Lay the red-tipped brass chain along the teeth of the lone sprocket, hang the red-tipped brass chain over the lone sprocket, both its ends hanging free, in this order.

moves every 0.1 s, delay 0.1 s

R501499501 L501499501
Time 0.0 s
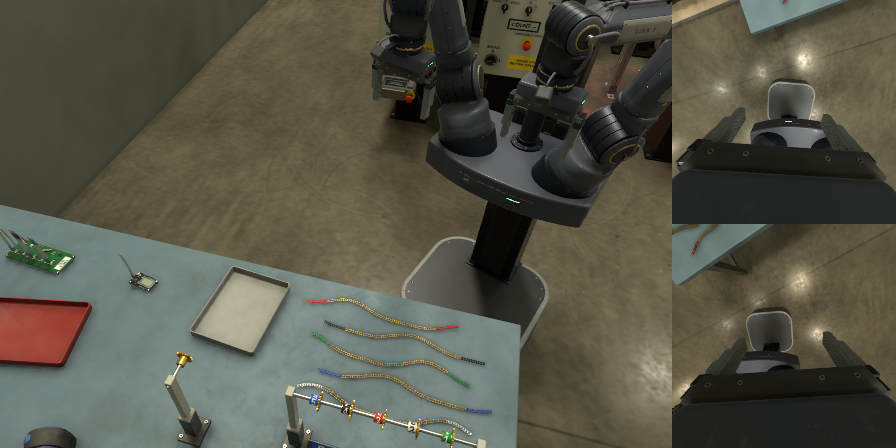C545 R535647483500600500421500562110e556592558 L597647448500600500421500561110e672590471

B501498503
B503493510
L500500501 B507486520
B511478530
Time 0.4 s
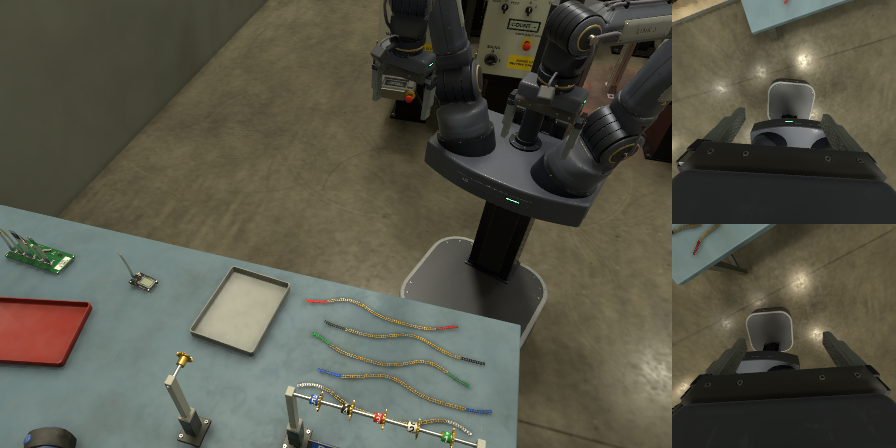C545 R534647481500600500419500559110e552592556 L597647448500600500419500559110e670590473

B515471539
B518465548
B522459557
B524455564
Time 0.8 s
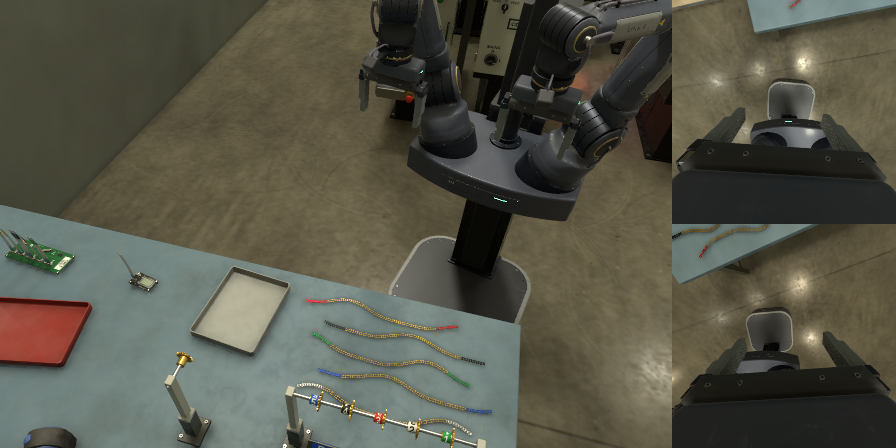C545 R526647470500600500412500548110e534592548 L593647446500600500412500547110e663590481

B528450572
B530447576
B532444580
B532442582
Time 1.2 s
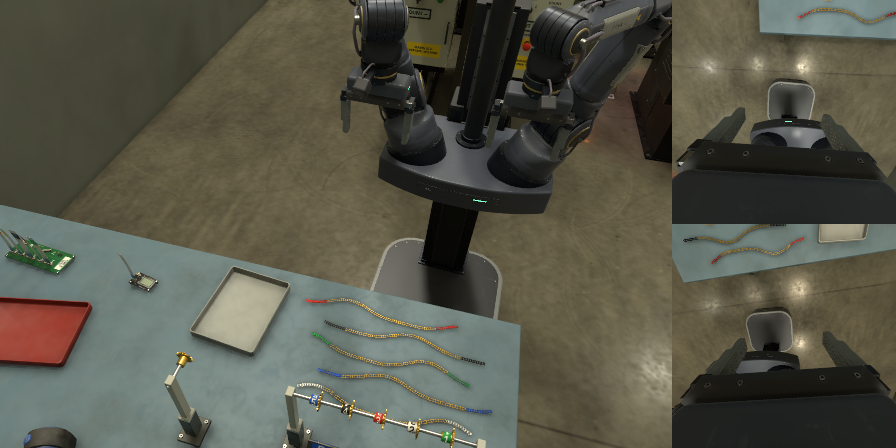C545 R518647451500600500404500527110e509592528 L588647442500600500404500527110e649590492

B532442582
B532442582
B533442583
B531446577
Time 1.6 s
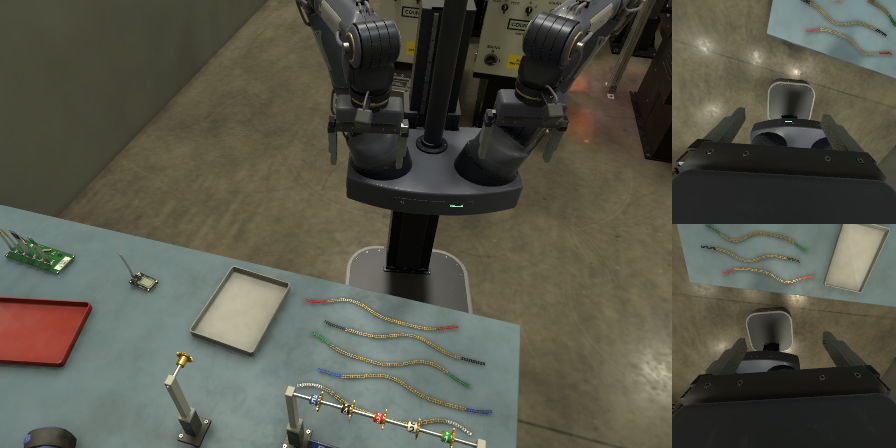C545 R513647429500600500400500503110e486592502 L583647437500600500400500503110e631590499

B529448573
B526451569
B524456563
B521461555
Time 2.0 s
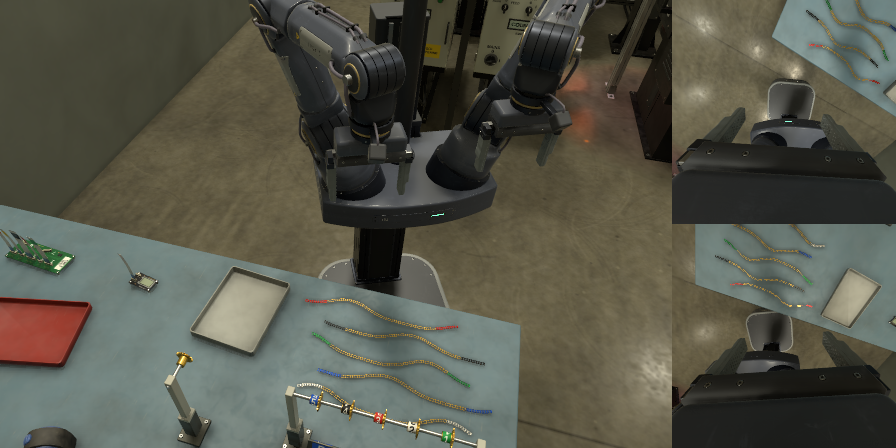C545 R514647409500600500401500483110e472592475 L581647432500600500402500482110e615590503

B518467547
B514473538
B510480529
B506487518
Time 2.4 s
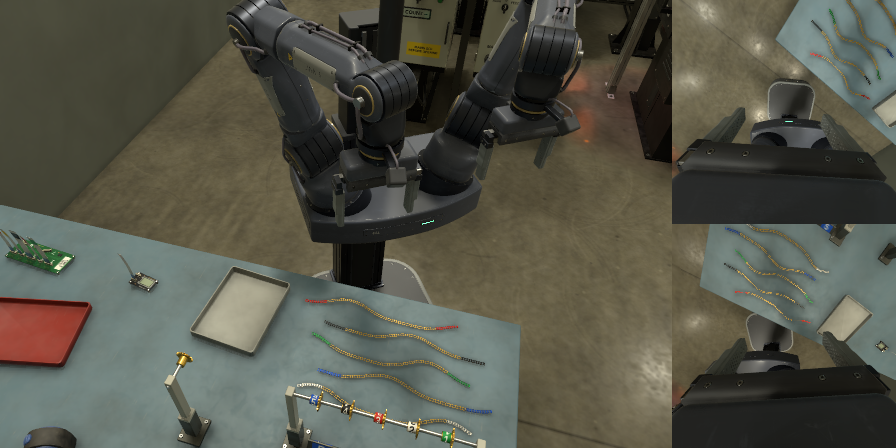C545 R516647399500600500404500472110e468592462 L581647429500600500404500472110e607590503

hold
hold
hold
hold
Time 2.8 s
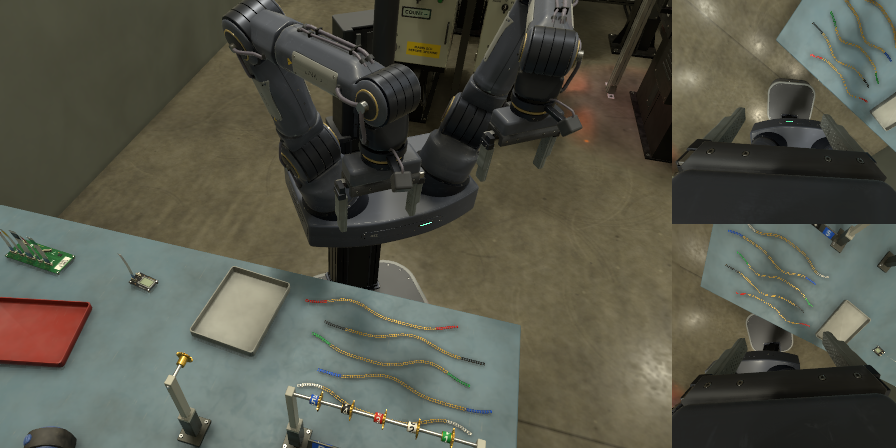C545 R517647397500600500405500470110e467592457 L581647429500600500405500470110e605590503

hold
hold
hold
R501510503500495500500
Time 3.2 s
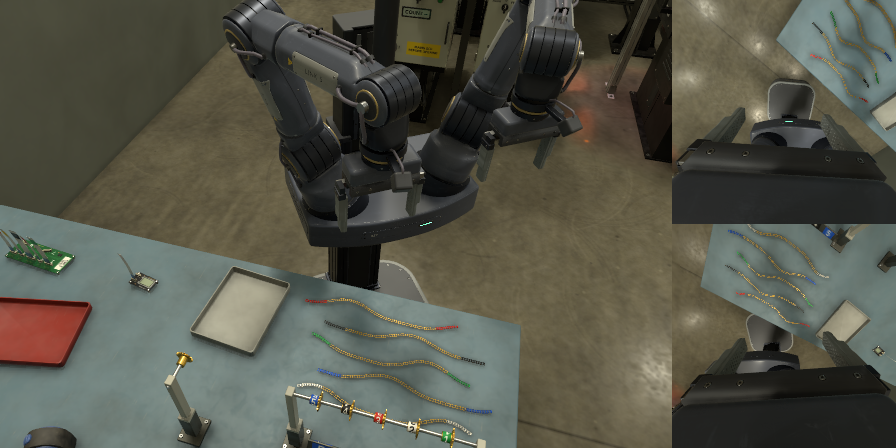C545 R517647397500600500405500470110e467592457 L581647428500600500405500470110e605590503

R502522504500490500494
R503536505500488500500
R504545506500488500479
R504550507500488500500
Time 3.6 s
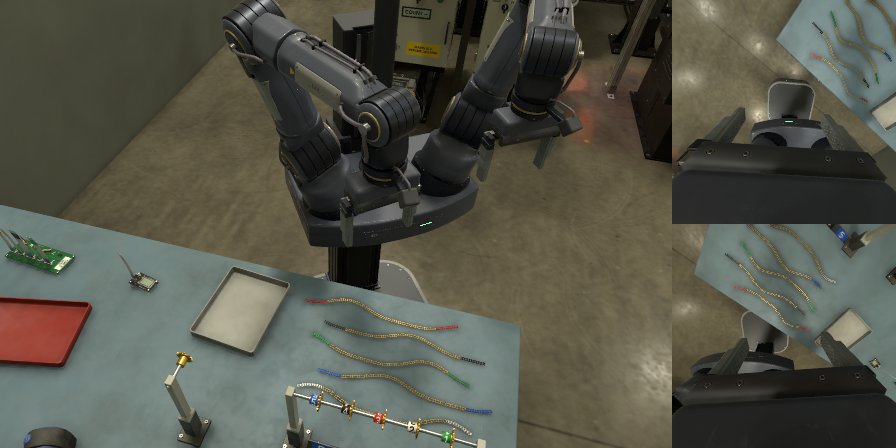C545 R518661399500600501410500455090e467592456 L581647428500600500405500470110e605590503

R504551507499488500485
R504551507499488500500
R504550507500488499485
R505550507500489499500
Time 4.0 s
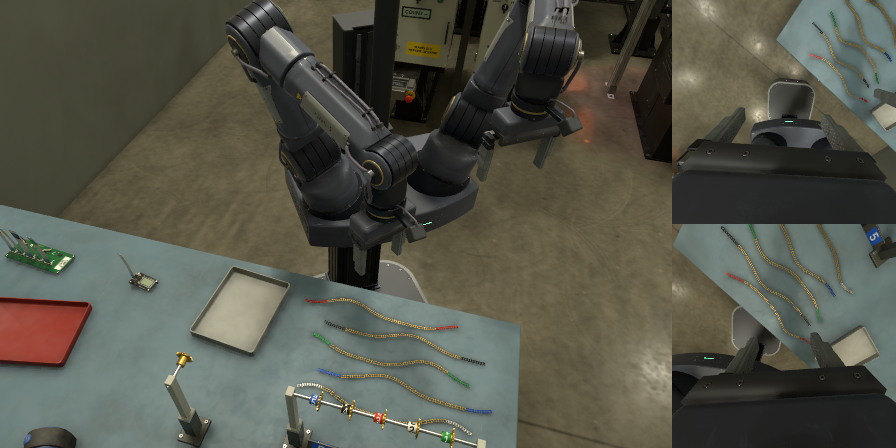C545 R520683401500600500420500440061e469593452 L581647428500600500405500470110e605590503

R505550507500489500485
R505550507500488500500
R504549507499488500487
R503545507499488499500
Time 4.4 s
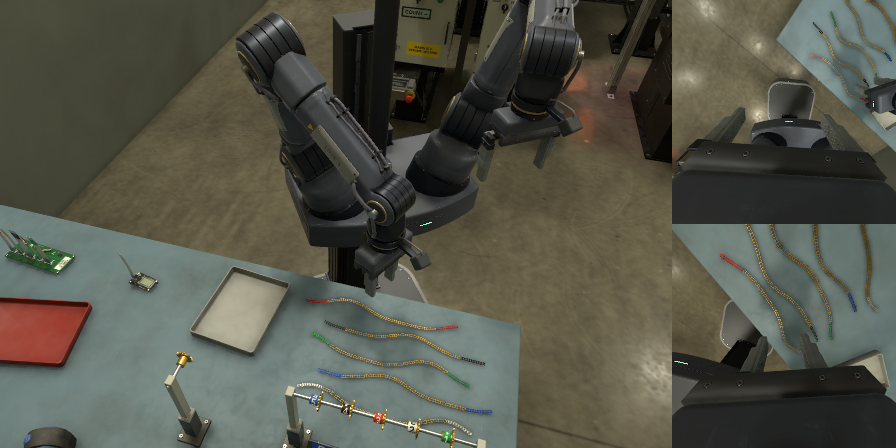C545 R522705404500600500431500427034e475596441 L581647428500600500405500470110e605590503

R503536505500488499500
R502528504500488500500
R502520504500489500500
R501510503499493500500
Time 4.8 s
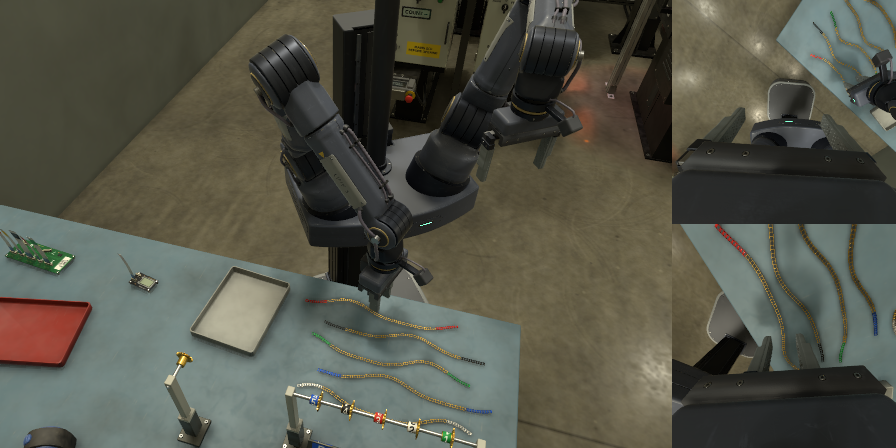C545 R523717405500600500443500418034e479600434 L581647428500600500405500470110e605590503

hold
hold
hold
hold
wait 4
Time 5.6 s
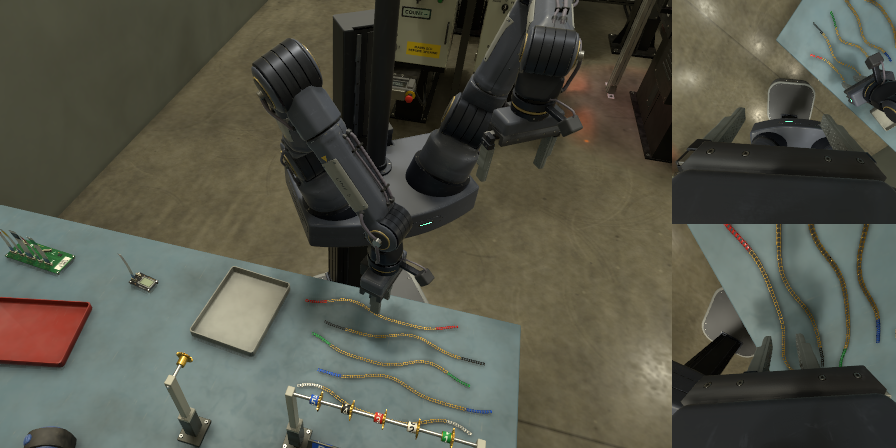C545 R524719406500600500446500416034e480601433 L581647428500600500405500470110e605590503

R499507501500500500497
R499515502501499500493
R499520502
R500519501500500500488
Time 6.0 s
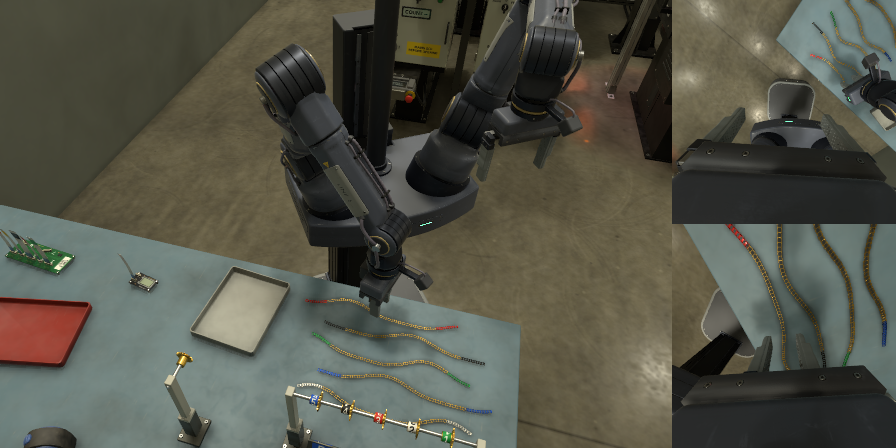C545 R523724406500600501447501415028e483603429 L581647428500600500405500470110e605590503

R500516502
R500511501
R499507501
R499504501
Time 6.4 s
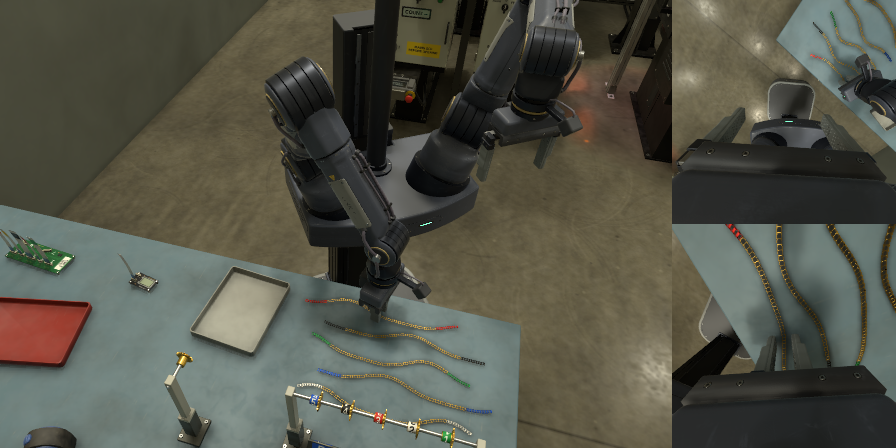C545 R523730406500600500447500415022e486605426 L581647428500600500405500470110e605590503

R500502501
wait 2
R500499501
R500499501500500500495
R500499501
hold
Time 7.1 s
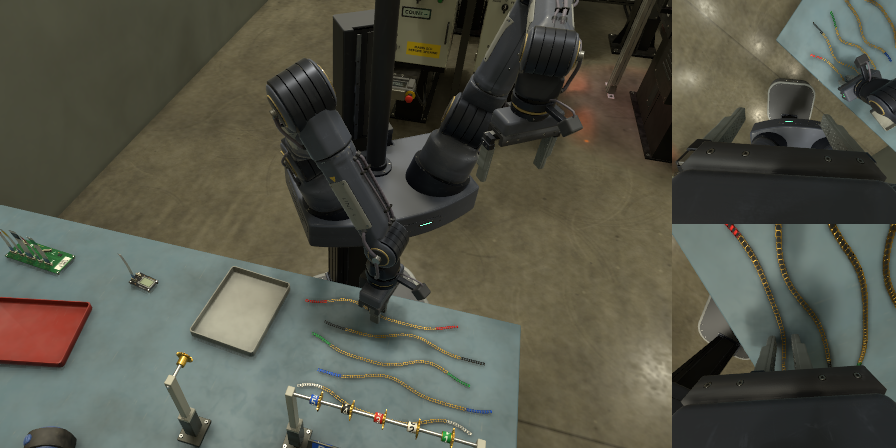C545 R523730406500600500447500415022e486605426 L581647428500600500405500470110e605590503

hold
R500499500500500499495
hold
R500499501500500500497
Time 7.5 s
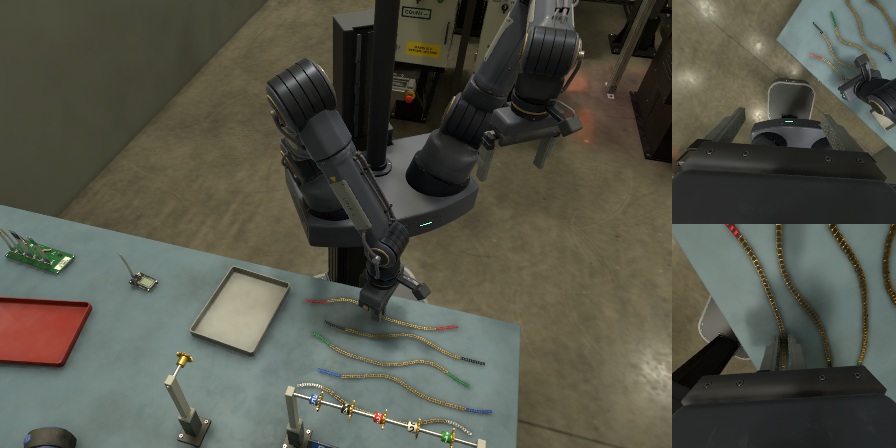C545 R523730406500600500447501415012e486605426 L581647428500600500405500470110e605590503

hold
R500499501500500500497
hold
hold
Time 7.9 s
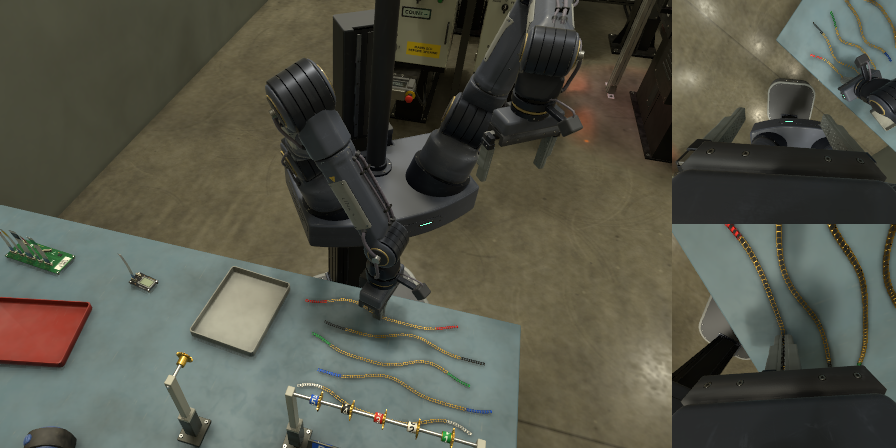C545 R523730406500600501447501415002e486605426 L581647428500600500405500470110e605590503

R500496501
R500492501500500500497
R499485501
R499478501
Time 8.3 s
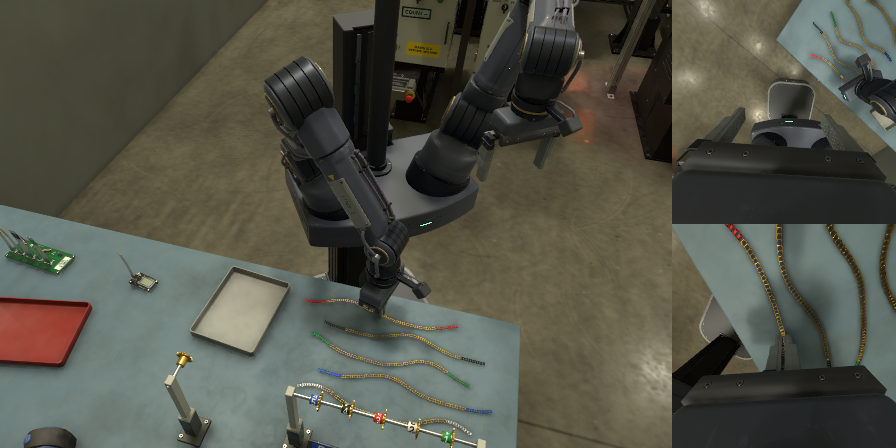C545 R524727406500600501447501415002e484604428 L581647428500600500405500470110e605590503

R500469501500500500504
R500461500
R500454500
R499450501
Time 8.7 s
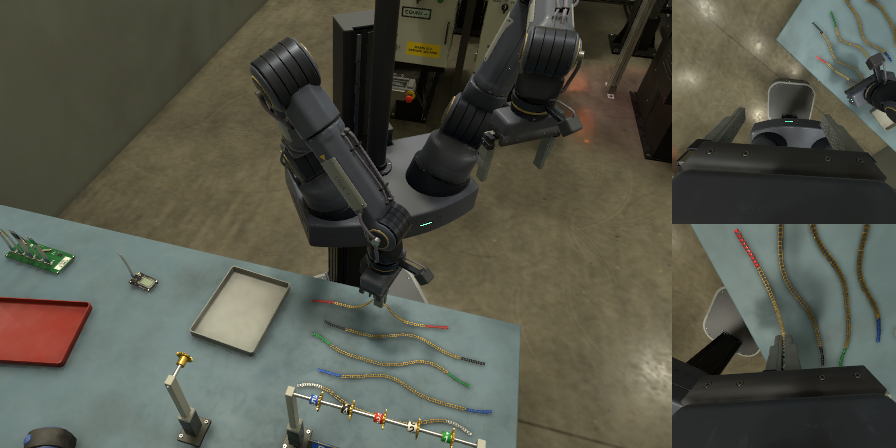C545 R523713406500600500447500415002e477598438 L581647428500600500405500470110e605590503

R497448500
R494448498
R488452494
R482458490
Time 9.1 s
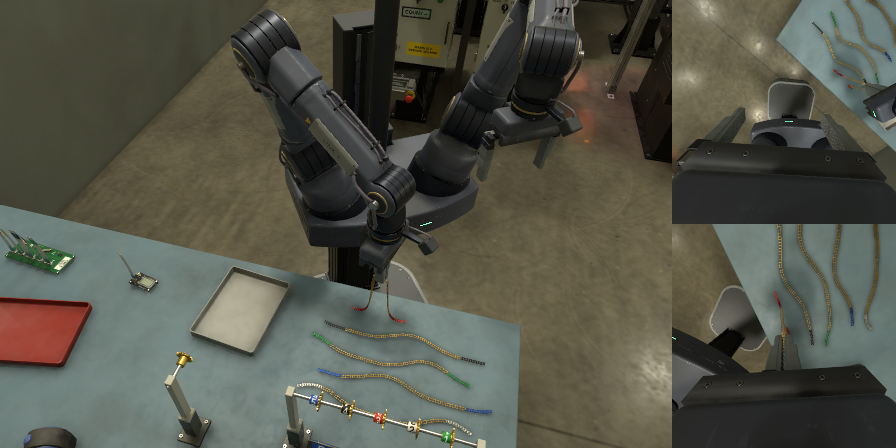C545 R522691405501600500447501415002e469594450 L581647428500600500405500470110e605590503

R474467486
R467473483
R460483479
R454489476
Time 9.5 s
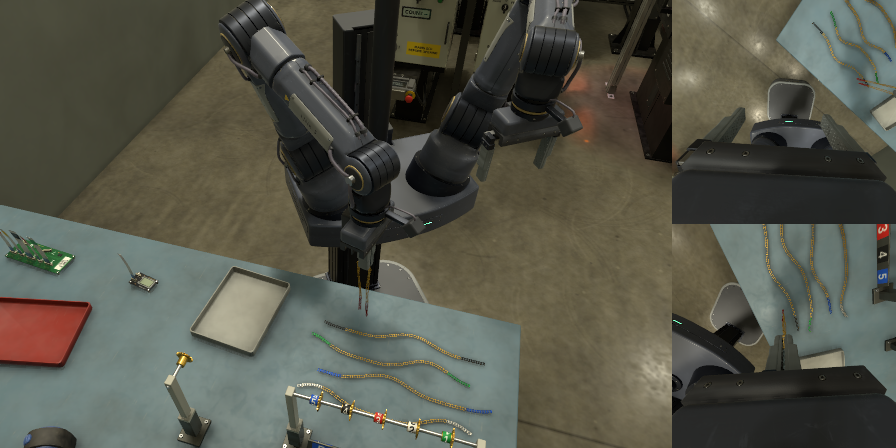C545 R510678399501600501447501415002e464593457 L581647428500600500405500470110e605590503

R452496475
R451498474499499501500
R451499474
R451499474
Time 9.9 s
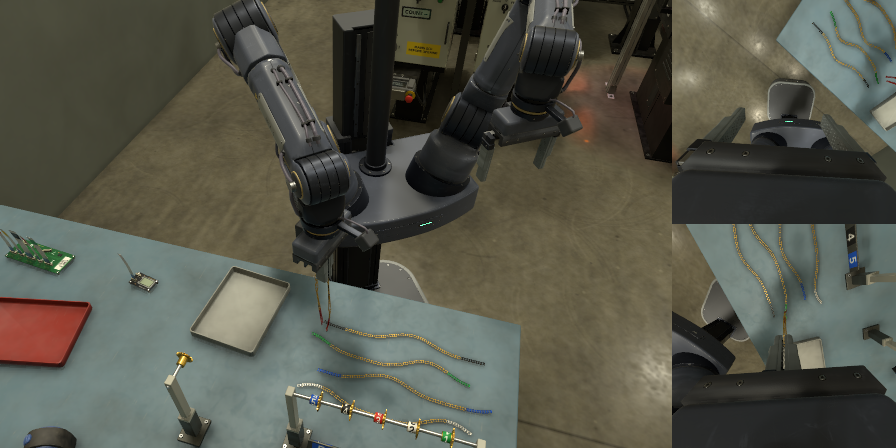C545 R489676388500600501448501415002e462594456 L581647428500600500405500470110e605590503

R451500474
R452500475
R451500474
R452500475
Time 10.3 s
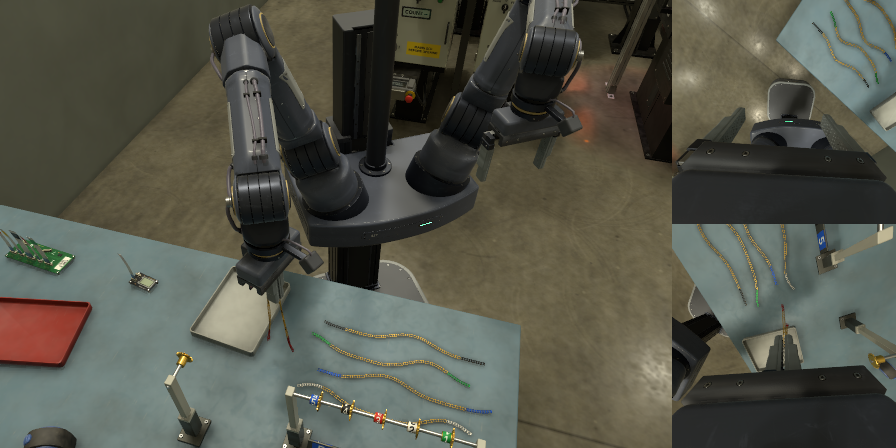C545 R471676378500600501448501415002e461595452 L581647428500600500405500470110e605590503

R454499476
R460499479499500500500
R467499483
R475499487
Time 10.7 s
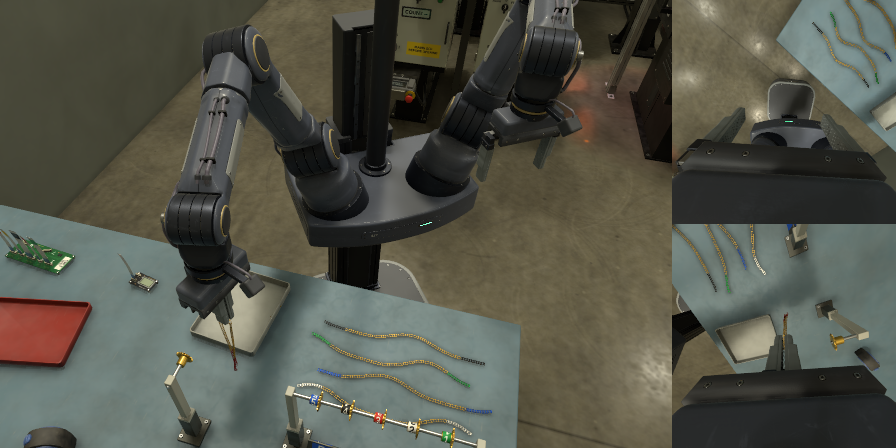C545 R450677367500600500448500415002e458601442 L580647428500600500405500470110e605590503

R483499491
R489499495
R495499499
hold
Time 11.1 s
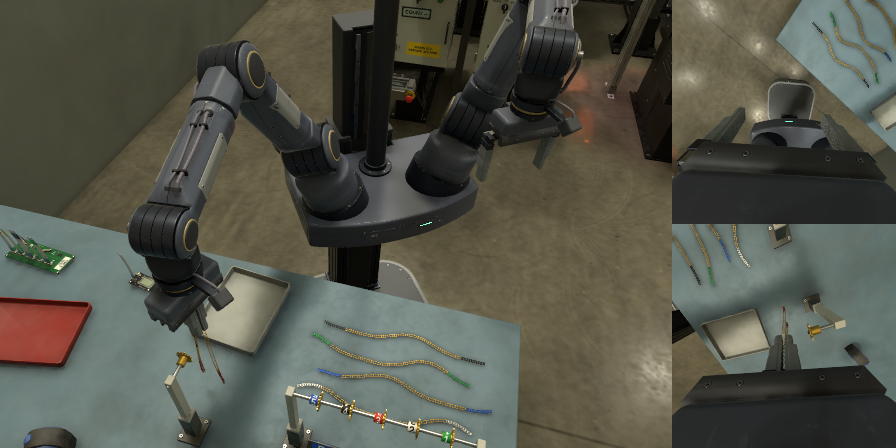C545 R443677363500600500448500415002e457603439 L580647428500600500405500470110e605590503

hold
hold
hold
hold
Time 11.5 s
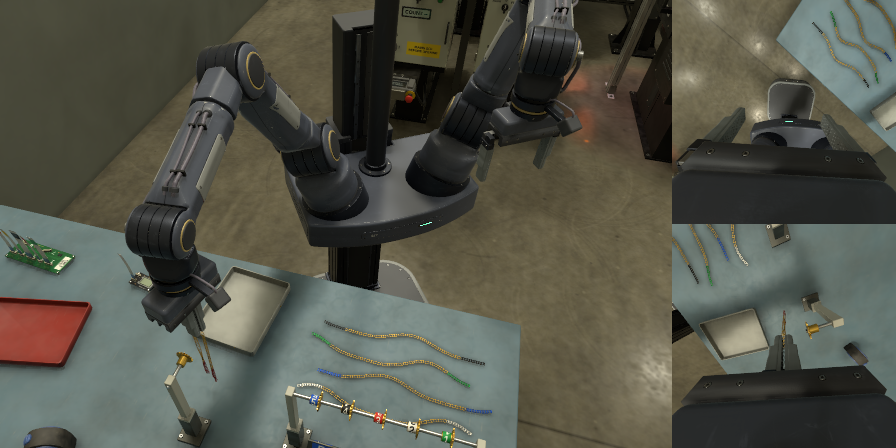C545 R443677363500600500448500415002e457603439 L580647428500600500405500470110e605590503

hold
hold
R501498501
hold
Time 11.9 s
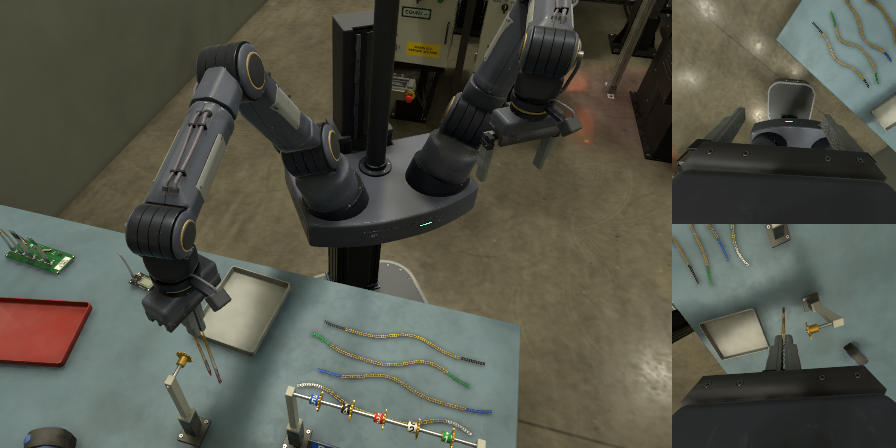C545 R443677363500600500448500415002e457603439 L580647428500600500405500470110e605590503

hold
hold
hold
hold
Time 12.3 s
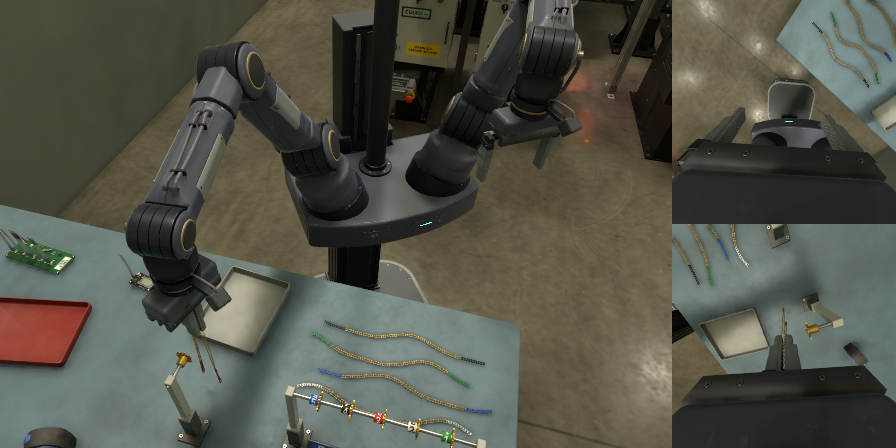C545 R443676363500600500448500415002e457603439 L580647428500600500405500470110e605590503

hold
hold
hold
hold
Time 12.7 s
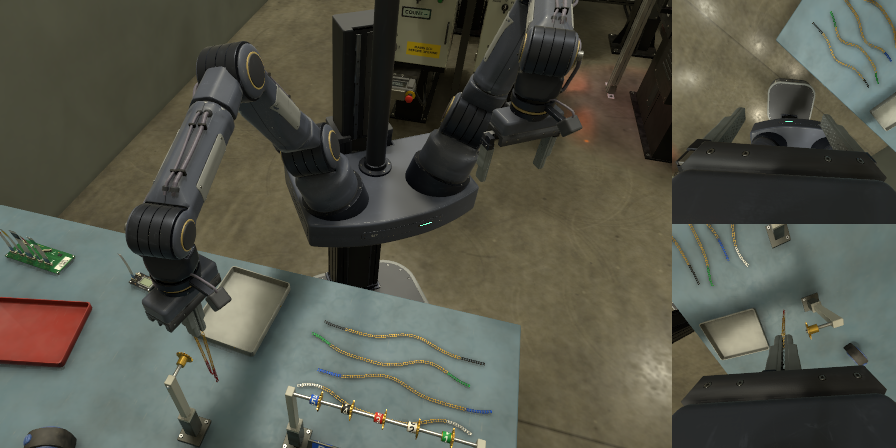C545 R443676363500600500448500415002e457603439 L580647428500600500405500470110e605590503

R501499502
hold
hold
hold
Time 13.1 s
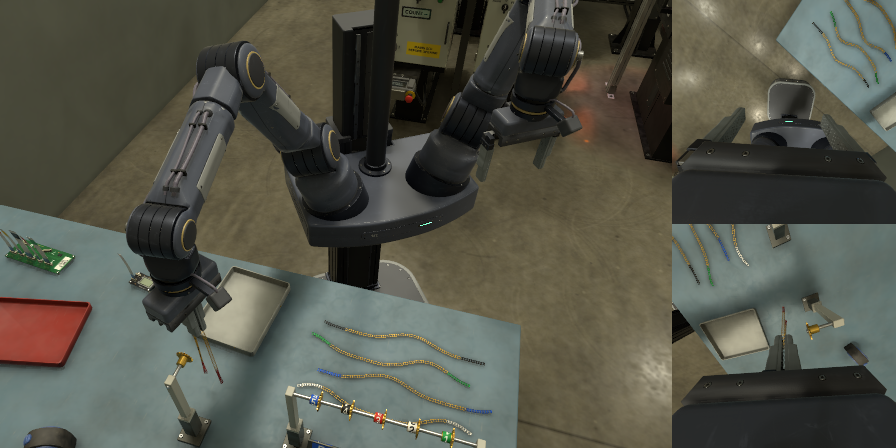C545 R443677363500600500448500415002e457603439 L580647428500600500405500470110e605590503

R500499501
hold
hold
hold
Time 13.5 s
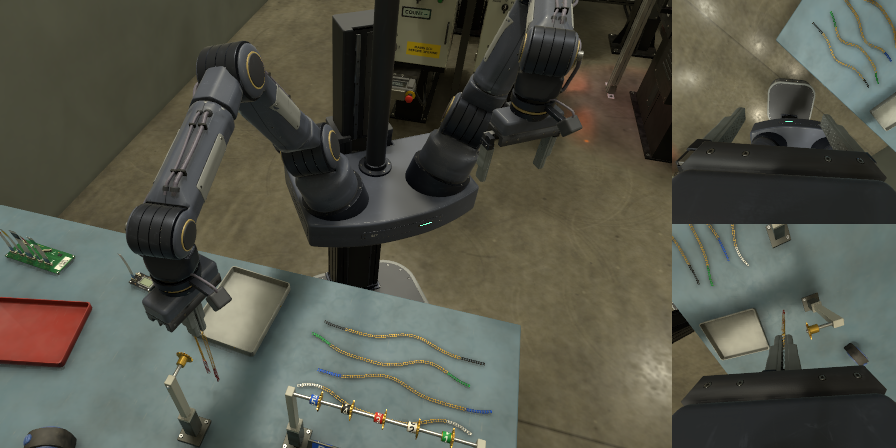C545 R443677363500600500448500415002e457603439 L580647428500600500405500470110e605590503

hold
hold
hold
hold
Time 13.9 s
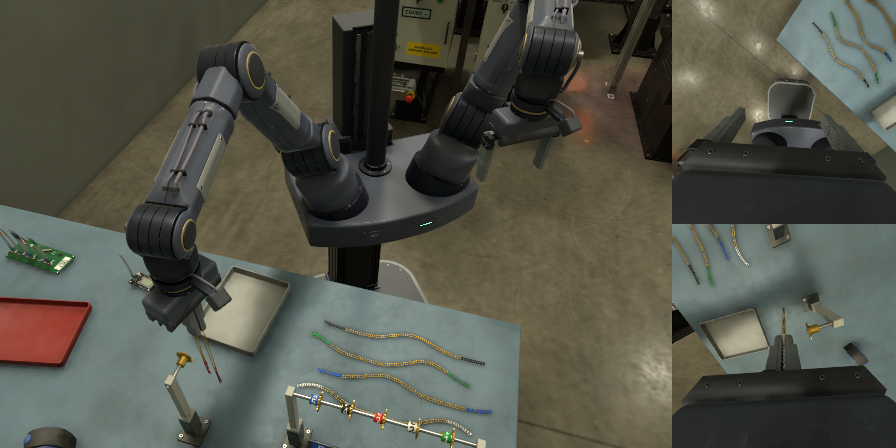C545 R443677363500600500448500415002e457603439 L580647428500600500405500470110e605590503

hold
hold
hold
hold
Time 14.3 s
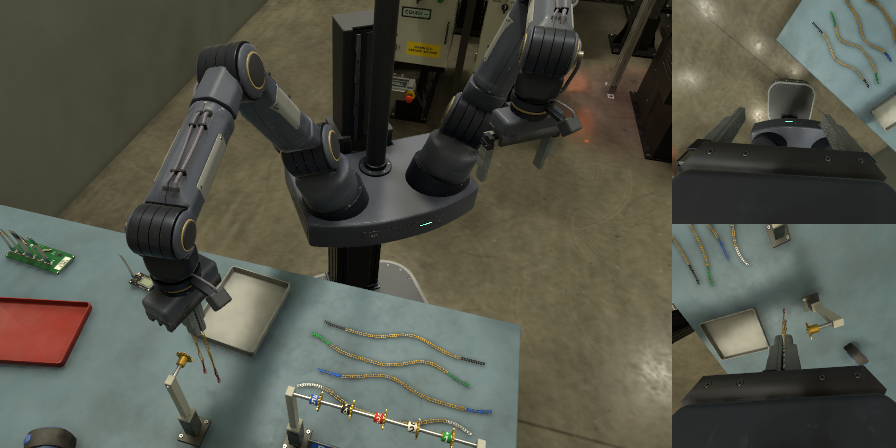C545 R443677363500600500448500415002e457603439 L580647428500600500405500470110e605590503

hold
hold
hold
hold
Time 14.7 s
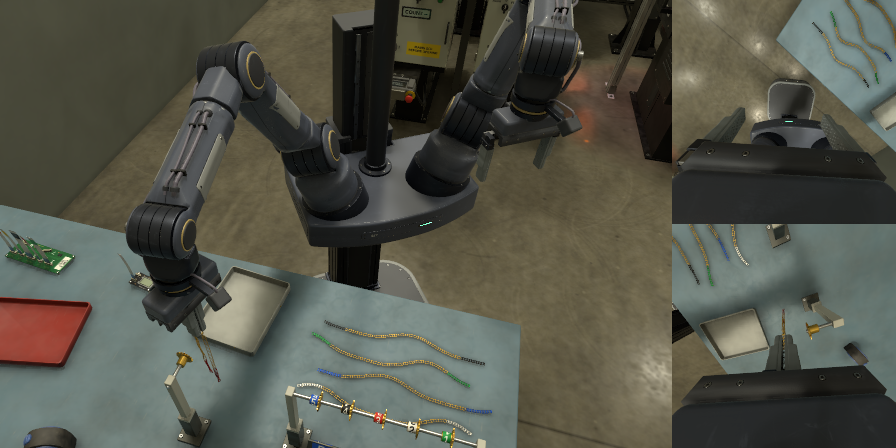C545 R443677363500600500448500415002e457603439 L580647428500600500405500470110e605590503

hold
hold
hold
hold
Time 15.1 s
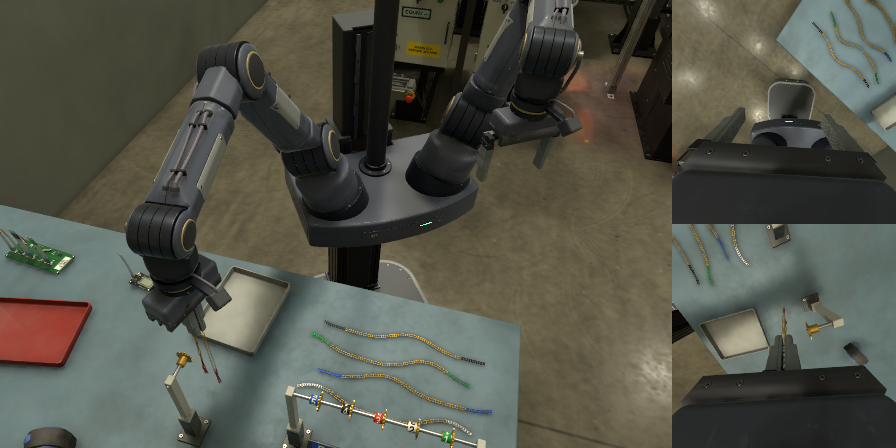C545 R443677363500600500448500415002e457603439 L580647428500600500405500470110e605590503

hold
hold
hold
hold
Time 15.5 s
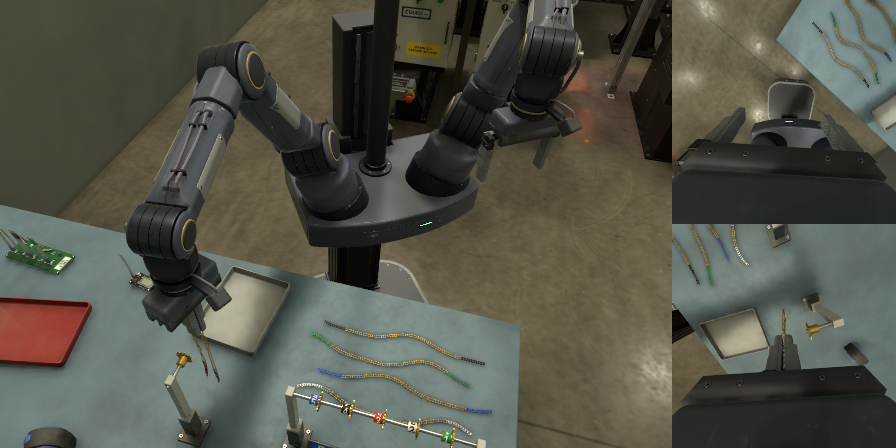C545 R443677363500600500448500415002e457603439 L580647428500600500405500470110e605590503

hold
hold
hold
hold
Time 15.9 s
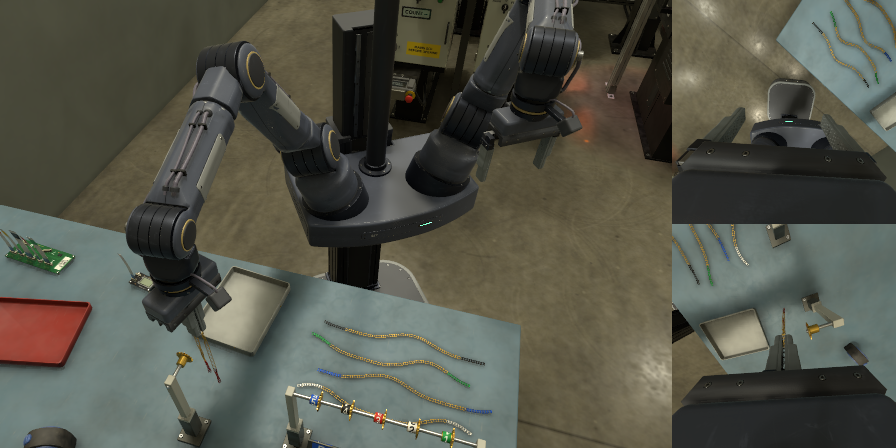C545 R443677363500600500448500415002e457603439 L580647428500600500405500470110e605590503

hold
hold
hold
hold
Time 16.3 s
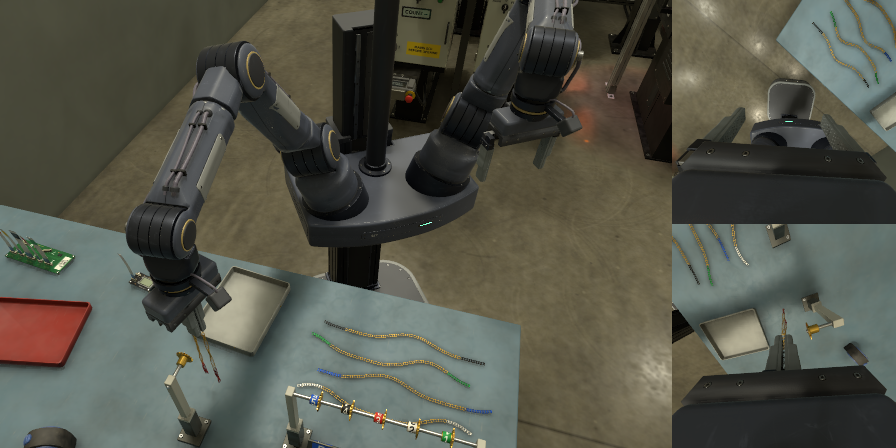C545 R443677363500600500448500415002e457603439 L580647428500600500405500470110e605590503

hold
hold
hold
hold
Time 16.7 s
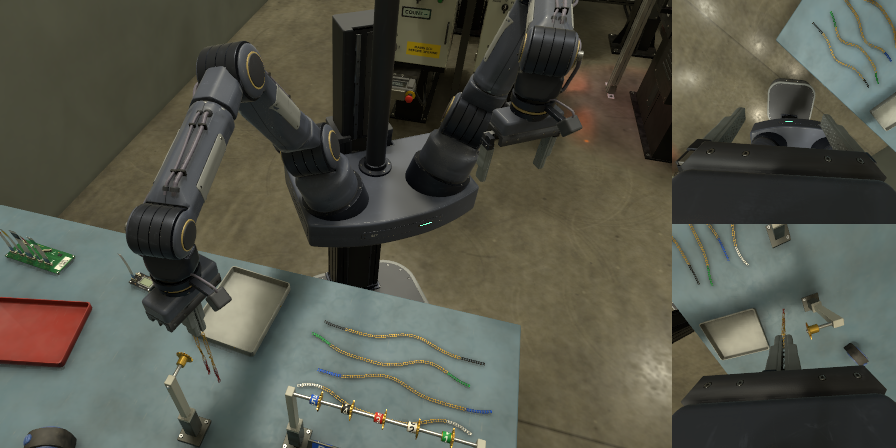C545 R443677363500600500448500415002e457603439 L580647428500600500405500470110e605590503

hold
hold
hold
hold
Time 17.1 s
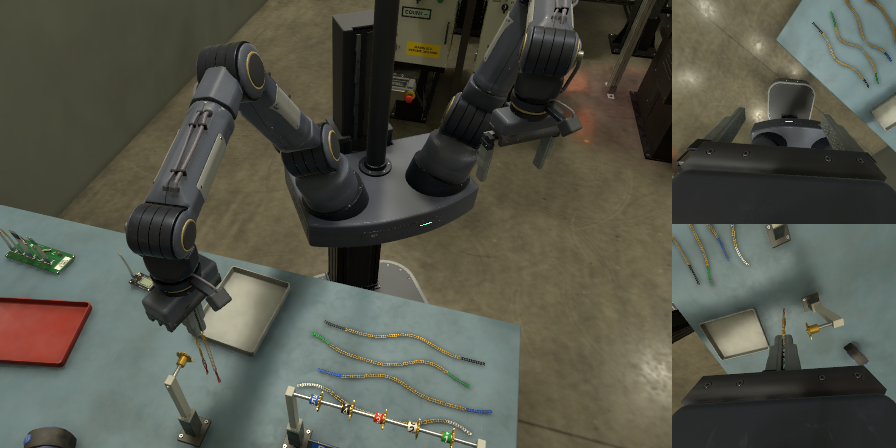C545 R443677363500600500448500415002e457603439 L580647428500600500405500470110e605590503

hold
hold
hold
hold
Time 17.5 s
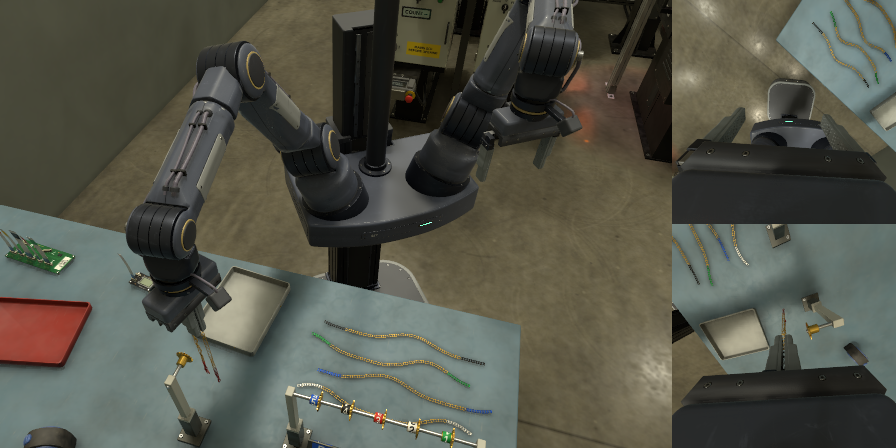C545 R443677363500600500448500415002e457603439 L580647428500600500405500470110e605590503

hold
hold
hold
hold
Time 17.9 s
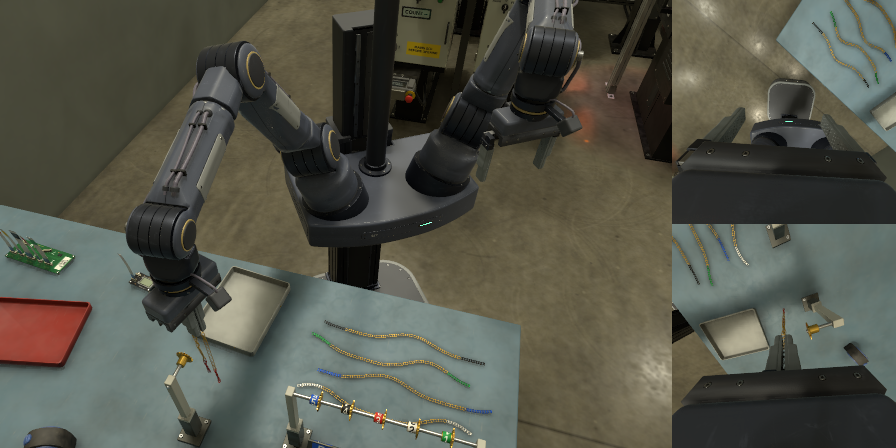C545 R443677363500600500448500415002e457603439 L580647428500600500405500470110e605590503

hold
hold
hold
hold
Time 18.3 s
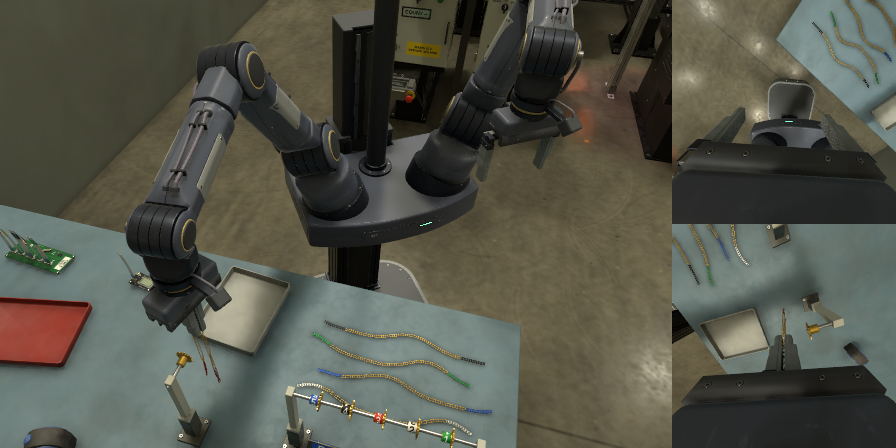C545 R443677363500600500448500415002e457603439 L580647428500600500405500470110e605590503

hold
hold
hold
hold
hold
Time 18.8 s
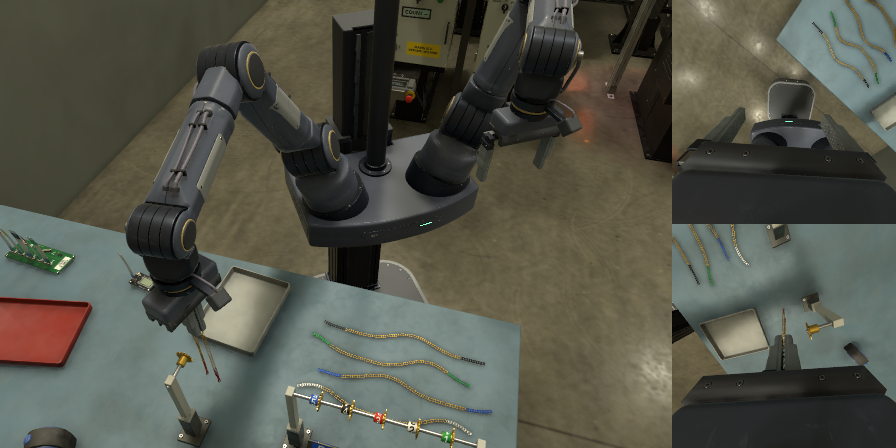C545 R443677363500600500448500415002e457603439 L580647428500600500405500470110e605590503

hold
hold
hold
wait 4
R500499498
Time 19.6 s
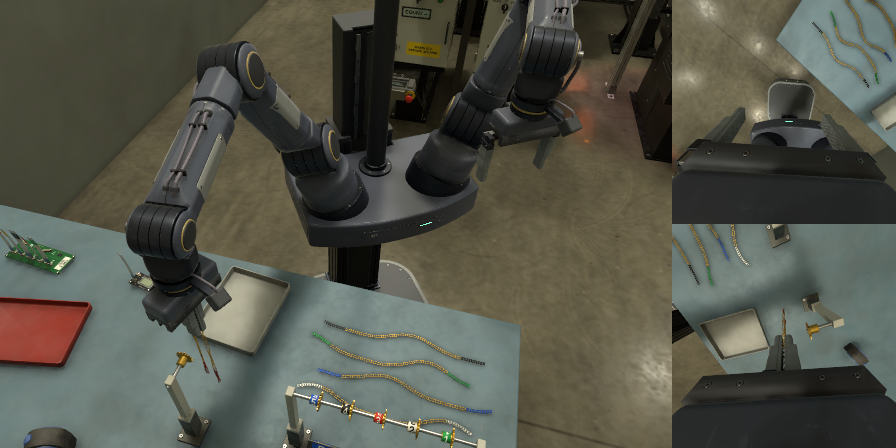C545 R443677363500600500448500415002e457603439 L580647428500600500405500470110e605590503

R499500494
R497501491
R496500489500499500500
R497500489
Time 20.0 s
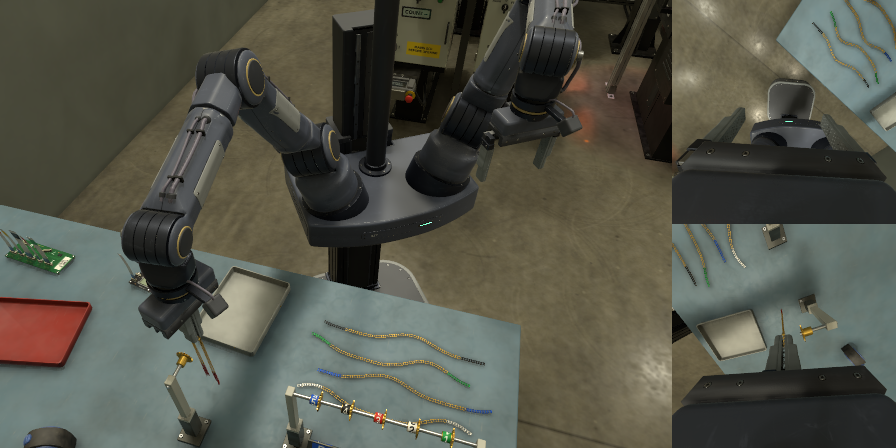C545 R442677359500600500448500414002e457605435 L580647428500600500405500470110e605590503

R497500489
R497500490
R497500492
R497500497
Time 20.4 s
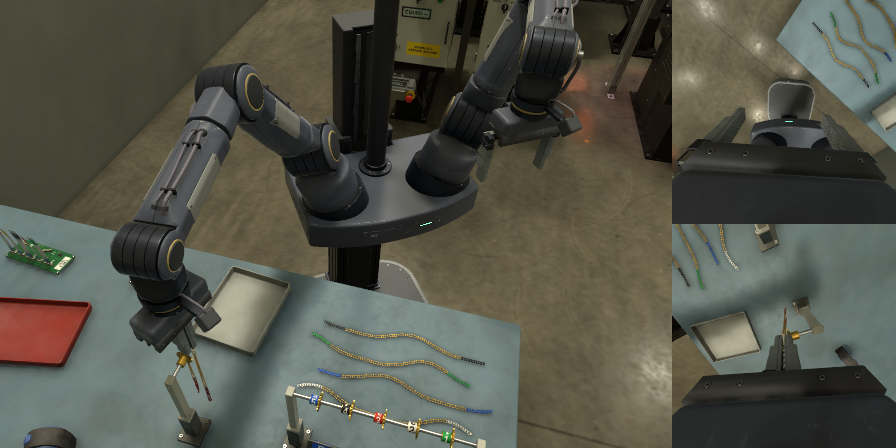C545 R440677355500600500449500414002e457608431 L580647428500600500405500470110e605590503

R496499501500499500500
R495498503500496500500
R494499502500493500500
R495499501500488500500
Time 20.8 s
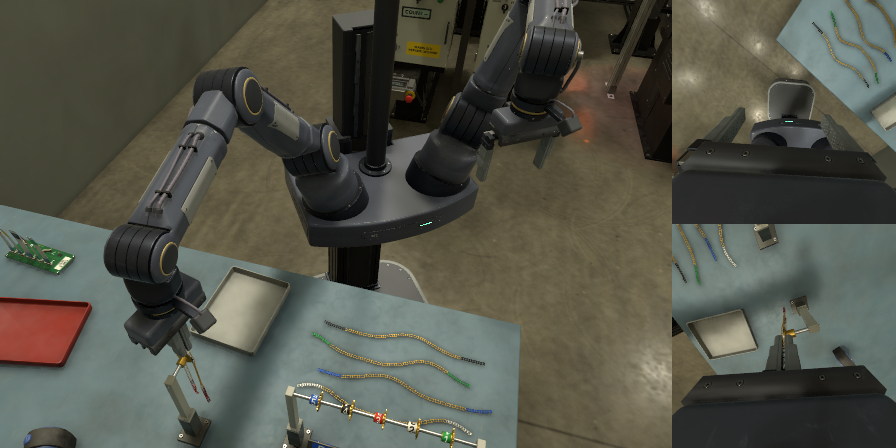C545 R438677355500600500453501412002e456609430 L580647428500600500405500470110e605590503

R497499500500484500500
R500499500499487500500
R502500500499491500500
R503501500
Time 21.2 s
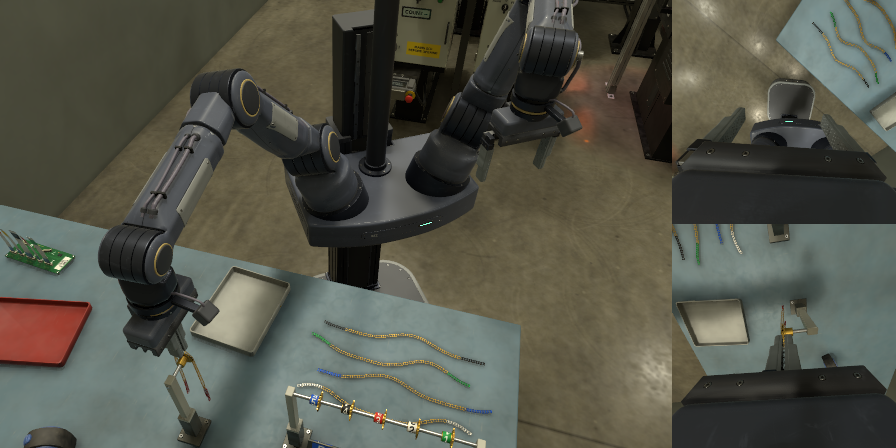C545 R437678354500600500470500404002e455609430 L580647428500600500405500470110e605590503

R504501500
R503501501
R502501501
hold
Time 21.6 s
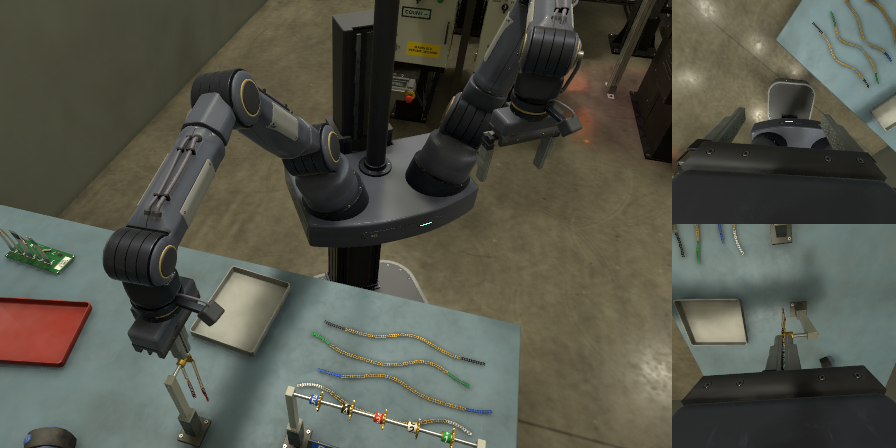C545 R438679354500600500471500404002e455610430 L580647428500600500405500470110e605590503

hold
hold
hold
hold
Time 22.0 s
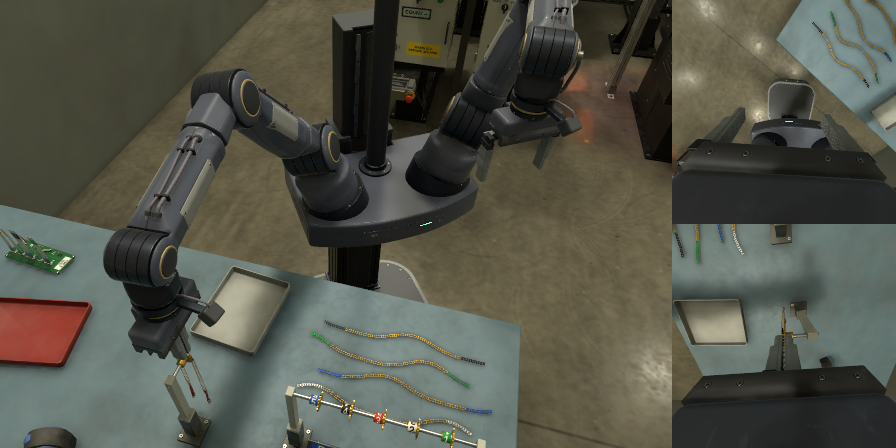C545 R438679354500600500471500404002e455610430 L580647428500600500405500470110e605590503

hold
hold
hold
hold
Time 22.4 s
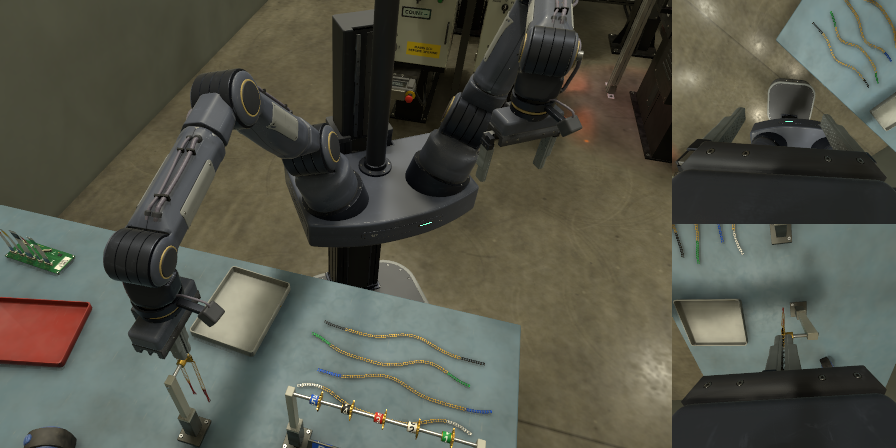C545 R438679354500600500471500404002e455610430 L580647428500600500405500470110e605590503

hold
hold
hold
hold
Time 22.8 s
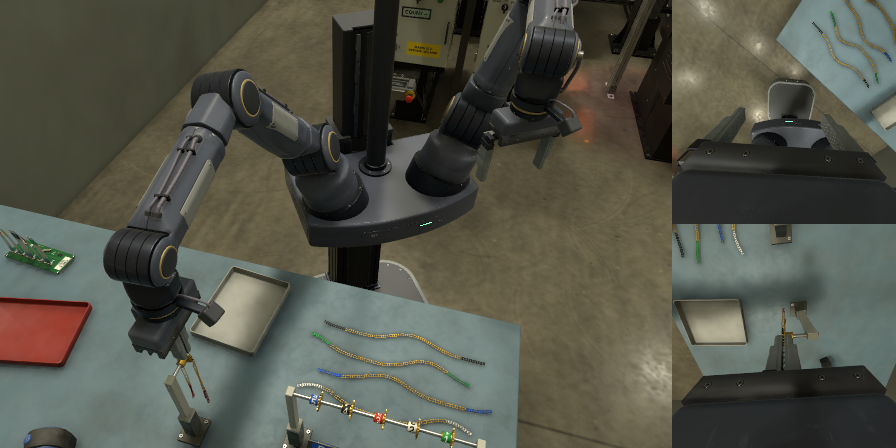C545 R438679354500600500471500404002e455610430 L580647428500600500405500470110e605590503

hold
hold
hold
hold
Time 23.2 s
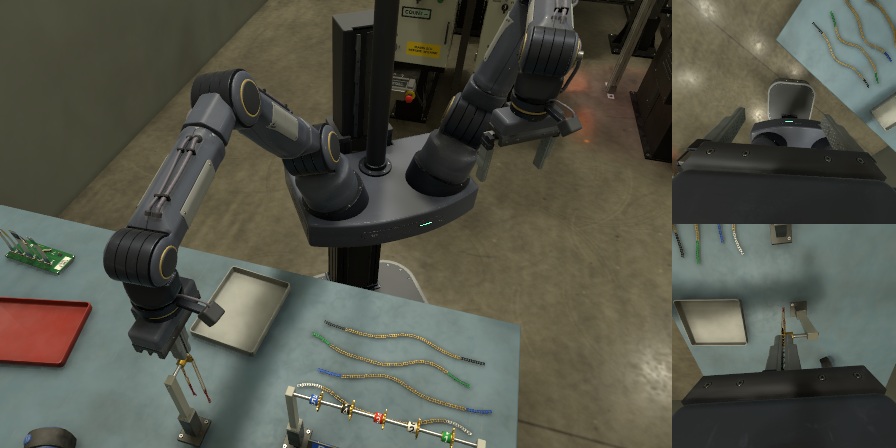C545 R438679354500600500471500404002e455610430 L580647428500600500405500470110e605590503

hold
hold
R501499502500500500520
hold
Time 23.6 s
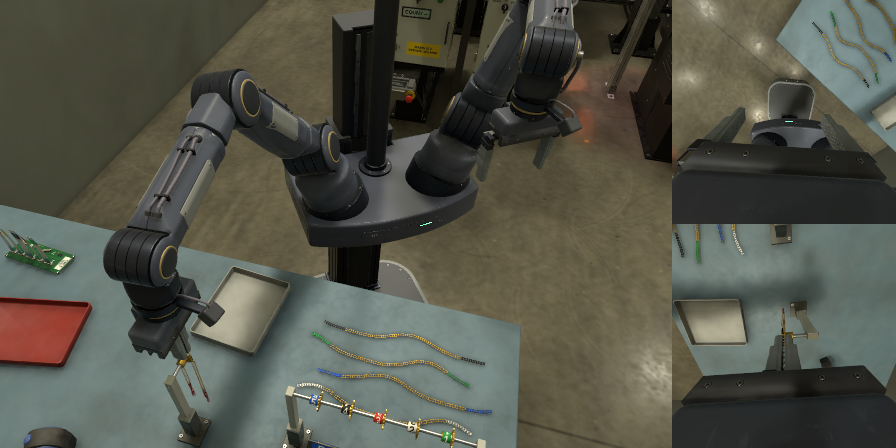C545 R438679354500600500471500404002e455610430 L580647428500600500405500470110e605590503

hold
hold
R500499501
hold
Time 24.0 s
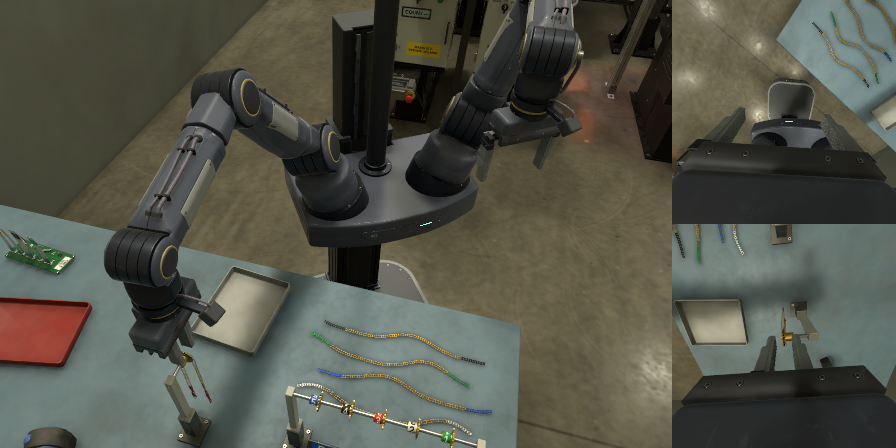C545 R438679354500600500471500404022e455610430 L580647428500600500405500470110e605590503

R500496501
R501490501
R501482503500500500510
R502475506
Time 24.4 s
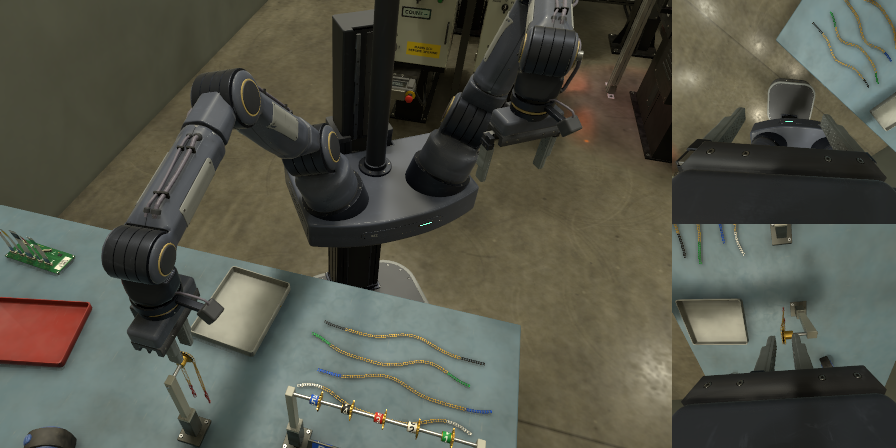C545 R438676354500600500471500404022e456609430 L580647428500600500405500470110e605590503

R504472514500500500523
R508471524
R510475531500500500535
R509481533
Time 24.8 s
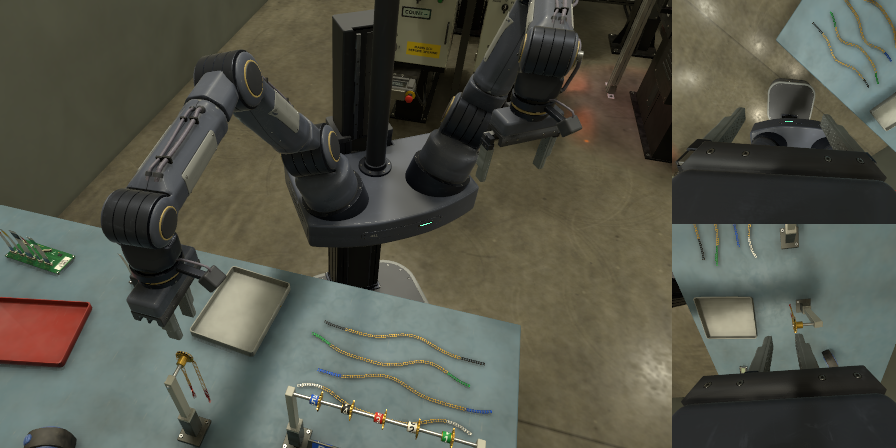C545 R441664362500600500471500404046e457603439 L580647428500600500405500470110e605590503

R508487528500500500524
R507491522
R504494514
R502497507
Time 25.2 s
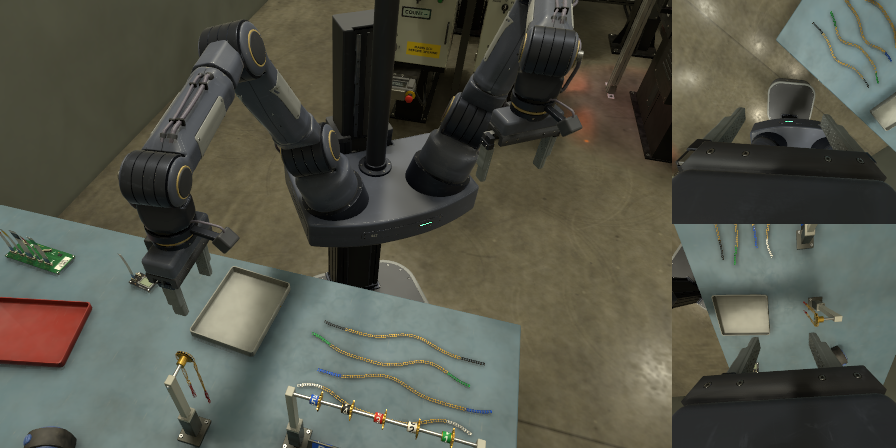C545 R444660371500600500471500404070e457598448 L580647428500600500405500470110e605590503

hold
hold
hold
R500499501
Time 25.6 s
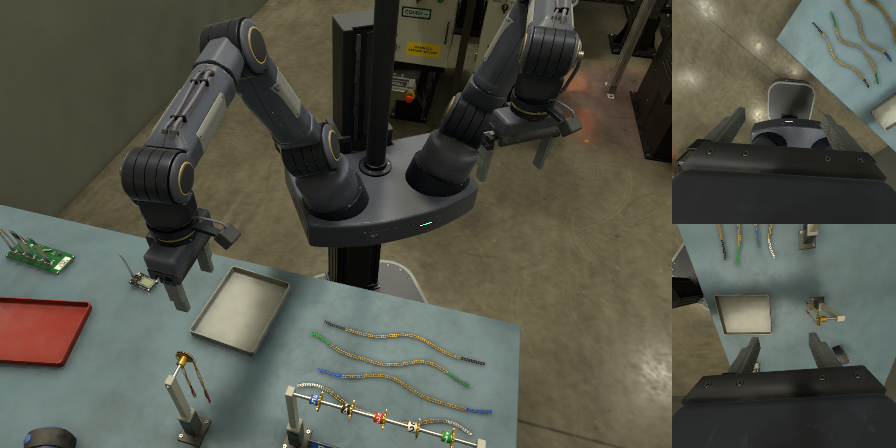C545 R444660372500600500471500404070e457598449 L580647428500600500405500470110e605590503

hold
hold
hold
hold
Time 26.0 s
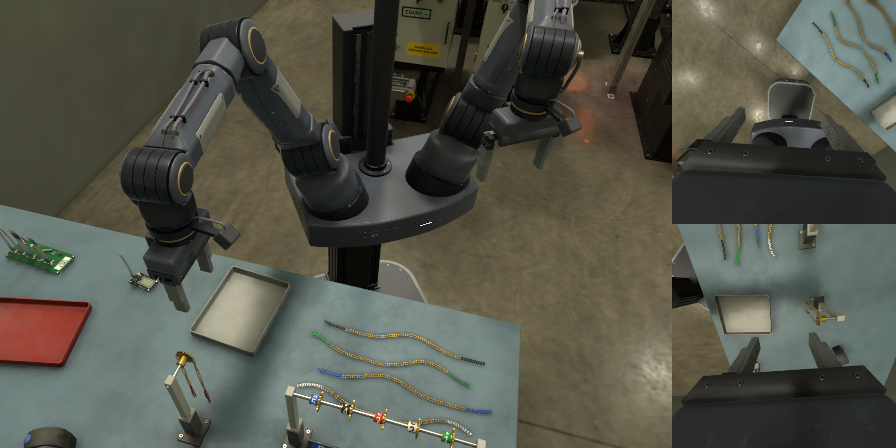C545 R444660372500600500471500404070e457598449 L580647428500600500405500470110e605590503

done
